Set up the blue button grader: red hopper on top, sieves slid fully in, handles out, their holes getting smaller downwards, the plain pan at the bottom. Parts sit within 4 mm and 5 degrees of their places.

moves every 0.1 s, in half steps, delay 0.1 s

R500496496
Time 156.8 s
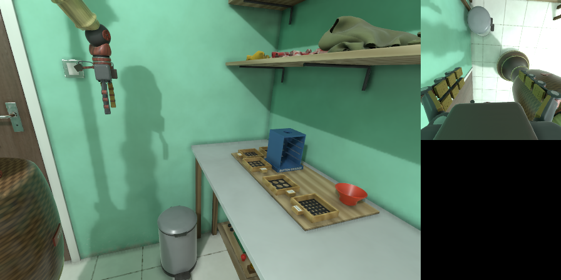C519 R397544451500600499537499407132e370413370

B502501500
B505502500
R500498500 B511504500
B517507500
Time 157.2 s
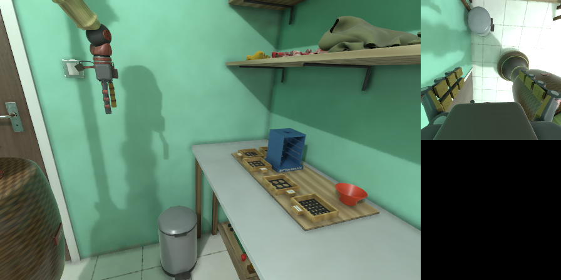C519 R398544452500600499537499407132e371413371

B522509501
B527511501
R498496496 B532513500
B535515500
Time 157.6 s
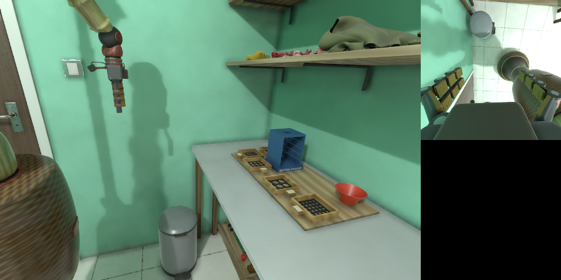C519 R406544460500600499537499407132e378414378

B538516501
B542517501
B544518501
B545518501
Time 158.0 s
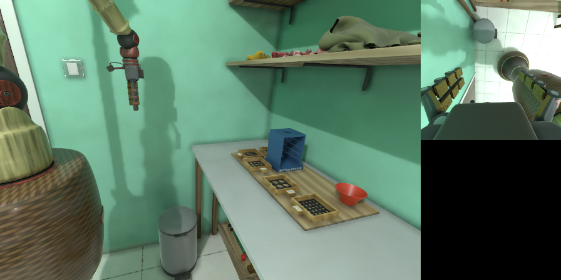C519 R419544473500600499537499407132e390413390

B546518501
B547519501
B546519500
B544518500
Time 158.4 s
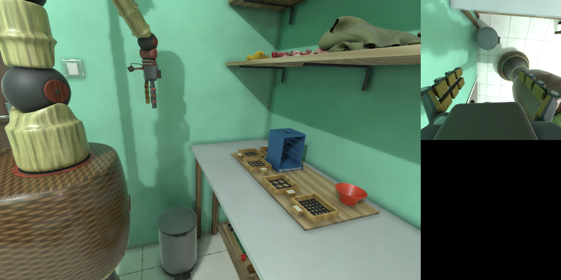C519 R434544488500600499538499407132e405413405

B542517501
B539516501
B536514501
B532513500
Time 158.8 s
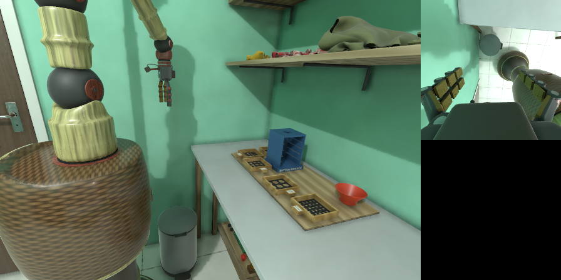C519 R447544501500600499538499407132e419413419

B528511500
B523509500
B517507501
B512505501
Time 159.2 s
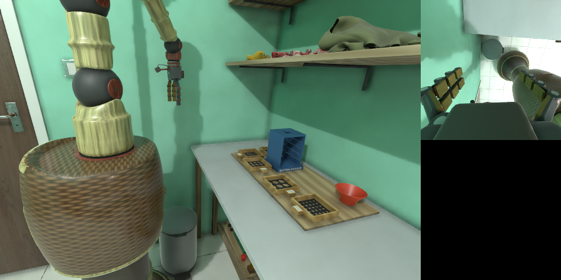C519 R456544510500600499538499407132e428413428

B506503500
hold
hold
hold
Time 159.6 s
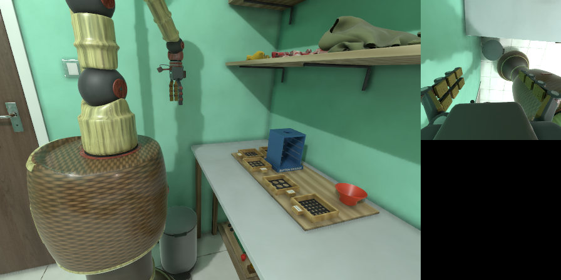C519 R457544511500600499538499408132e431413430

hold
hold
R500500498
R498504496e501510506
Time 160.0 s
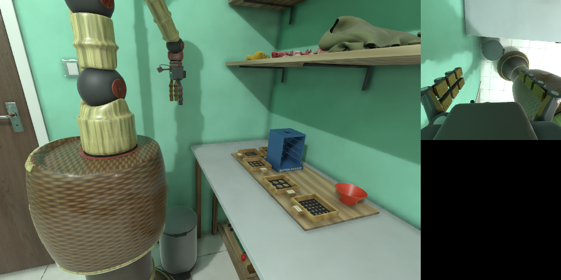C519 R457544512500600499538499408132e431413431

R498514496e501522506
R498524496e503532506
R500532498e503540508
R500540498e503544508
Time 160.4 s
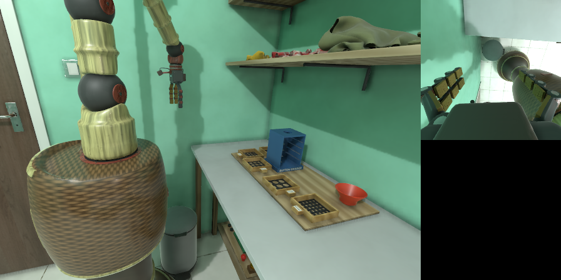C519 R457549511500600499538499408132e431417431

R500550496e503548512
R498550496e503548512
R498542496e503546508
R498536498e501544506
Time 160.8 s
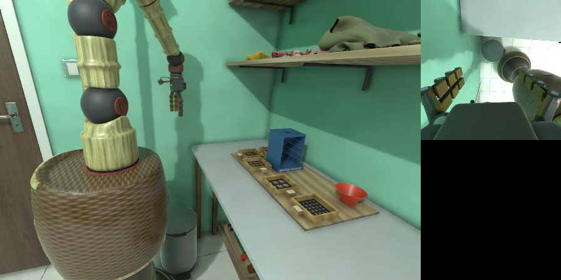C519 R457560512500600499538499408132e431426432

R500538496e503544506
R500540496e503544508
R500538498e503542508
R498534498e501542506
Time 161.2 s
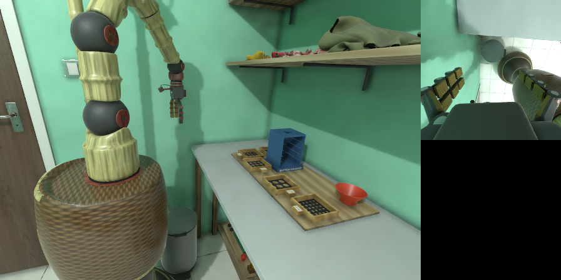C519 R457569511500600499538499408132e431436431

R498536498e501544506
R500536496e503544506
R500536496e503542506
R500538498e503542508
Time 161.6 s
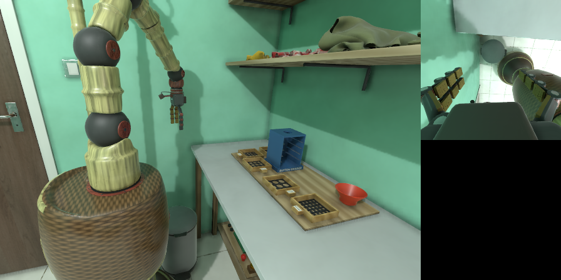C519 R457577511500600499538499408132e431444431

R498538498e503542508
R498534498e501542506
R500534498e500542504
R500536496e503544506
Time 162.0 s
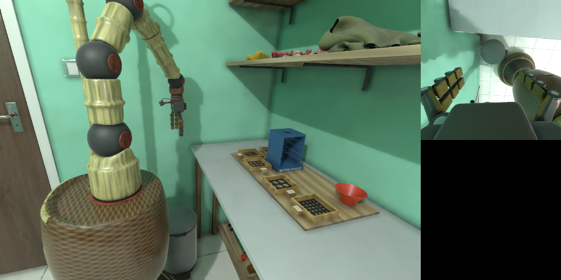C519 R457586512500600499538499408132e431453432

R500536496e503542506
R498534498e501540506
R498536498e503540508
R500536498e503540508
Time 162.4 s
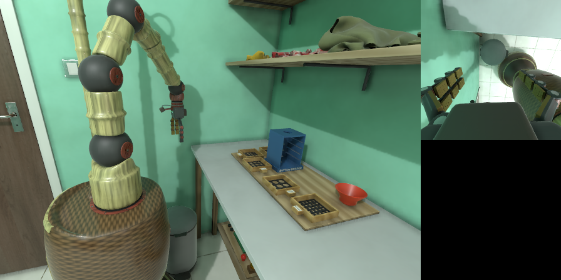C519 R457593511500600499538499408132e431461431

R500536498e503540506
R500534498e500540504
R498532496e500540504
R498524496e500538500
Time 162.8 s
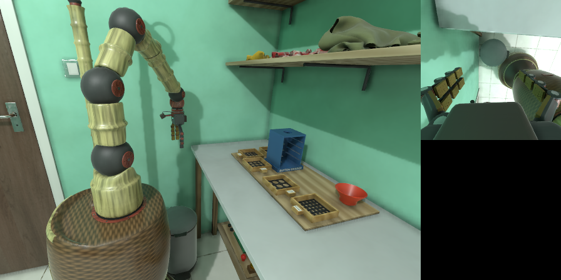C519 R457602511500600499538499408132e431470432

R500516498e500530500
hold
hold
hold
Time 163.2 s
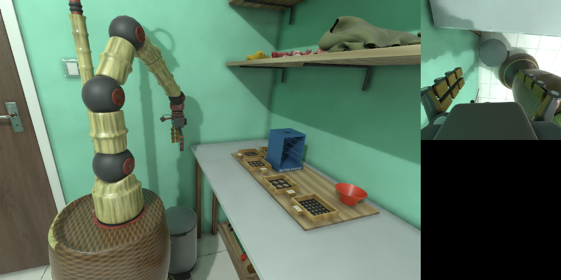C519 R457606511500600499538499408132e431475431

hold
hold
R508498497500496500460
R522496500500492500460
R544496501500486500460
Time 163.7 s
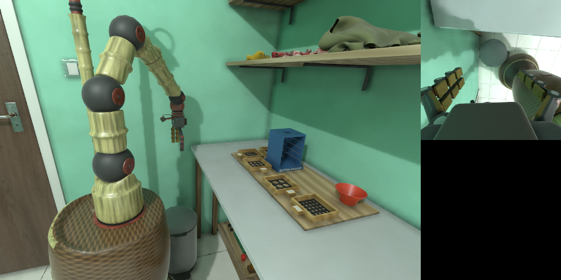C519 R458606511500600499539499408132e431475431

R565494503500478500500
R585494503500470500500
R599492506500466500460
R605494505500464498460
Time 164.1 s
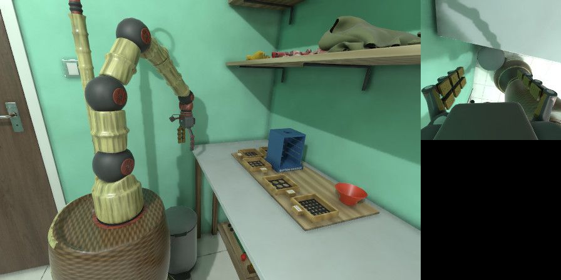C519 R471605513499600499553500415122e436477434

R607494507500464498460
R605492507500464498460
R605492507500464498460
R605492505500464498460
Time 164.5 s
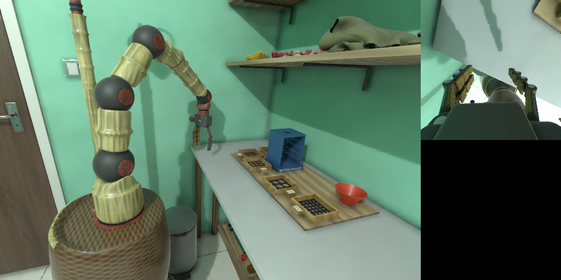C519 R494604515498600498574500433086e447481440

R607492505500462498460
R607490507500462498460
R605490507500464498500
R605492507500464498500
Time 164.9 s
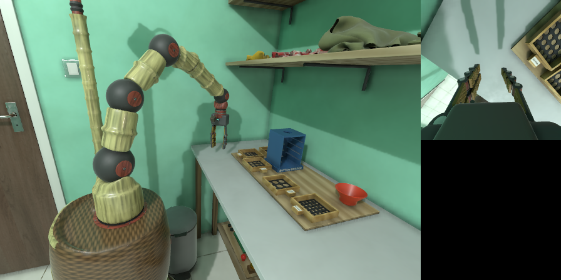C519 R517603517498600498590501456049e459486445

R605492507500462498500
R605492505500462498500
R605492507500464496500
R605494507502464496500
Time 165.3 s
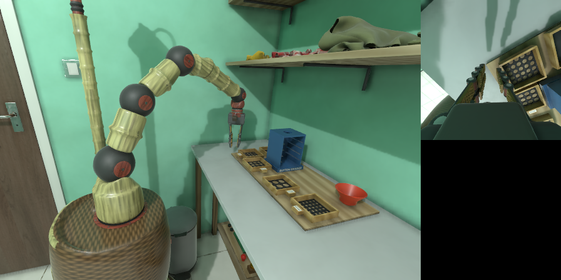C519 R540602519498600497598501482028e472495451

R605494505500464498500
R603492505500464498500
R597492506500466498500
R581492504502472498500
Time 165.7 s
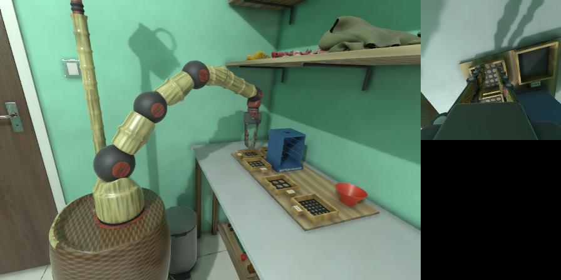C519 R563601521499600496600501509028e486508455

R563494504502478498500
R538498502500486498500
R520504500500492498500
R506504499
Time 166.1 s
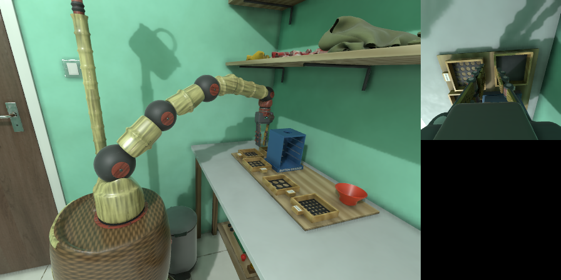C519 R578601522500600496597501526028e495520459

hold
hold
hold
hold
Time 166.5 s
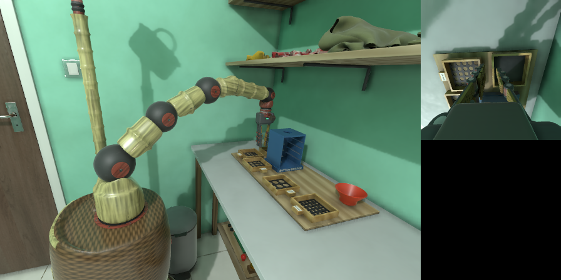C519 R579602522500600496596501527028e496521459

hold
R498494496
R495492494
hold
R498496496
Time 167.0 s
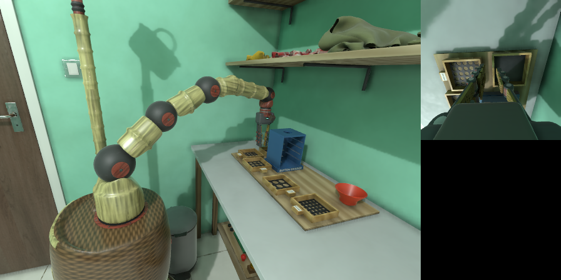C519 R579601522501600496596500527028e496520459

hold
hold
R502504500
R506514503
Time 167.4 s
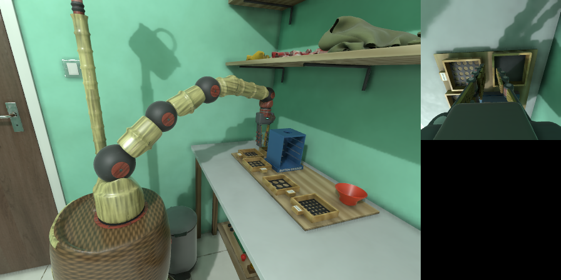C519 R579601522501600496596500527028e496520459

R506526503
R504532502
R500530500
R498524498502500498472
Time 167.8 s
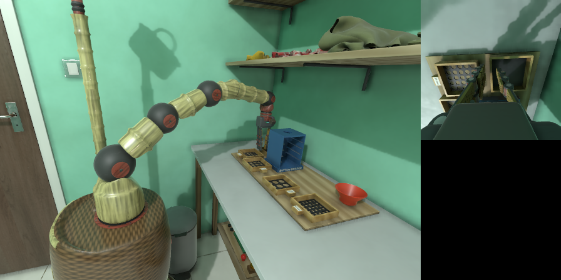C519 R580608523500600496596501527028e498524460

R498516498
R498508496
hold
R498498496
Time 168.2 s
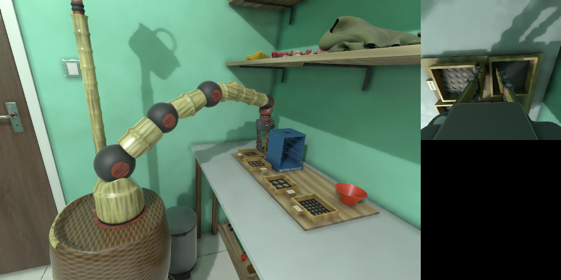C519 R580612523501600497596500527028e498525460

hold
hold
hold
hold
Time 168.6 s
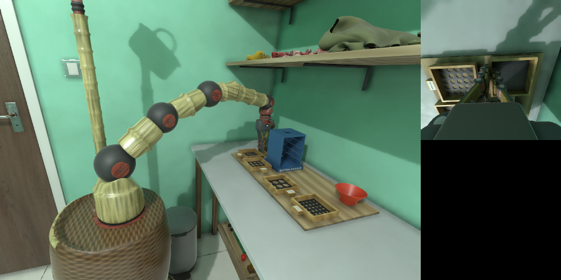C519 R580612523501600497596500527005e498524460

hold
hold
R498486498
R494472497
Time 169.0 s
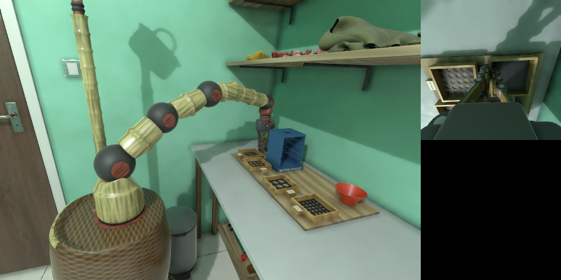C519 R580612523501600497596500527005e498524460

R479452496
R459440494502502500500
R431444489
R409460479500504500500
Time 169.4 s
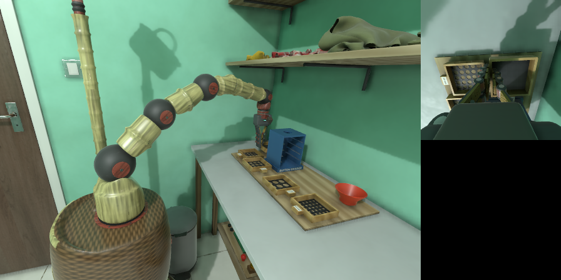C519 R574603523501600498596499526005e494518458

R398478470500504500500
R398486462500506502500
R406492445498508502500
R418494430498510502500
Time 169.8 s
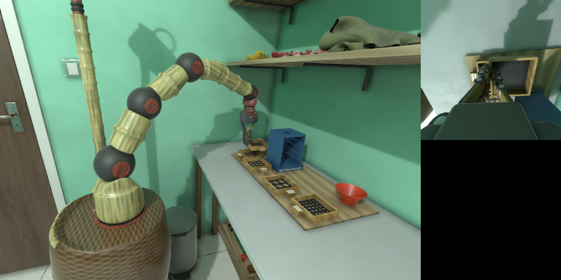C519 R553599516502600498597499523005e479499451

R439494412498514502500
R461492397496518500500
R483492389494520501500
R496492388494520501500
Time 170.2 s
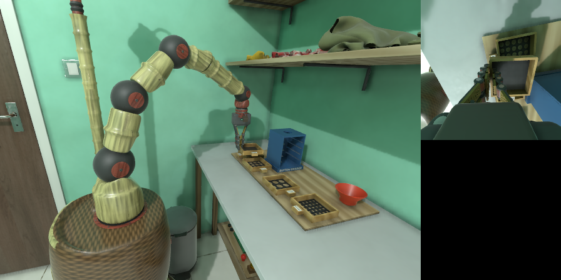C519 R541598497501600497599499512005e467487439

R511492388494518501500
R519494387494516501500
R529494388494516501500
R539494391496514498500
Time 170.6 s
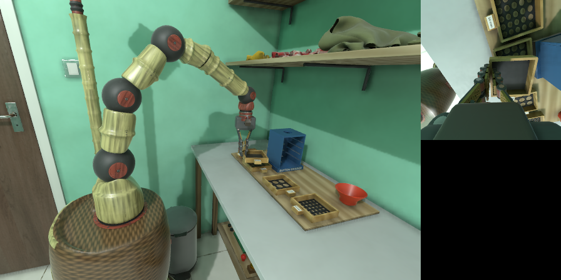C519 R543598473500600493600500499005e464482428

R554492400496508498500
R567492411494502501500
R585492429494494501500
R599496448496486498500
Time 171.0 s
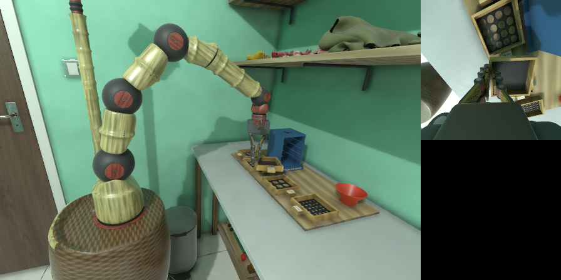C519 R555597454499600491600501494005e468482421

R607500465500478496500
R608506477502474498500
R607516487504472498500
R602528493506474497500
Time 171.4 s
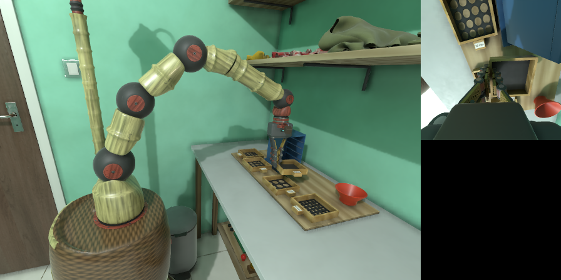C519 R578598447500600492599501510005e482490421

R584532497506476497500
R562532498506482497500
R538524500504488498500
R522514500504492498500
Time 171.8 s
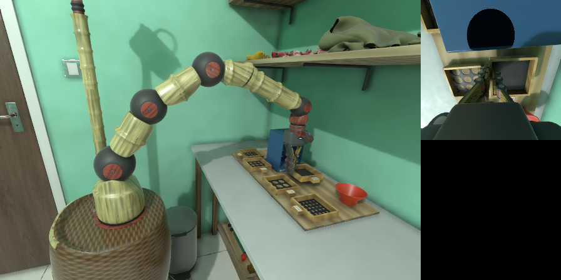C519 R594606447500600496597501525005e496501421

R510506499
hold
hold
hold
hold
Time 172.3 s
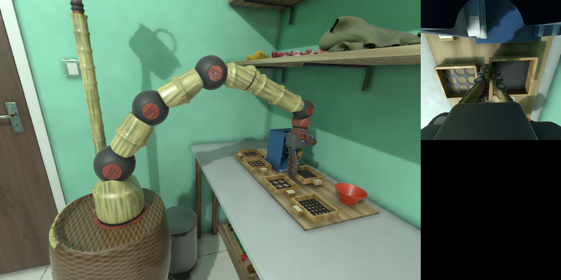C519 R596608447501600497596500528005e499503421

hold
R498496500
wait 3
R500502500
R500506500
R498510500
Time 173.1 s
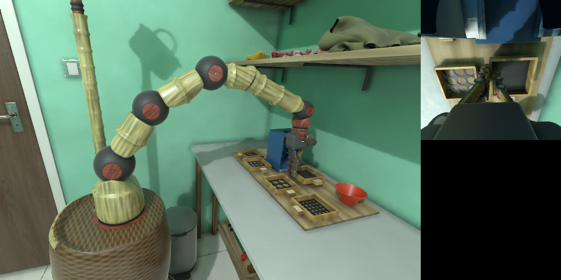C519 R596608447501600497596500528005e499504421

R498510498500502498500
R498508498
R498504500500500500522
hold
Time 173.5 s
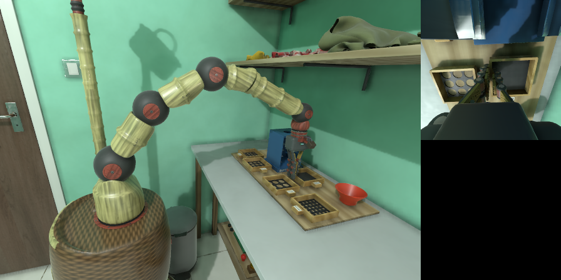C519 R596611447501600497596499527005e499504422

hold
hold
hold
hold
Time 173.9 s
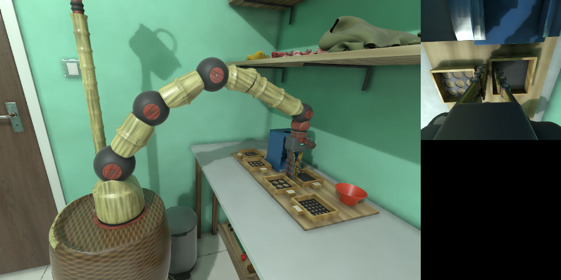C519 R596611447501600497596500527022e500505422

R500498498
hold
hold
hold
R498486498500500500524
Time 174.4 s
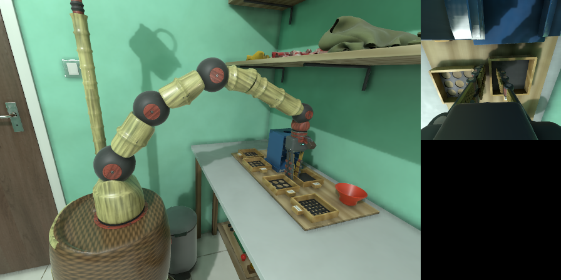C519 R596611447501600497596500527028e500505422

R498476498
R500466496
R503464492502500500500
R516468480508500501500
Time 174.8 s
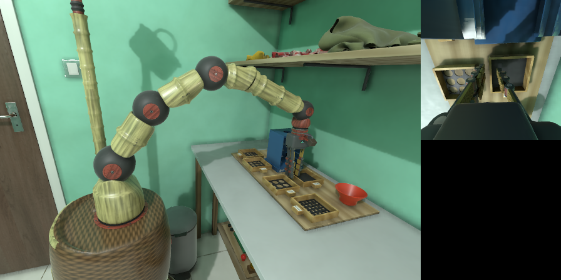C519 R596607447501600497596500527033e499504421

R529478467513500505500
R541486450519500506500
R552484438523500506500
R554484436523500506500
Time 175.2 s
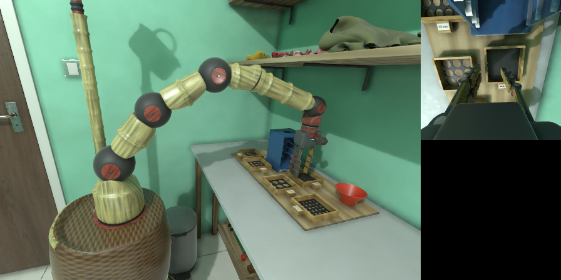C519 R602603441498600506596500527052e503506416

R548484443523500506500
R538490456519500504500
R527492467512500503500
R512500483506500501500
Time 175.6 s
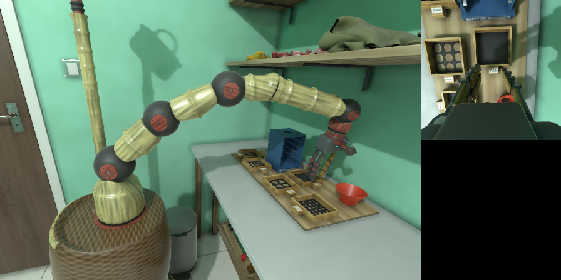C519 R613600429494597522596500527052e513516406

R503506494
R500504500
hold
hold
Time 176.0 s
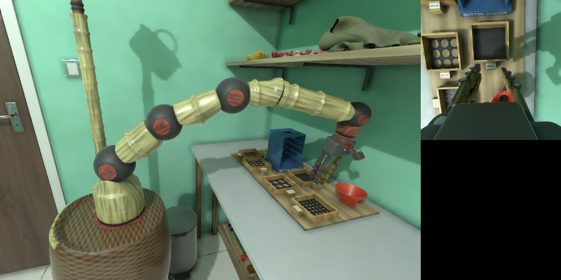C519 R615601426493597524596500527052e516519404

hold
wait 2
R494496503
hold
hold
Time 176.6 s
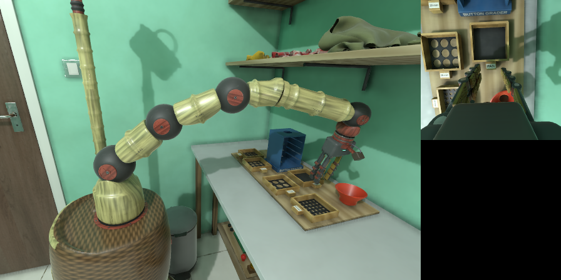C519 R615601426493597524596500527052e515519404

hold
R496506502502502500500
R496516502
R494524503
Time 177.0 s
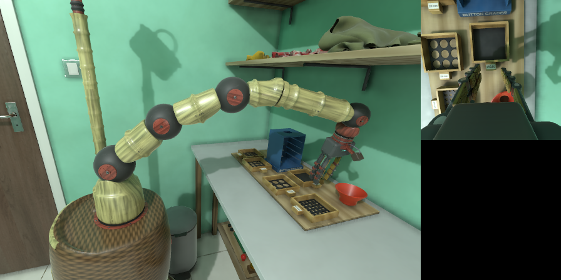C519 R615603427493597525597500526052e515519404

R496528502
R496526502
R496522500500502500460
R496514500500502500460
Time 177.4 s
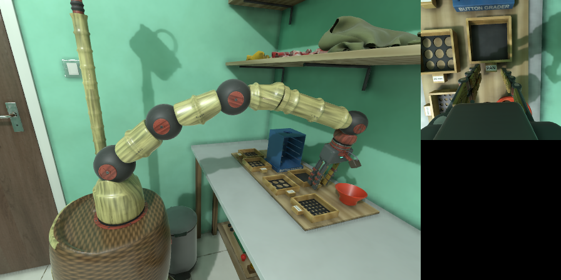C519 R615609427493596525597500526052e516520404

R498508500500500498460
hold
R496498500500500500460
R496496500500500500460
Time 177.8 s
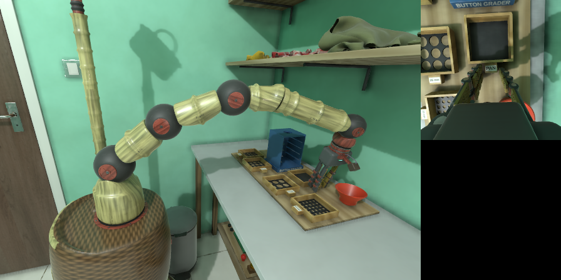C519 R615611427494597525597500526039e516521404

R496496500500500500465
hold
hold
hold
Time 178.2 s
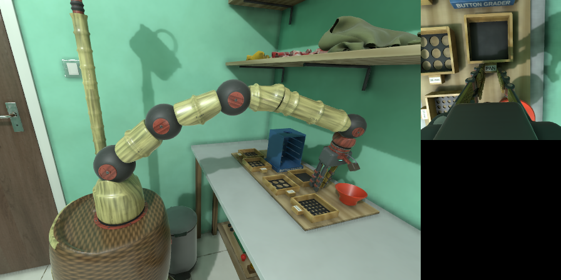C519 R615611427494596525597500525031e516521404

hold
R496490502
R496480502
R493472507
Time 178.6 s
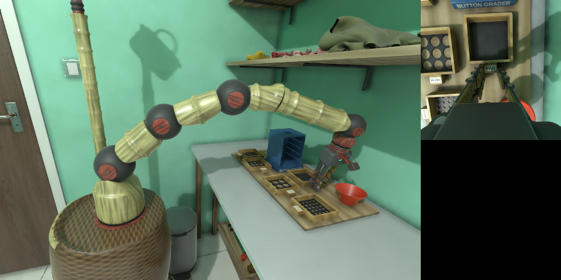C519 R615611427493597525597500525031e516521404

R487468511
R483474514500498500500
R482480516
R486490516
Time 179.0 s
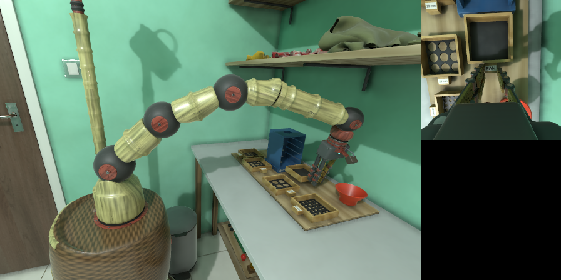C519 R612606429493597525596500526031e514517405

R491492515
hold
R496496504
hold
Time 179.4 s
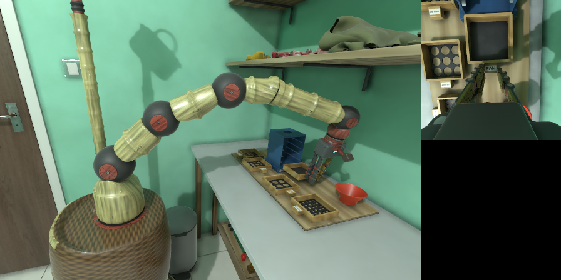C519 R611605431493597525596500526031e513516406

hold
R496498504
R497500506
R495498513502500498500
R492496519
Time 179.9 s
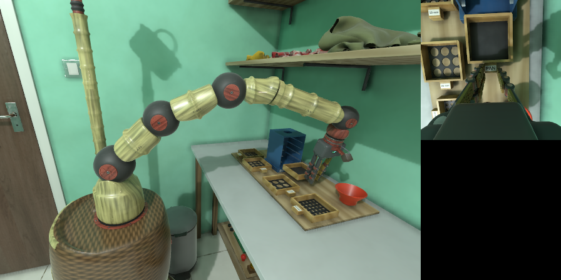C519 R611606432493597525596500526031e513516406

R489494525
R489494533500500500500
R486496544
R483496554
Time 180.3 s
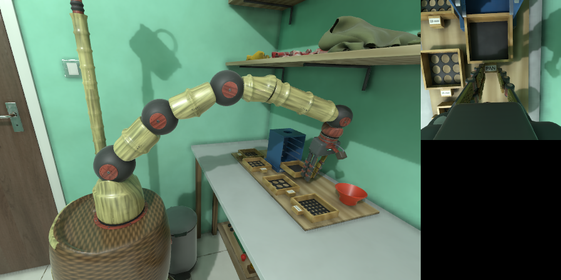C519 R609605438494597525596499526031e511514409

R480496558
R480496560
R480496560
R482496556
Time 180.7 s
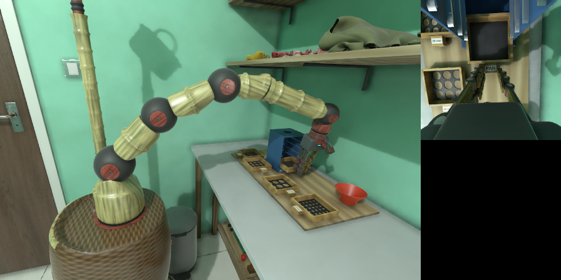C519 R606606451494597525596499526031e509513414

R485496546
R488496537
R491496525
R493496515500500500521
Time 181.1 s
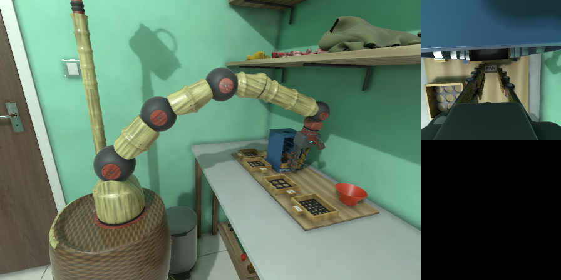C519 R603606461494597525596499526031e508512419

R497496506
hold
R498496498502500500500
hold
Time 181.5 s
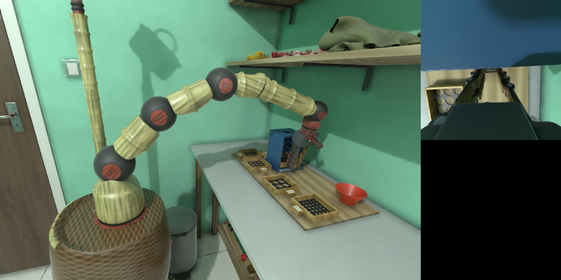C519 R603606462494597525596499526033e507512420

hold
hold
hold
hold
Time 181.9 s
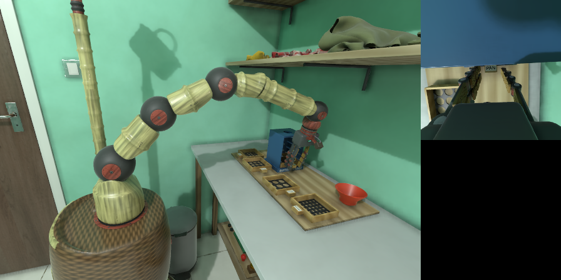C519 R603606462494597525596499526052e507512420

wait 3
R498498498
hold
R498496498
hold
hold
R501492490
R502490478500502500500
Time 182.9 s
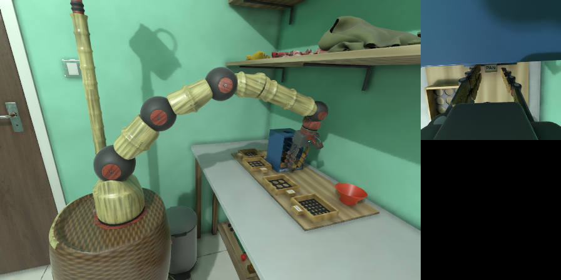C519 R603606462494597525596499526052e507512420

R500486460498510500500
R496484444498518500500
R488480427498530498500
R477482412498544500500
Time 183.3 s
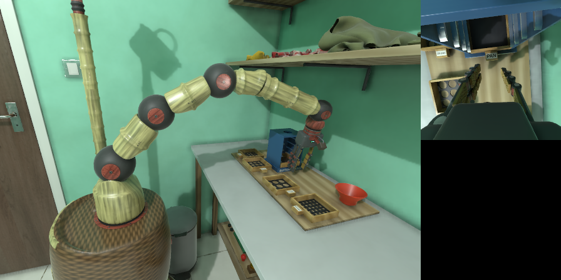C519 R603603452496597525599499517052e506509416

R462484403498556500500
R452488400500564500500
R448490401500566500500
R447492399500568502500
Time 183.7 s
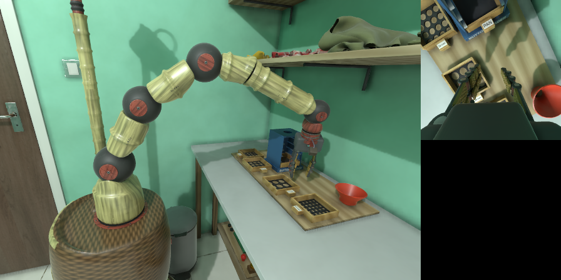C519 R595601432507597524597499474052e494496407

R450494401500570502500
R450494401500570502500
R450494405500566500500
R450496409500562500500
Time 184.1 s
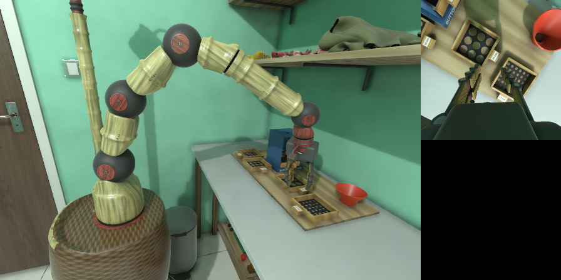C519 R584600410518597518571500430052e479486399

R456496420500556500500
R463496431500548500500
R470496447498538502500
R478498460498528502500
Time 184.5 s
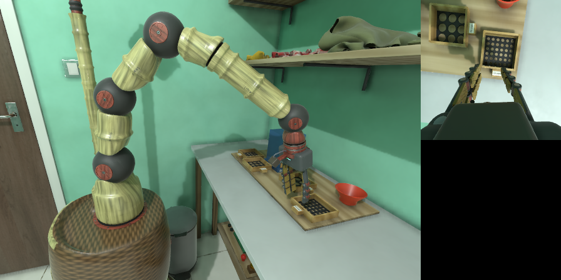C519 R575600393525596511538501408052e468481395

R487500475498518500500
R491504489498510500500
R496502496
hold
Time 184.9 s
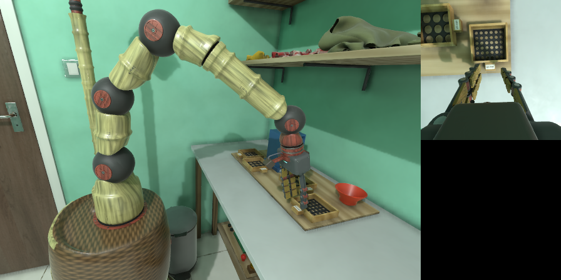C519 R573601389525597507526500404052e466480394

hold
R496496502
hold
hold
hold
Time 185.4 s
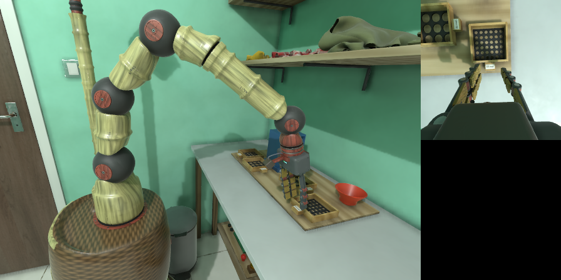C519 R573601389525597507527500404052e466480394

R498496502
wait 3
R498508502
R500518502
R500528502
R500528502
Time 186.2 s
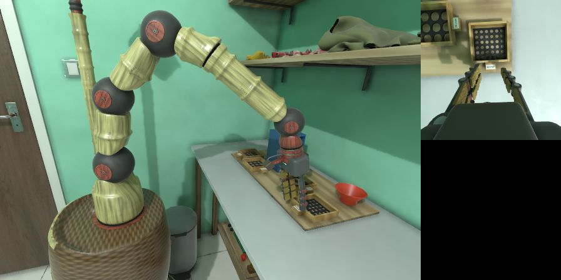C519 R573604389525597507527500404052e467481394

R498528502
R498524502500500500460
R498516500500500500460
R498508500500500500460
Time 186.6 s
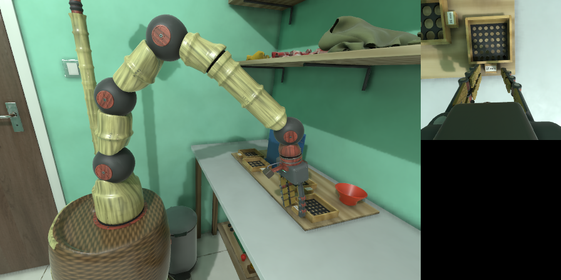C519 R574610389524597507527500404052e471483394

hold
hold
R498496500500500498460
R498496500500500498461
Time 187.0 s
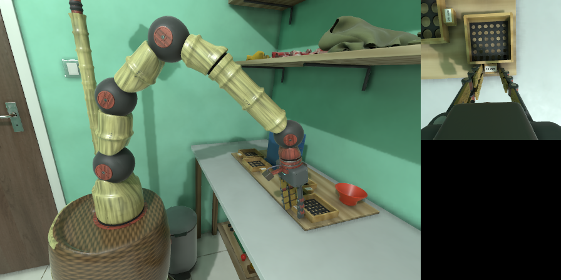C519 R574612389524597507527500404038e471484394

hold
hold
hold
hold
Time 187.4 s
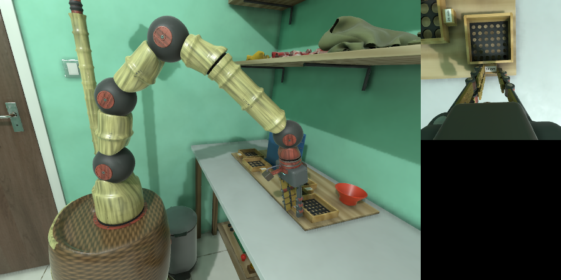C519 R574612389525597507527500404031e471483394

R498486502500498500500
R498474502502494498500
R503458506502482496500
R507450513501468494500
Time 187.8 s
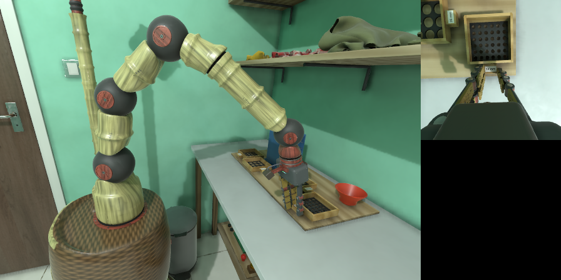C519 R574610390525597508529500404031e470483394

R515456531501452494500
R521470550502440498500
R537480565500432500500
R554484571500428500500
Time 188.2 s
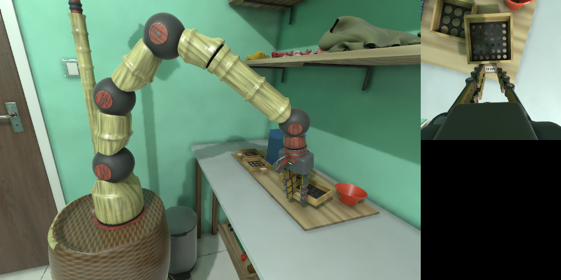C519 R577601396524596517559500419031e470482394

R566488574500426500500
R574488575500426500500
R576488575500428498500
R572488573502430498500
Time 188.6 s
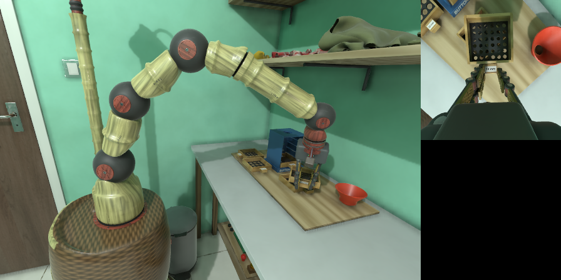C519 R591599411510596526592501462031e487492397

R563488568502436498500
R556490559500444496500
R545494548500456496500
R536496535498468498500
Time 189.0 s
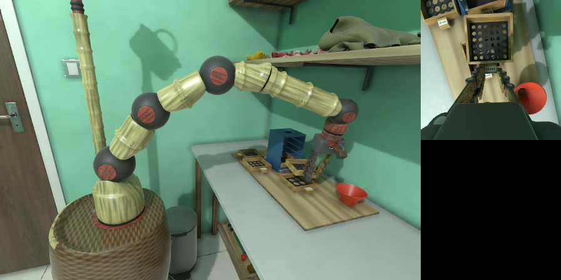C519 R606598425496596527600501509031e505507402

R519498526498480498500
R506498519500490498500
R497496512500496498500
hold
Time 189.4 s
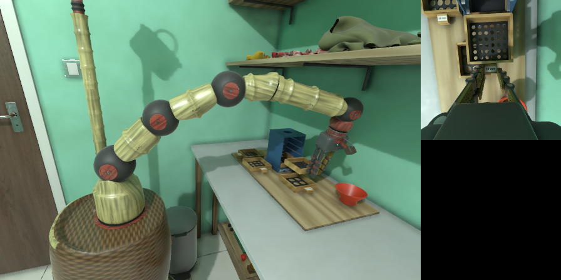C519 R611598432493597525596501527031e512515406

R498496500
hold
hold
hold
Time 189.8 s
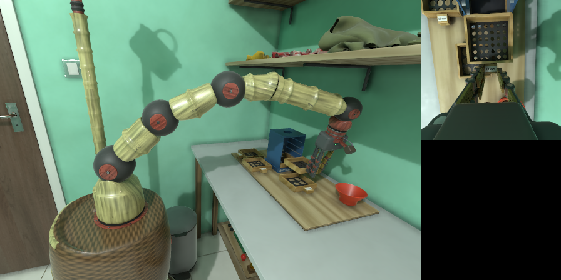C519 R611598432493597525596500527031e512515406

R496496504
R497498508
R493498513
R492496517
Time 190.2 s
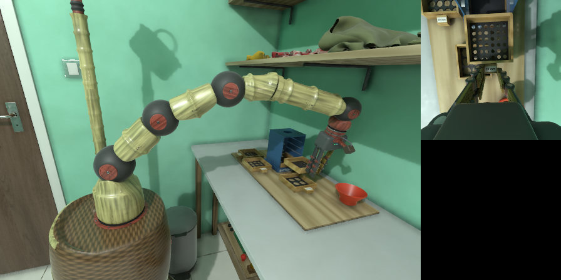C519 R611598433493597525596500527031e512515407

R491494525
R487496533
R484498544502500500500
R483496552
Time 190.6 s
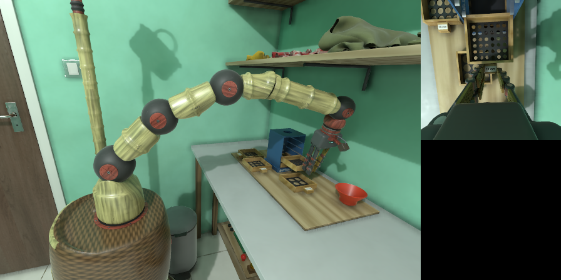C519 R609598439493597525596500527031e511514409

R482496556
R480496560
R480496560
R482496556
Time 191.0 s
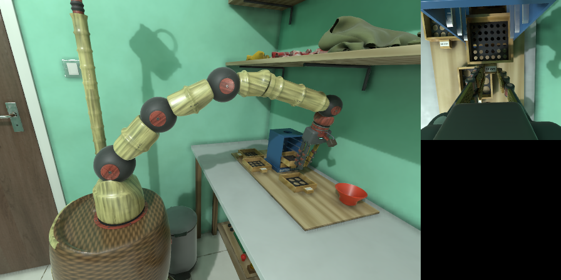C519 R606598451493597525596500527031e509512414

R485496546
R486496538
R491496525
R493496515500500500521
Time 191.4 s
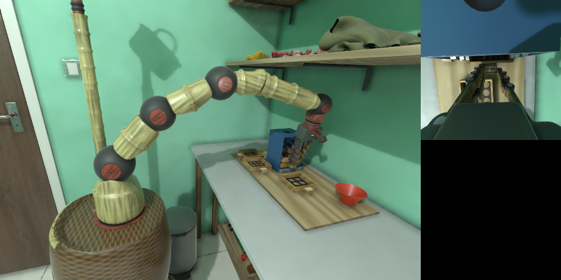C519 R603599461493597525596500527031e507511419

hold
hold
R498496498
hold
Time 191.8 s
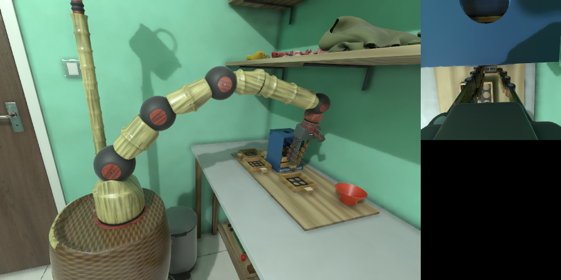C519 R603598462493597525596500527037e507511420

hold
hold
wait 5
R498496496
hold
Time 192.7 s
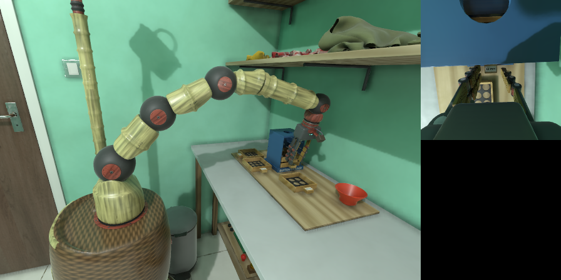C519 R603598462493597525596500527052e507511420

hold
hold
R501494490
R502492478500502498500
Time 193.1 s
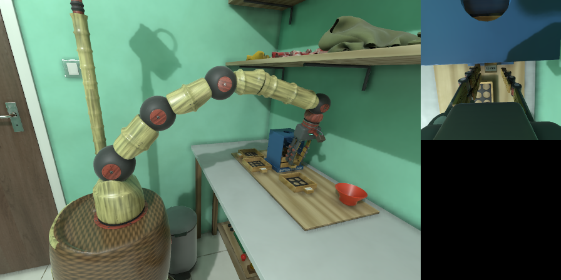C519 R603598462493597525596500527052e507511420

R497496468496508498500
R486500463492516499500
R465504469492526499500
R444502480494534499500
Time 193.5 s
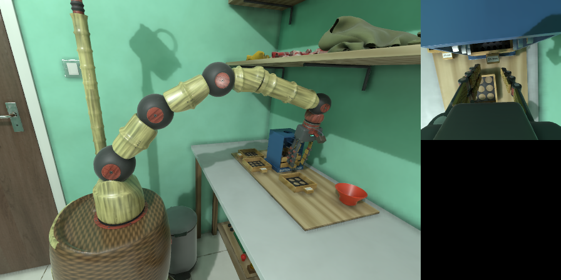C519 R602599455496597522598500519052e505508418

R431496491494536499500
R428494501496536500500
R431496513498536500500
R436498519500538502500
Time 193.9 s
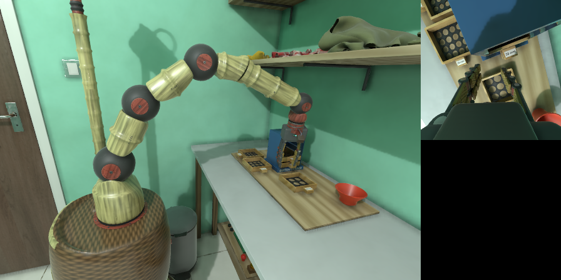C519 R587599454502598519600499492052e491496416

R440496526500538502500
R445498532502536502500
R448498538502536500500
R448498542502536500500
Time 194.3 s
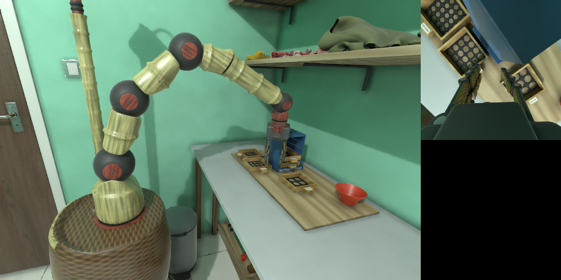C519 R575599460507598518593500464052e479488417

R448496546504536500500
R451498549504536500500
R451498553504536500500
R450498559504536498500
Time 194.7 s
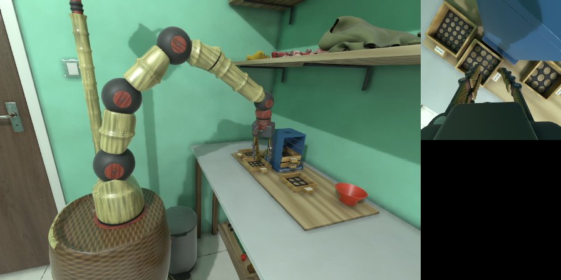C519 R564599471514598517580499440052e470484420

R450498561506536497500
R450498563506536497500
R452498563506536497500
R454498565504536496500
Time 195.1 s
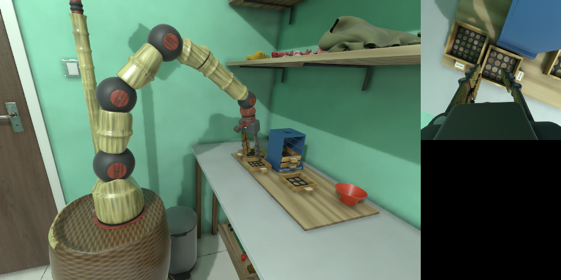C519 R554600484520597515561499421052e462482424

R454498565504536496500
R454498563504536498500
R461496554504532498500
R469496545504526498500
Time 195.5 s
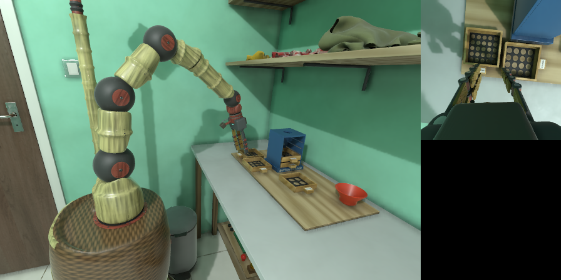C519 R544600499527596510538499408052e457482430

R477502529504518498500
R488506515502510498500
hold
hold
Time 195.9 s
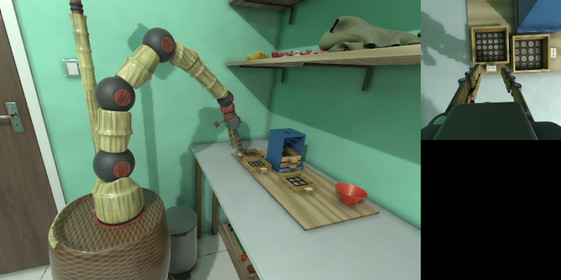C519 R541601505530595508527499404052e455483434

hold
hold
R498498498
hold
hold
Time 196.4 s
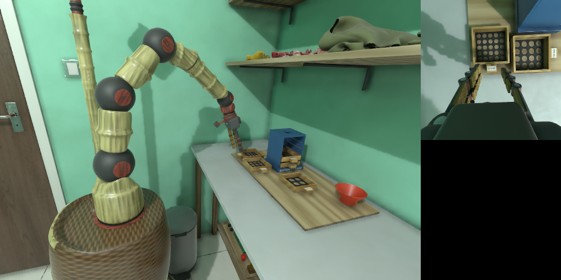C519 R541601505530595508527499404052e455483434

R500498496
hold
hold
hold
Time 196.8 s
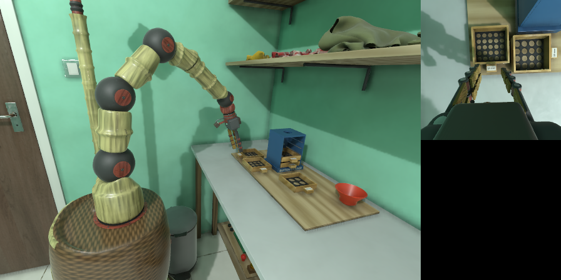C519 R541602504530595508527499404052e455483434

R500506498
R500516496
R500526496
R500526496
R498526496
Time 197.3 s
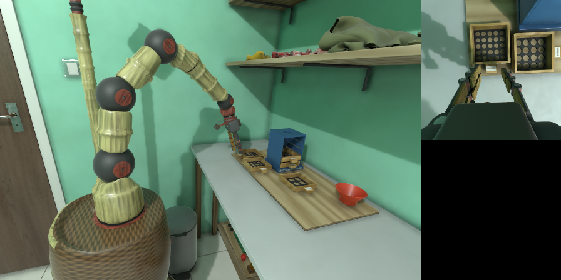C519 R541605504530595508527499404052e457484435

R498522496502500500460
R498516496502500502460
R500508498500500500460
R500502498
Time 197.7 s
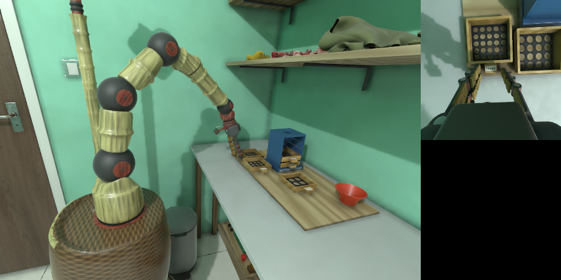C519 R541611504530595508527500404052e458486436

R498498498500500500460
R500496498500500500460
R500496498500500500465
hold
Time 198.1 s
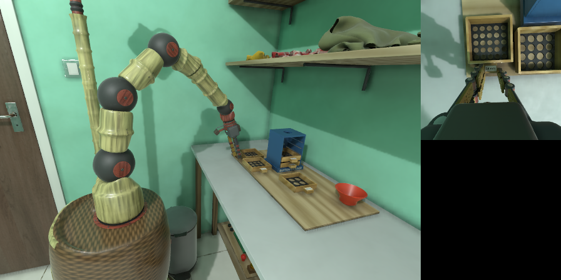C519 R541612504530595508527500404031e458486437

hold
hold
hold
hold
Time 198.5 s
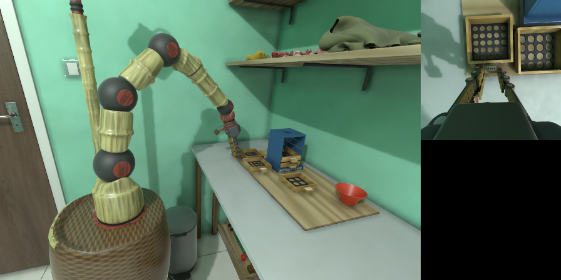C519 R541612504530595508527500404030e458486437

hold
R500494496
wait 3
R500486500502498498500
R500474502502494498500
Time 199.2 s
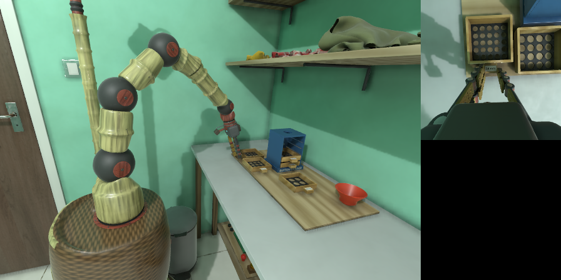C519 R541611504529595508527500404030e458486437

R505458506503486494500
R509448509505478487500
R513442507506472483500
R516444502506468483500
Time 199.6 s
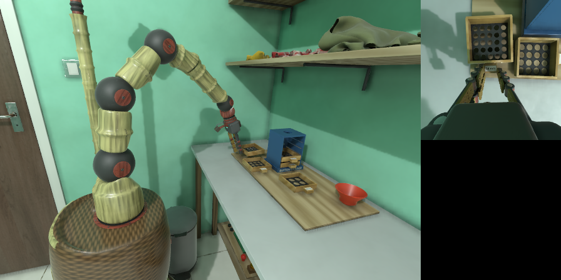C519 R542604506533593513537500407030e455483433

R522442498508468483500
R525440491510468485500
R527438485512468485500
R526438481512468485500
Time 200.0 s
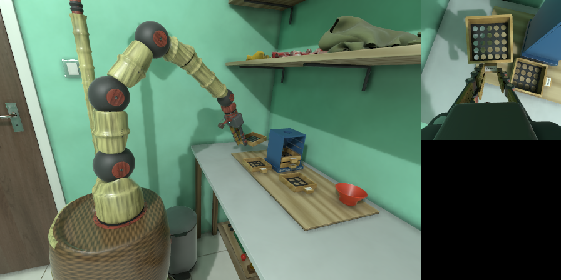C519 R546593506539588528558500418030e451479426

R528438479510470485500
R530438475511468487500
R531440473513468489500e503496472
R531440471515468488500e507500475
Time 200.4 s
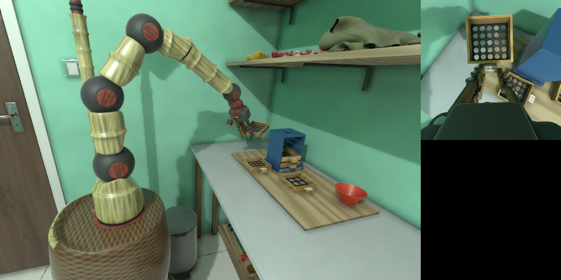C519 R553580502539581544575500434030e448477418

R531444467515466488500e516504478
R532448460513466491500
R539450452513466493500
R544456439512466495500
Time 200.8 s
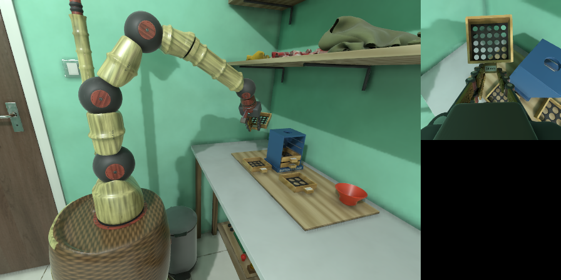C519 R560569495531573561589500455030e450477412

R549470425508468495500
R554480416506470497500
R555490410504472500500
R555498408500476500500
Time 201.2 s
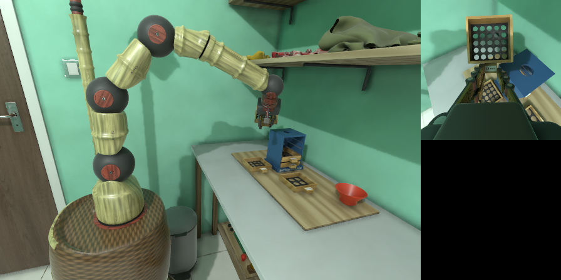C519 R570562480516568572597500478030e462480408

R553502408498478498500
R551506408498480498500
R553512410496480500500
R555516410496480500500
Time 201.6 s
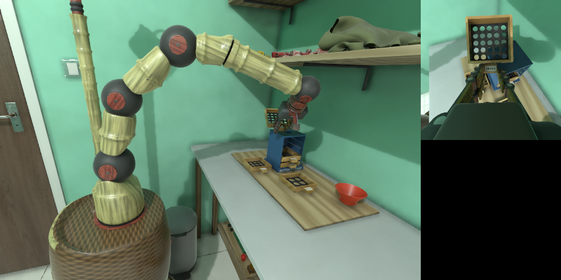C519 R582562461503568574600500495030e478487403

R555518412494478501500
R555522414494478499500
R558528420490478497500
R557536428483480496500
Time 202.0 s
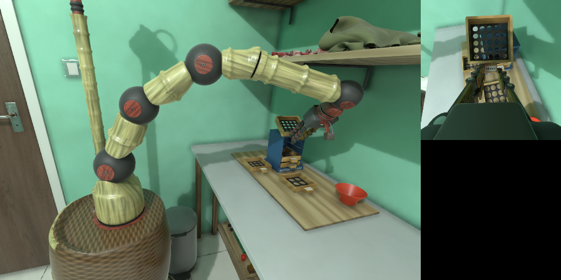C519 R595566441491570570599500512030e497500396

R553546446477482494500
R545552465471486493500
R535554486465492492500
R526552503463498490500
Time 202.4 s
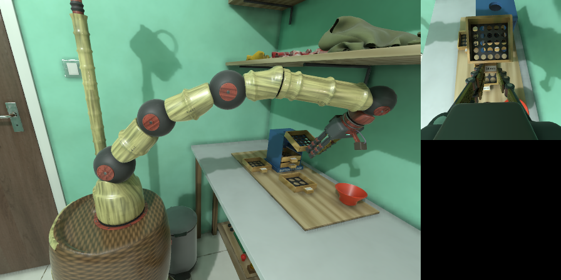C519 R606577428484581557597501526030e512516394

R518548516465500488500
R512542521471500489500
R506528519479500492500
R500514516487502495500
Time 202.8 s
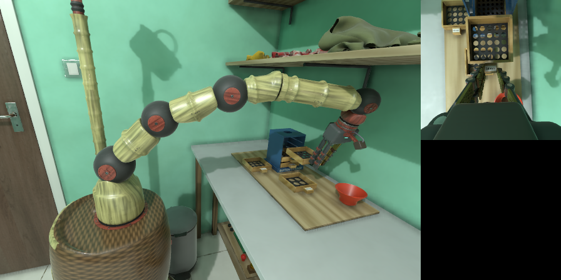C519 R611588429489593535596500528030e513518402

R497502510
hold
R498496502500500500500
R498496502
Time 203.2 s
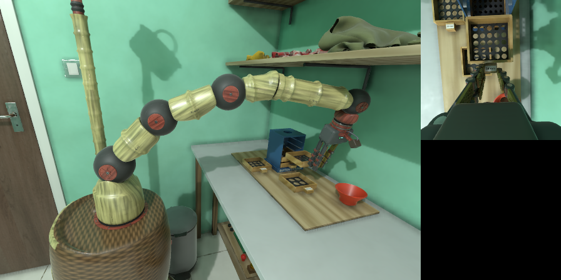C519 R612590431492595530596500527030e512517404

hold
R494496505
R495498509500498500500
R493498513
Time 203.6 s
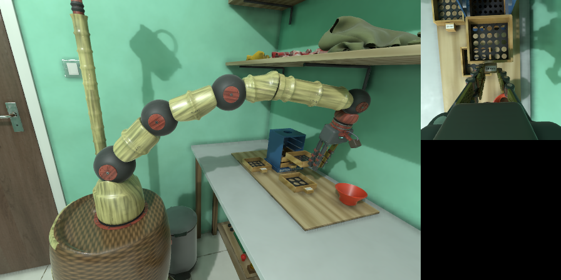C519 R612590432491595530596500527030e512517404

R492498519
R491496525
R487494533
R484494544
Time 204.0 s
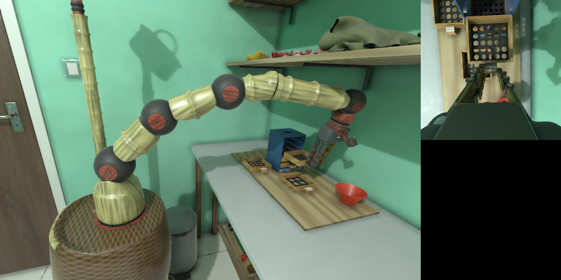C519 R611591435491595530596500528030e512517406

R481496552
R480498560
R480498562
R480494560
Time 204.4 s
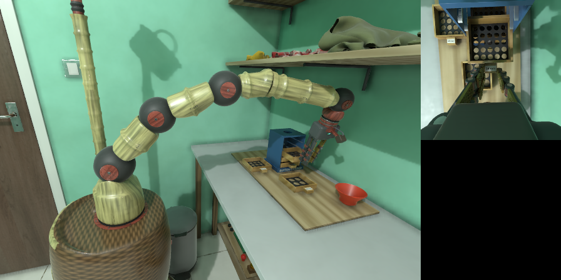C519 R608591446491595529596500528030e509514411

R482496556
R485496548
R488496535
R491496525
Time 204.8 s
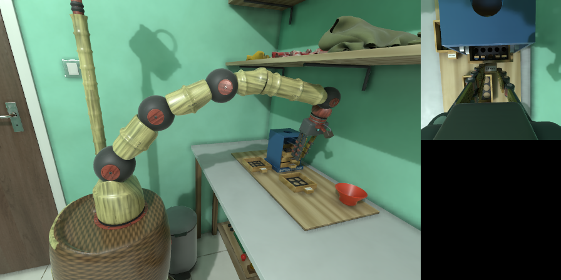C519 R605591457491595529596500528030e507513417

R493498515502500500521
R497496506
hold
hold
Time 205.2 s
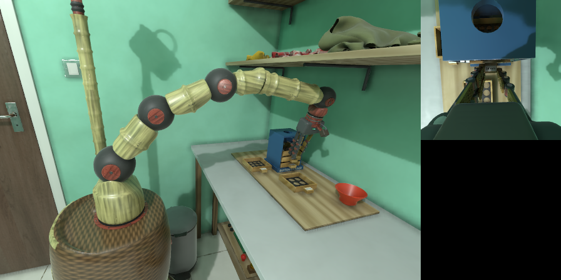C519 R603591462491595529596501528030e507513418

hold
hold
hold
hold
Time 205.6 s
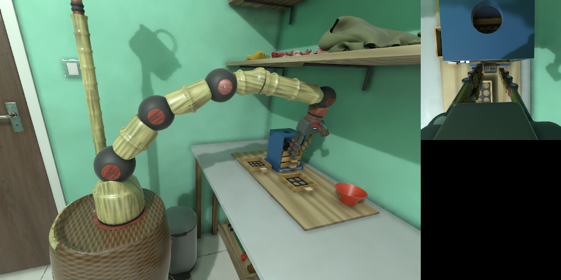C519 R603591462491595530596500528046e507513418

hold
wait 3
R496498500
hold
hold
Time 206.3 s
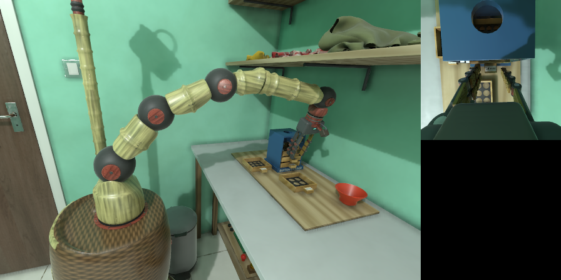C519 R603591462491595530596500528052e507513418

hold
R499492488
R500492478
R498498464496502498500
R488506459494504499500
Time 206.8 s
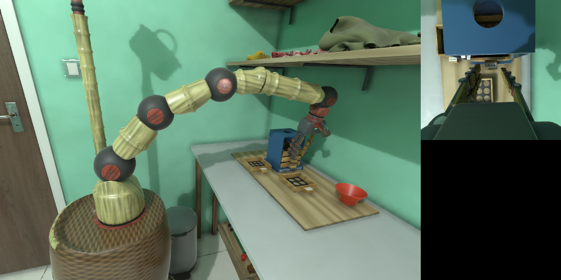C519 R603590459491595530596500528052e507512417

R464512465496504498500
R439514474
R416514487502502500500
R401516498504502502500
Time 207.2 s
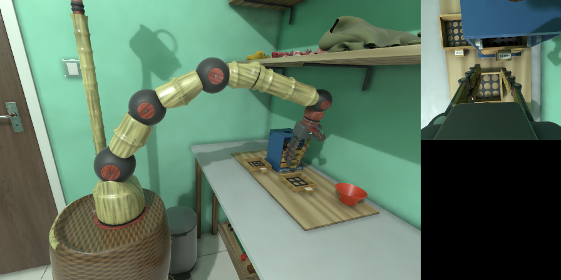C519 R595594452493596528597500526052e500505414

R399518510504500502500
R406516520506498503500
R422512526506498503500
R440512526506496503500
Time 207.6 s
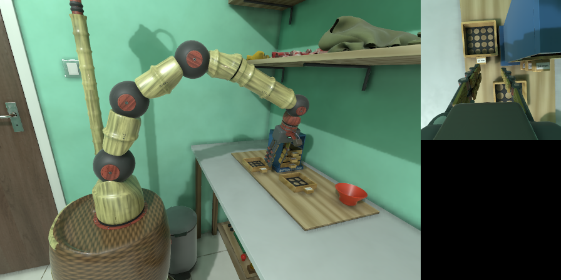C519 R574598455492594532597500525052e485494412

R464512518
R483512508
R494506503
hold
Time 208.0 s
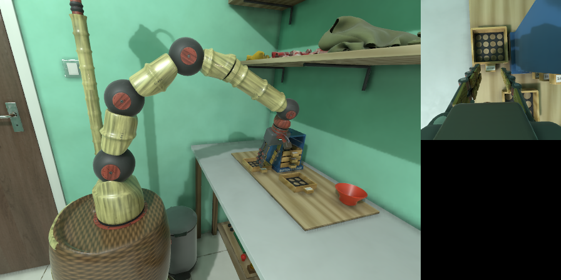C519 R567601459491594534596500527052e480492413

hold
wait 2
R498506498
R498516498502500500500
R498524500
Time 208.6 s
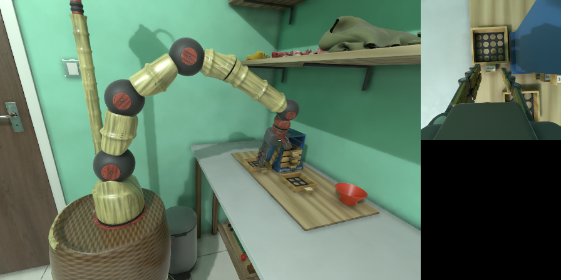C519 R567602459490594534596500527052e481493413

R498528500
R496528498500498500500
R498524498500498500460
R500514498500500500460
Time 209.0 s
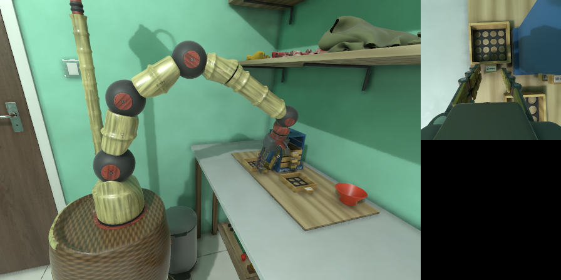C519 R567608459490593535596500527052e483495413

R498508498500500500460
hold
R498498498500500500460
R500496500500500500460
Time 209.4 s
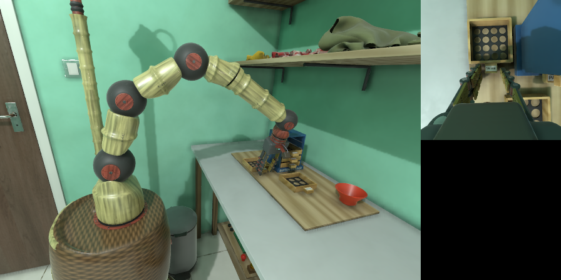C519 R567611459490593535596500528044e484496414

R500496500500500500463
hold
R498496498
hold
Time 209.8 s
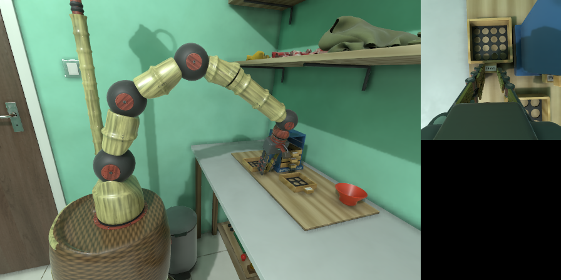C519 R567611459490593534596500528031e484496414

hold
hold
R498488496
R497478492
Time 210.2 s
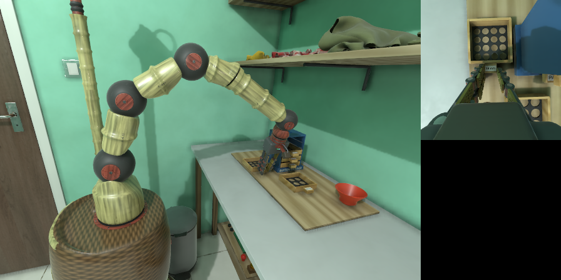C519 R567611459490593534596500528030e484496414

R498464476500494500500
R499456456500490500500
R514452438502488500500
R531452426502486500500
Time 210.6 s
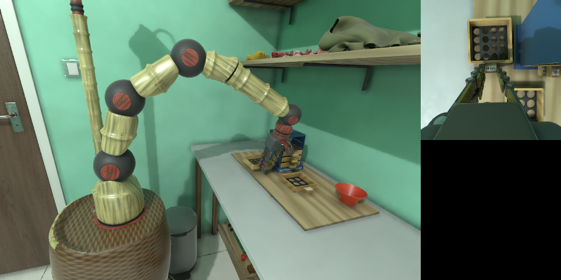C519 R567603452488593534595500532030e482493411

R544452423500486500500
R548456423498488500500
R550458422498488500500
R550460424500488500500
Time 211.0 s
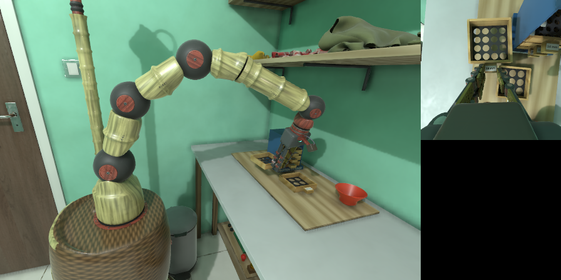C519 R577594436485593533591500542030e487495405

R553460432500492500500
R557460448502496500500
R564464475504504500500
R568470501504512502500
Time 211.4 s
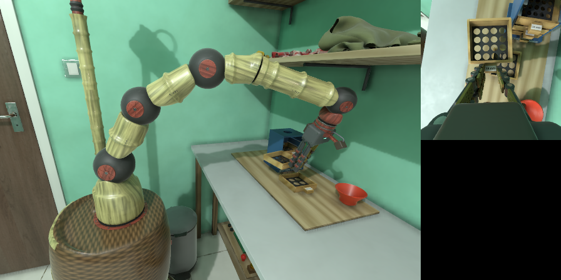C519 R590586423483593533589500546030e496500400

R575476522502518502500
R574480535502522500500
R564488536500520496500
R547494529498516496500
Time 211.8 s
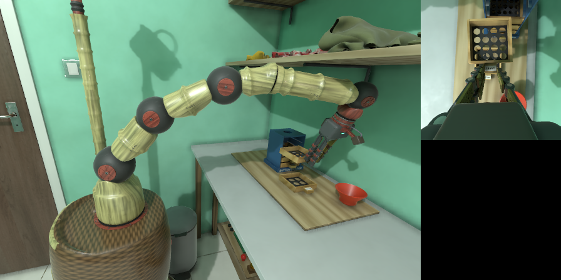C519 R606582427486592536594501534030e509512400

R527496525498512496500
R512498519
R501494510500502498500
R496496504
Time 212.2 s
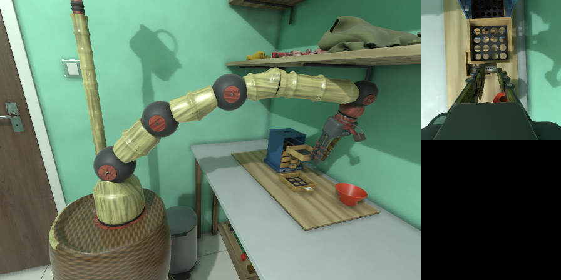C519 R612582431490593535596500528030e513517403

hold
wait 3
R496496502
hold
R496496502
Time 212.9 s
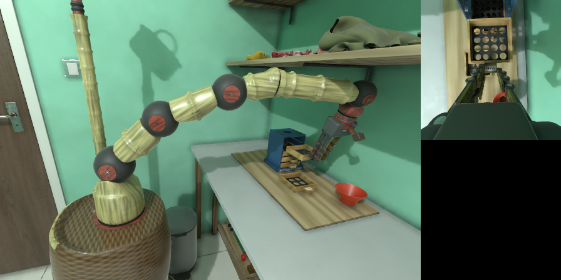C519 R612582432490593535596500527030e513517403

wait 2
R494496505
R493496507500498500500
R491496513
R492496519
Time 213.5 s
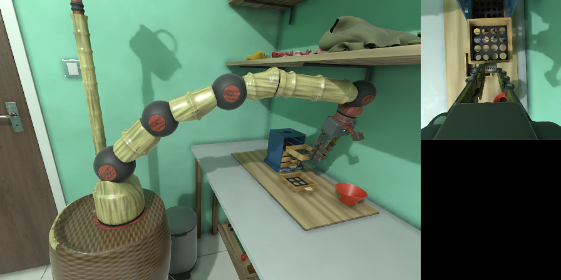C519 R611582433490593535596500528030e513516403

R489496525
R487494531
R484494542500500498500
R481496552
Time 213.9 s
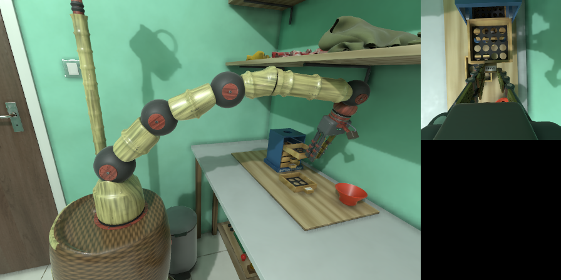C519 R610582438490593535596500528030e511515406

R480496560
R480496562
R482498560
R481496554
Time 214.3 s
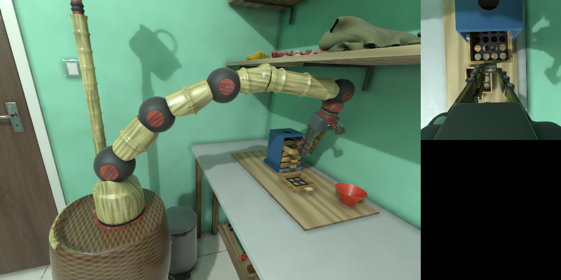C519 R606582450490594534596500528030e508512411

R483496546
R486496538
R491498525
R493498515500500500521
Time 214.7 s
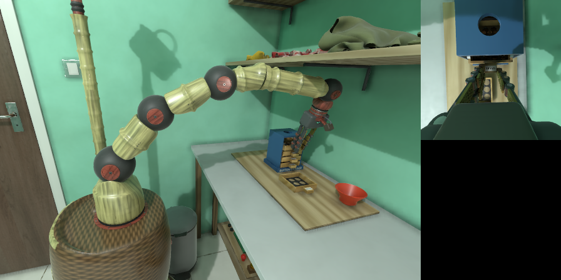C519 R603582460491594534596499528030e506511416

hold
hold
hold
hold
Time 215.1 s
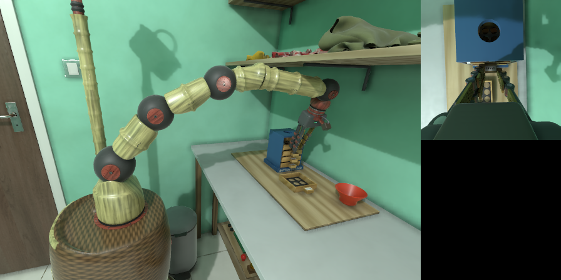C519 R603582462491594534596500528031e506511417

hold
hold
hold
hold
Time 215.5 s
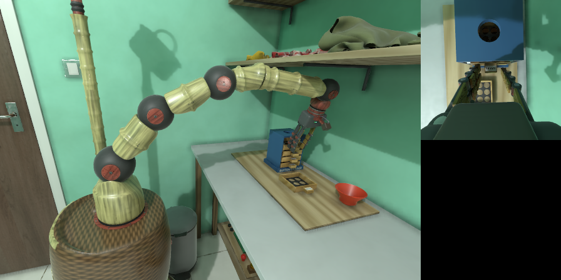C519 R603582462491594534596499528052e506511417

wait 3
R498496498
hold
hold
R498496498
hold
R498496496
R501492490502500500500
R504486477504500502500
R506482461510502503500
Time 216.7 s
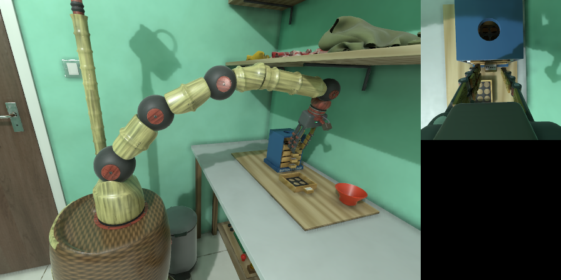C519 R603582461491593534596499528052e506511416

R506484445515502505500
R501502430513500505500
R494526420510498503500
R489544413508500501500
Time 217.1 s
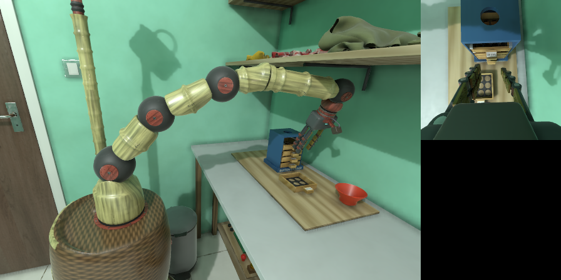C519 R605580450488590542596500527052e508511409

R490550406508500501500
R490550406508500503500
R491552408508500503500
R492544422508500503500
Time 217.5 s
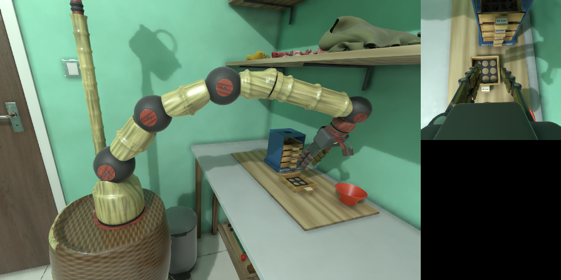C519 R603591431487587548596500528051e508513398

R492532439506500501500
R494522462
R496516482500502500500
R496508496
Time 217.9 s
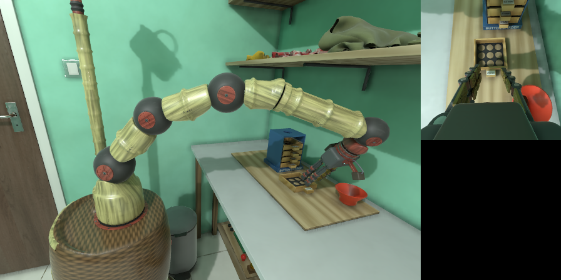C519 R602599417485584553596499527052e510516390

R496502500
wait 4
R498496502
hold
hold
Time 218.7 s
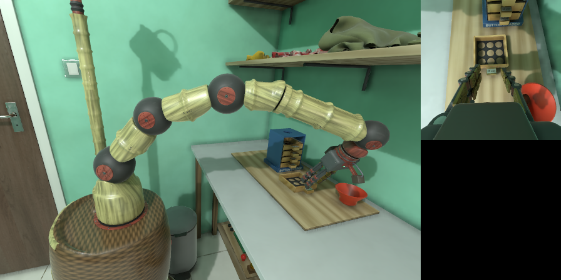C519 R602601416486584553596500527052e510517390

hold
R498504502500498500500
R498514502
R498524502
R498526502
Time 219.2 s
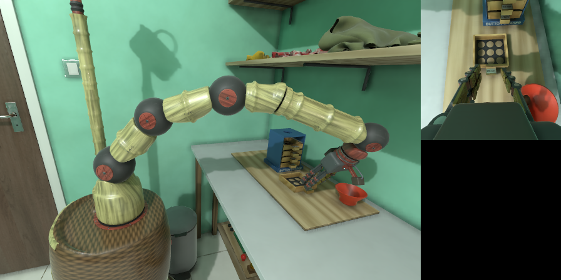C519 R602604417485584552596500528052e511518390

R498524502500500500500
R498520500500500500460
R498514500500500500460
R496508500500500500460
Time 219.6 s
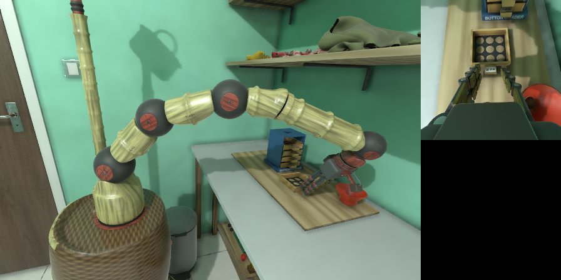C519 R602609417485584553596500528052e512520390

hold
R496496500500500498460
R498496500500500498460
R498496500500500500466
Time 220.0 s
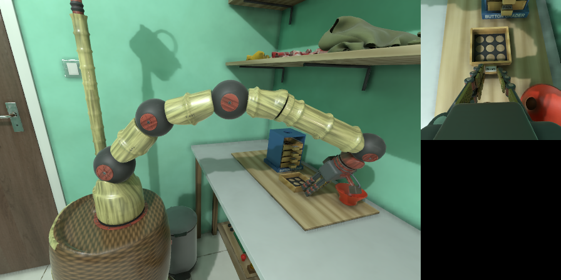C519 R602610417485584553596500528034e512521390

hold
hold
R498488502
R498476502
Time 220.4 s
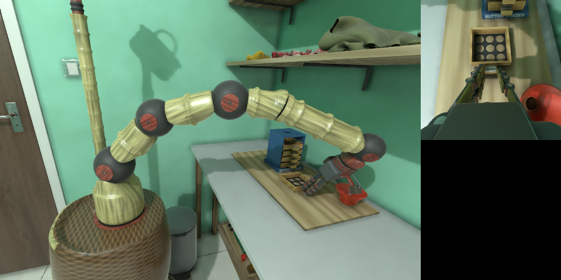C519 R602610417485584553596500528031e512521390

R503456506
R507438509502500500500
R516420516504500502500
R520412520506500501500
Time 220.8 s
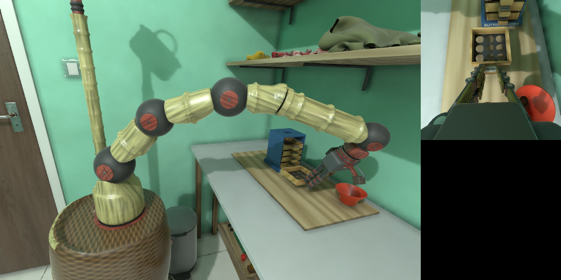C519 R604600418485583553596500528031e512519390

R522408522506500501500
R523410524506500501500
R519420526
R513434529
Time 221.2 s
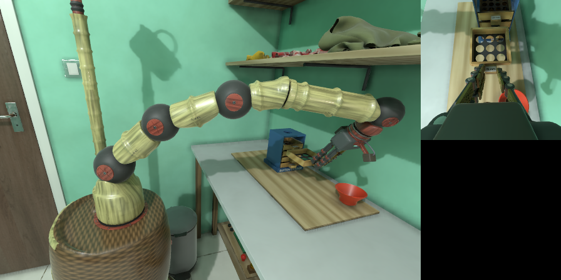C519 R610582423484581556596500528031e515521391

R508454535498502498500
R504472538494502497500
R497484532494500499500
R496492523496500498500
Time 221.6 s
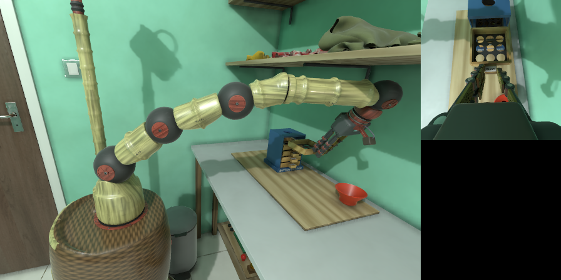C519 R612574429485583554596500527031e517522395

R495498511
hold
hold
hold
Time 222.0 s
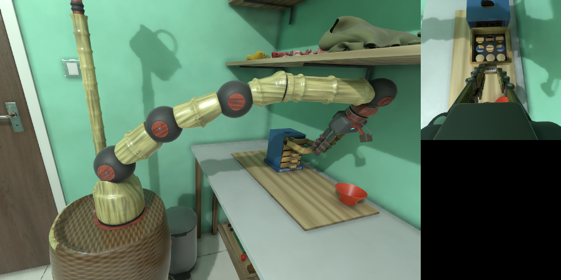C519 R612574432485584552596500527031e516521397

hold
hold
hold
R494496501
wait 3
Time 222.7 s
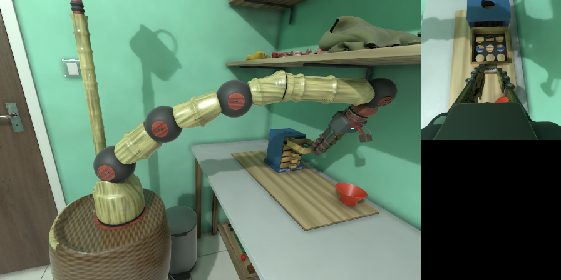C519 R612574432485584552596500527031e516521397

R494498505
R493498507
R491498513
R490496519
R489496525
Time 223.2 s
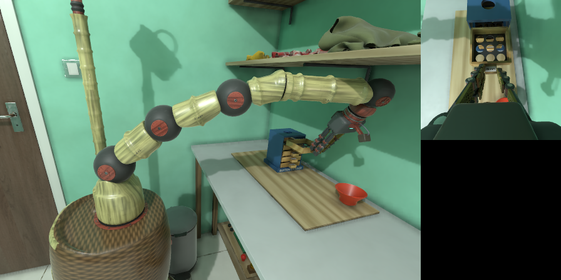C519 R611574433485584552596500527031e516520398

R487494533500498498500
R484496544
R481498552500500500500
R480496558
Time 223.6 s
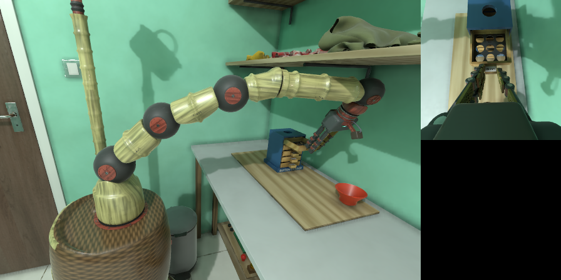C519 R609574440485584552596499528031e513517401

R480494560
R480496560
R480498556
R483496548
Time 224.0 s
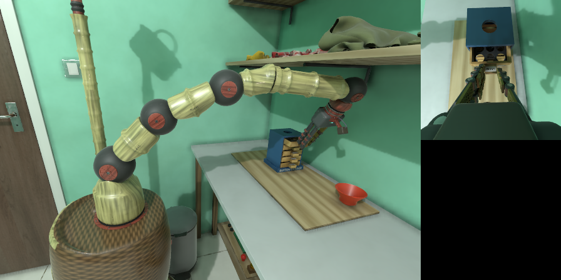C519 R605574453485584552596500528031e510513407

R486494538
R491498525
R493498515502500500521
R495496507
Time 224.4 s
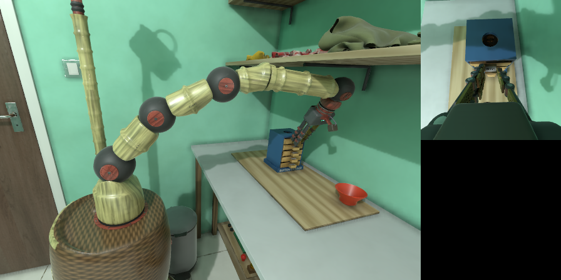C519 R603574461485584552596500528031e508512411

hold
hold
hold
hold
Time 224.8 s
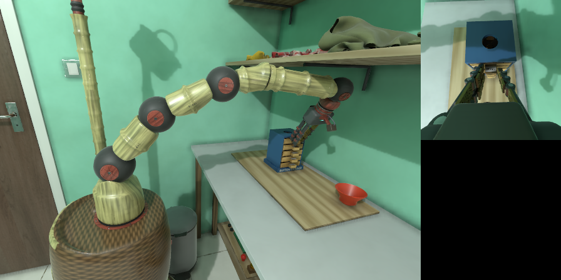C519 R603574462485584552596500528036e508511411

hold
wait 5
R498496500
hold
R498496498
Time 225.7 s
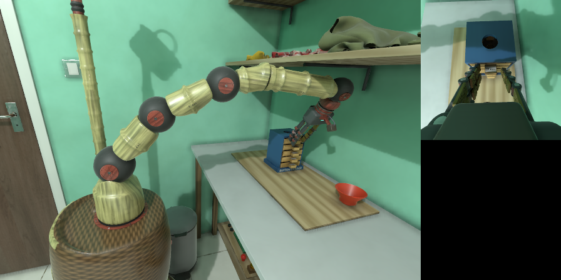C519 R603574462485584552596500528052e508512411

hold
hold
R499494492500500500540
R502490480502502500540
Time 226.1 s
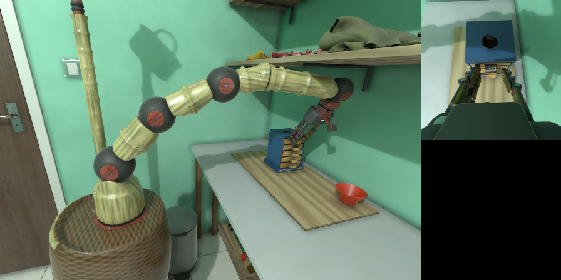C519 R603574462485584552596500528052e508512411

R510492461508504503540
R514496442515508505540
R524510425519516504540
R529518415521524504540
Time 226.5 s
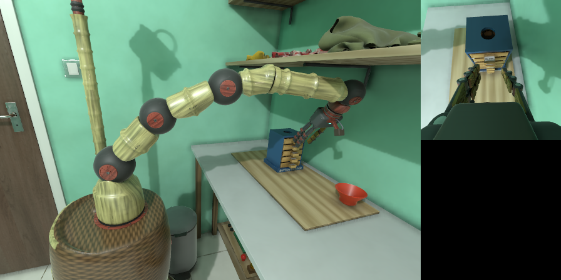C519 R606574452486580559597500523059e510513406

R535524410516530502540
R539528412512532501540
R540530415512532499540
R538534418512534499535
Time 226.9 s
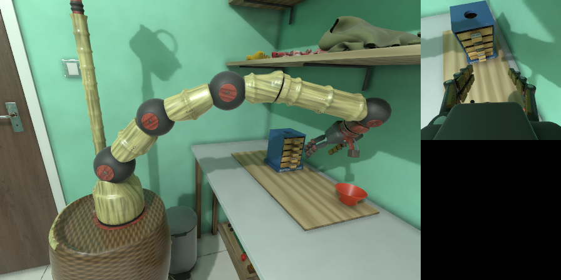C519 R614580433499572570600500501093e510515394

R538532418512534499500
R536530420512534497500
R536528422512532497500
R533528426512530497500
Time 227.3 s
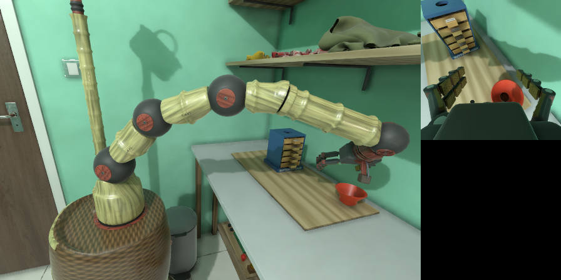C519 R623587415517565574597500477124e510517384

R528522439510526495500
R521518452506520495500
R513512472504514498500
R507512489
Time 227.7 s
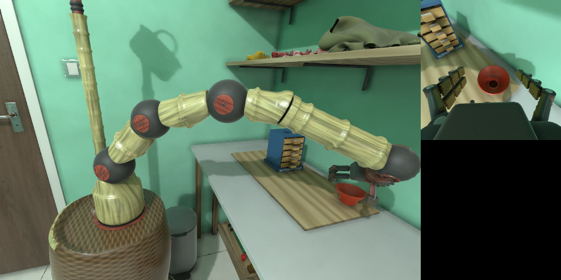C519 R629593403532559574592500461124e509520377

hold
hold
hold
hold
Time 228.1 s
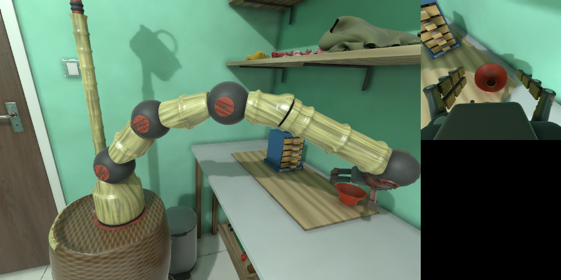C519 R630594402533559574591500459124e510521376

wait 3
R498496502
hold
R496496502
hold
hold
R499506506
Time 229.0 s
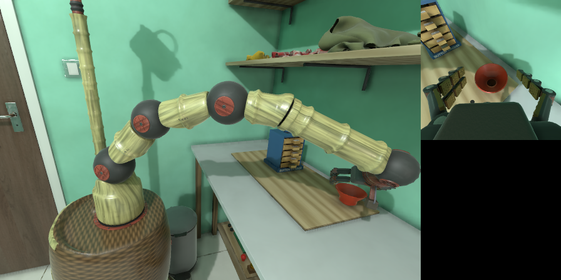C519 R630594402533559574591500459124e510521376

R501518512
R503528514
R503528514
R501526512500502498500
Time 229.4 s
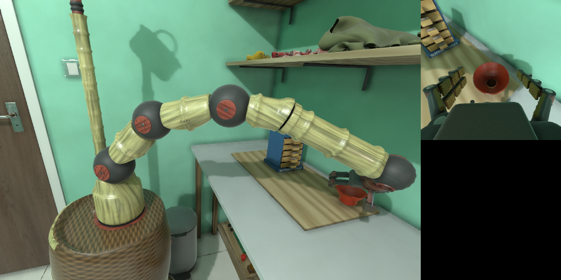C519 R631599404533559574591501459124e511523377

R499520510500502498470
R499512506
R498506504
R498502502
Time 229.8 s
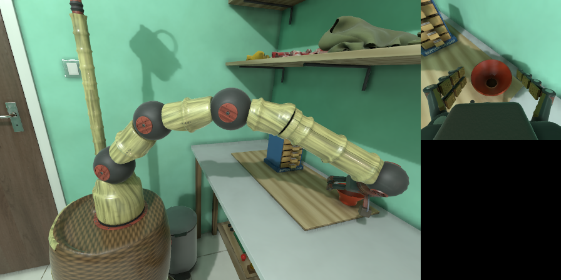C519 R631604406534559574591500458122e512525377

hold
hold
hold
hold
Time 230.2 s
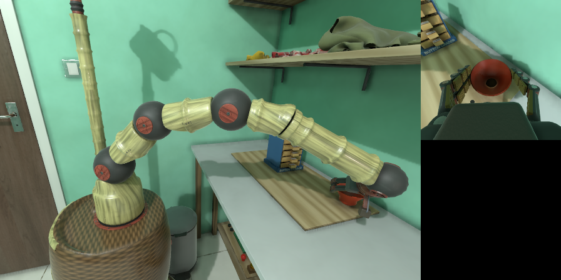C519 R631605406534559574591500458097e512525377

R496486504
R493472511500500500497
R485454528
R476442545502500498500
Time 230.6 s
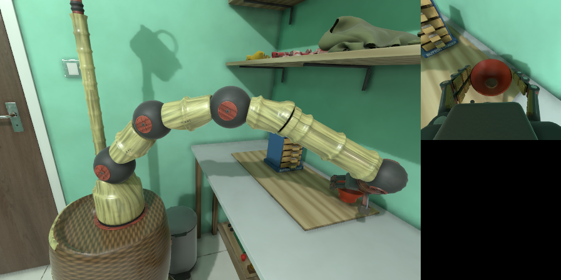C519 R631601408534559574591500458096e511524378

R468434564
R463428574502500500500
R462426578502498500500
R462426578504498500500
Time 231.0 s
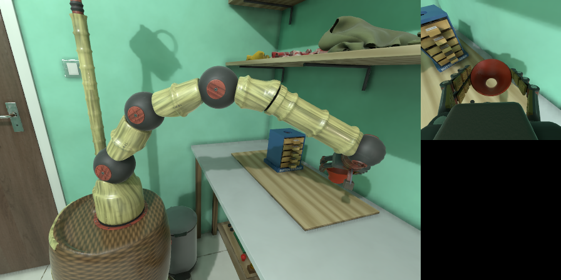C519 R624588421535557574591500458096e504512385

R462428576504500500500
R460428579504500498500
R460428579504498498500
R462428578504498498500
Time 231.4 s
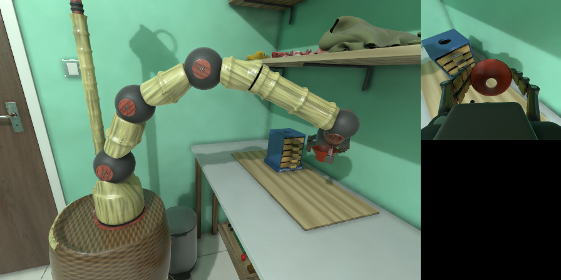C519 R616573438535555576591500458096e494501392

R462428580504500500500
R460430581504500500500
R458436585504500498500
R457448589506498497500
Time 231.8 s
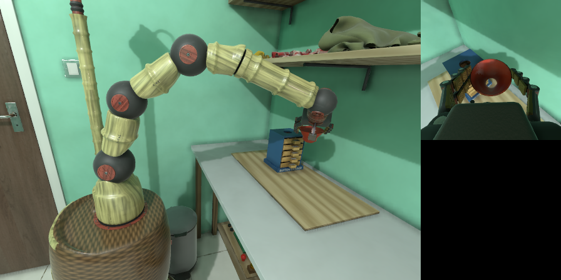C519 R609559455536553577591500458096e484492399

R457466593
R459484591
R464496580494498503500
R470504561488498505500
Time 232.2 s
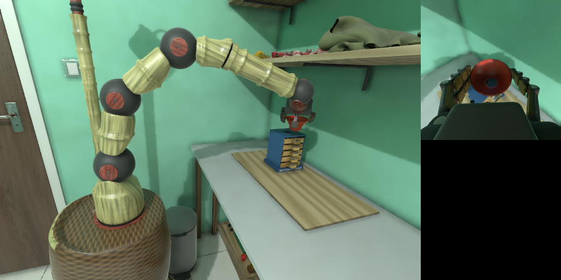C519 R600553475536551578591500458096e476487406

R482506538488498505500
R490508519490500505500
hold
hold
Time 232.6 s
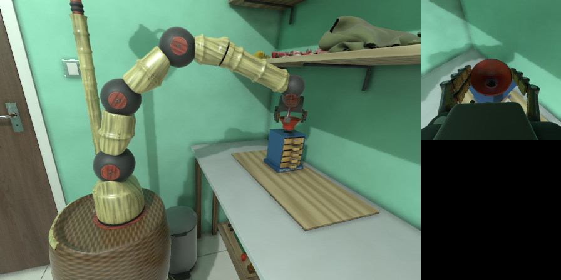C519 R597556483534559573591500458096e474486410

hold
R498496498
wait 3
R498498496
hold
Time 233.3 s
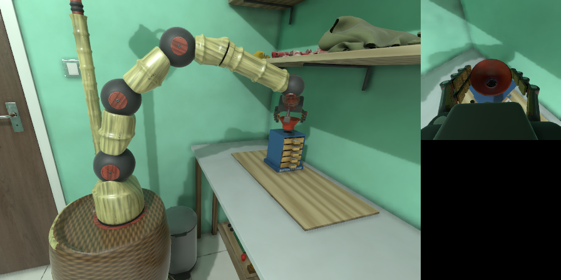C519 R597556483533559574591500459096e474486410

hold
hold
R498500498
R498506498500500498500
R498508498
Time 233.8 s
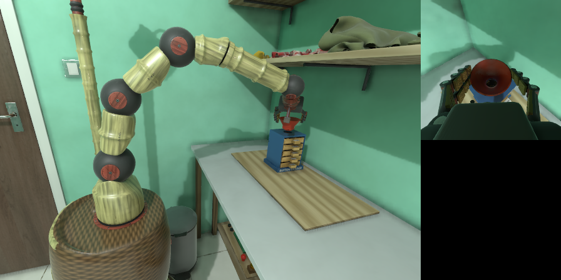C519 R597556482533559574591500459096e474486410

R498508498
R498508498
R498508498
R498508498
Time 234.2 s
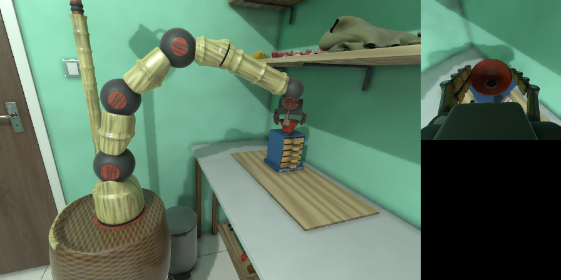C519 R597559482534559574591499459096e475487410

R498510498
R500512498
R500514498
hold
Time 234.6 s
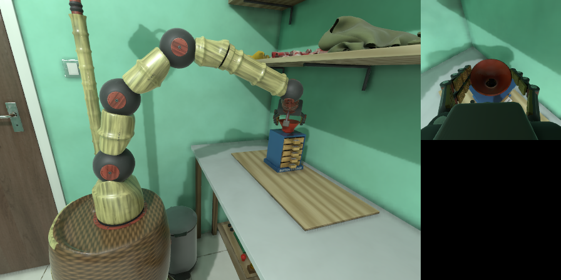C519 R597559482534558574591499459096e475487410

hold
hold
R496502498
R496496498500498500500
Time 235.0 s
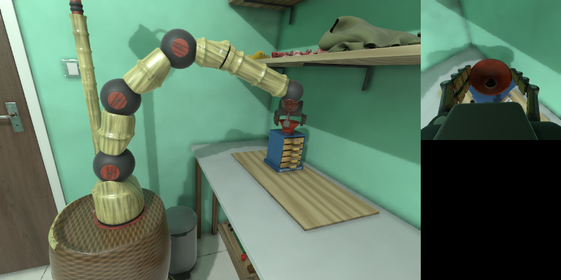C519 R597560482534558574591499458096e475487410

R496490498502498496500
R498484496503500494500
R496482496503500494500
R496488498501500494500
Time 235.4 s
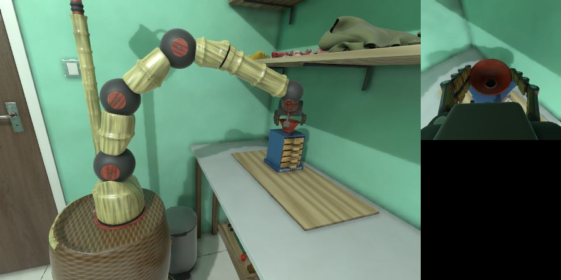C519 R597559482535556575591498459096e474487410

hold
hold
hold
hold
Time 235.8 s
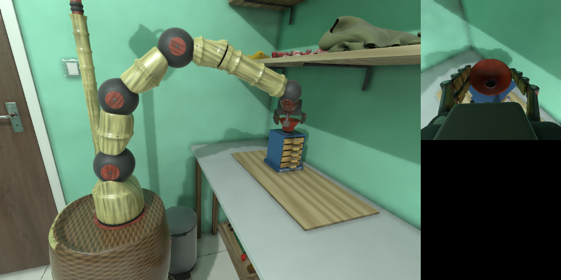C519 R597558482537555575591496459096e473487410

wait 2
R500496500
R502498500
R500502500
R498506498
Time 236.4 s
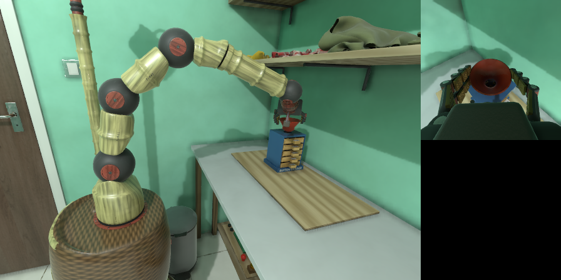C519 R597558482536555575591496459096e474487410

R498508498
R498508498
R498508498
R498508498
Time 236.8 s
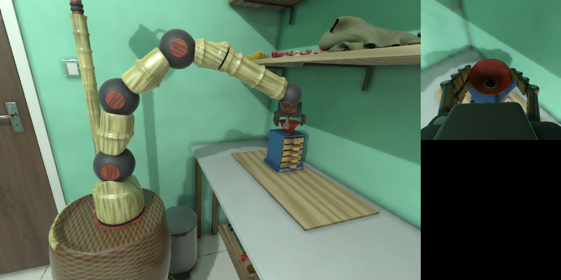C519 R597560482536555575591496459096e474487410

R500504498
hold
R498498498
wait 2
R498498498500500500517
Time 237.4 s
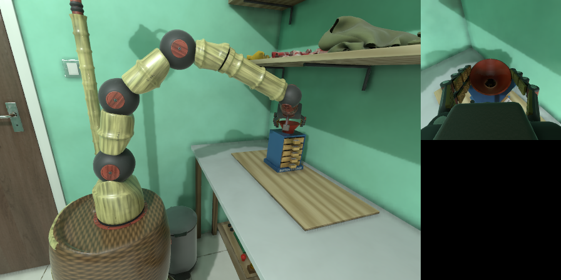C519 R597561482537555575591496459096e474488410

hold
hold
hold
hold
hold
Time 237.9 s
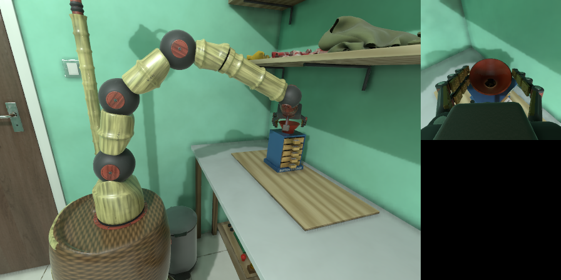C519 R597562482536555575591496459109e475488410

R498492496500500500519
R493486489
R486468481502494498500
R481446476506488495500
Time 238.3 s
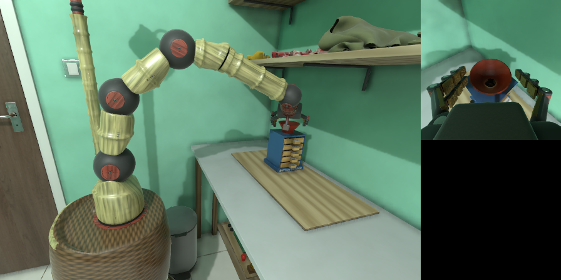C519 R597561482536555575591496459122e474487410

R481438472510486497500
R479446472510486497500
R476468462508492497500
R473492449506500497500
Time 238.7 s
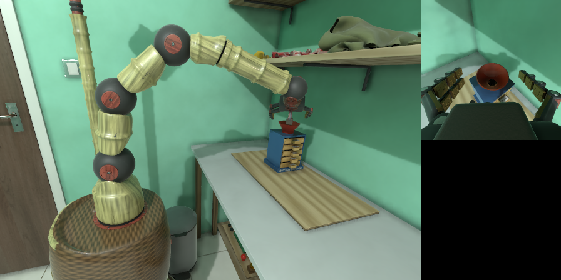C519 R593550476531550581594495467132e471485406

R467510429502506500500
R465516413494508503500
R467516411490510505500
R472516424490510505500
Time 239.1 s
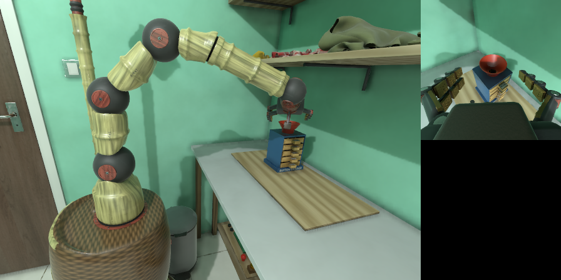C519 R587551462533549581593495464132e464483401

R478512444490508505500
R486506465492504503500
R494504481
R497500492498502500500
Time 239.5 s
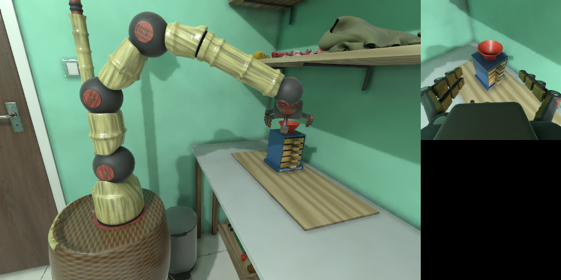C519 R582554449536554576591495459132e458480398

hold
hold
hold
hold
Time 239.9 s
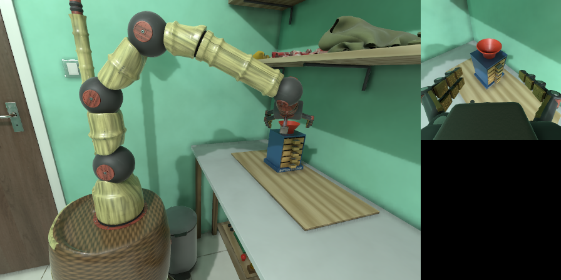C519 R582554448537555575591495459132e457480398

hold
hold
hold
hold
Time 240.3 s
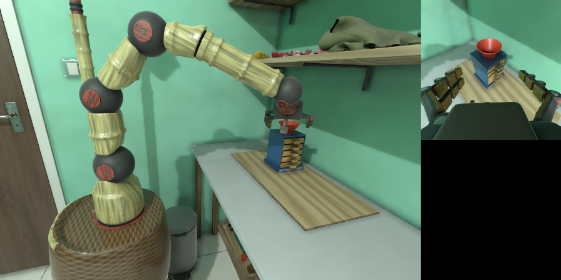C519 R582554448537555575591495459132e457480398

hold
hold
hold
hold
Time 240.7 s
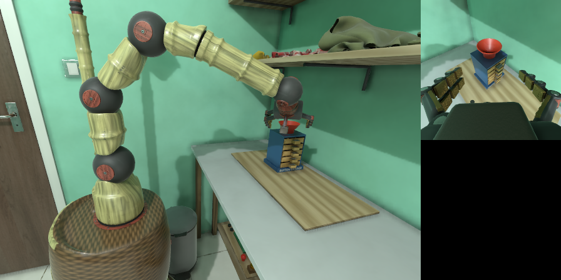C519 R582554448537555575591495459132e457480398

done
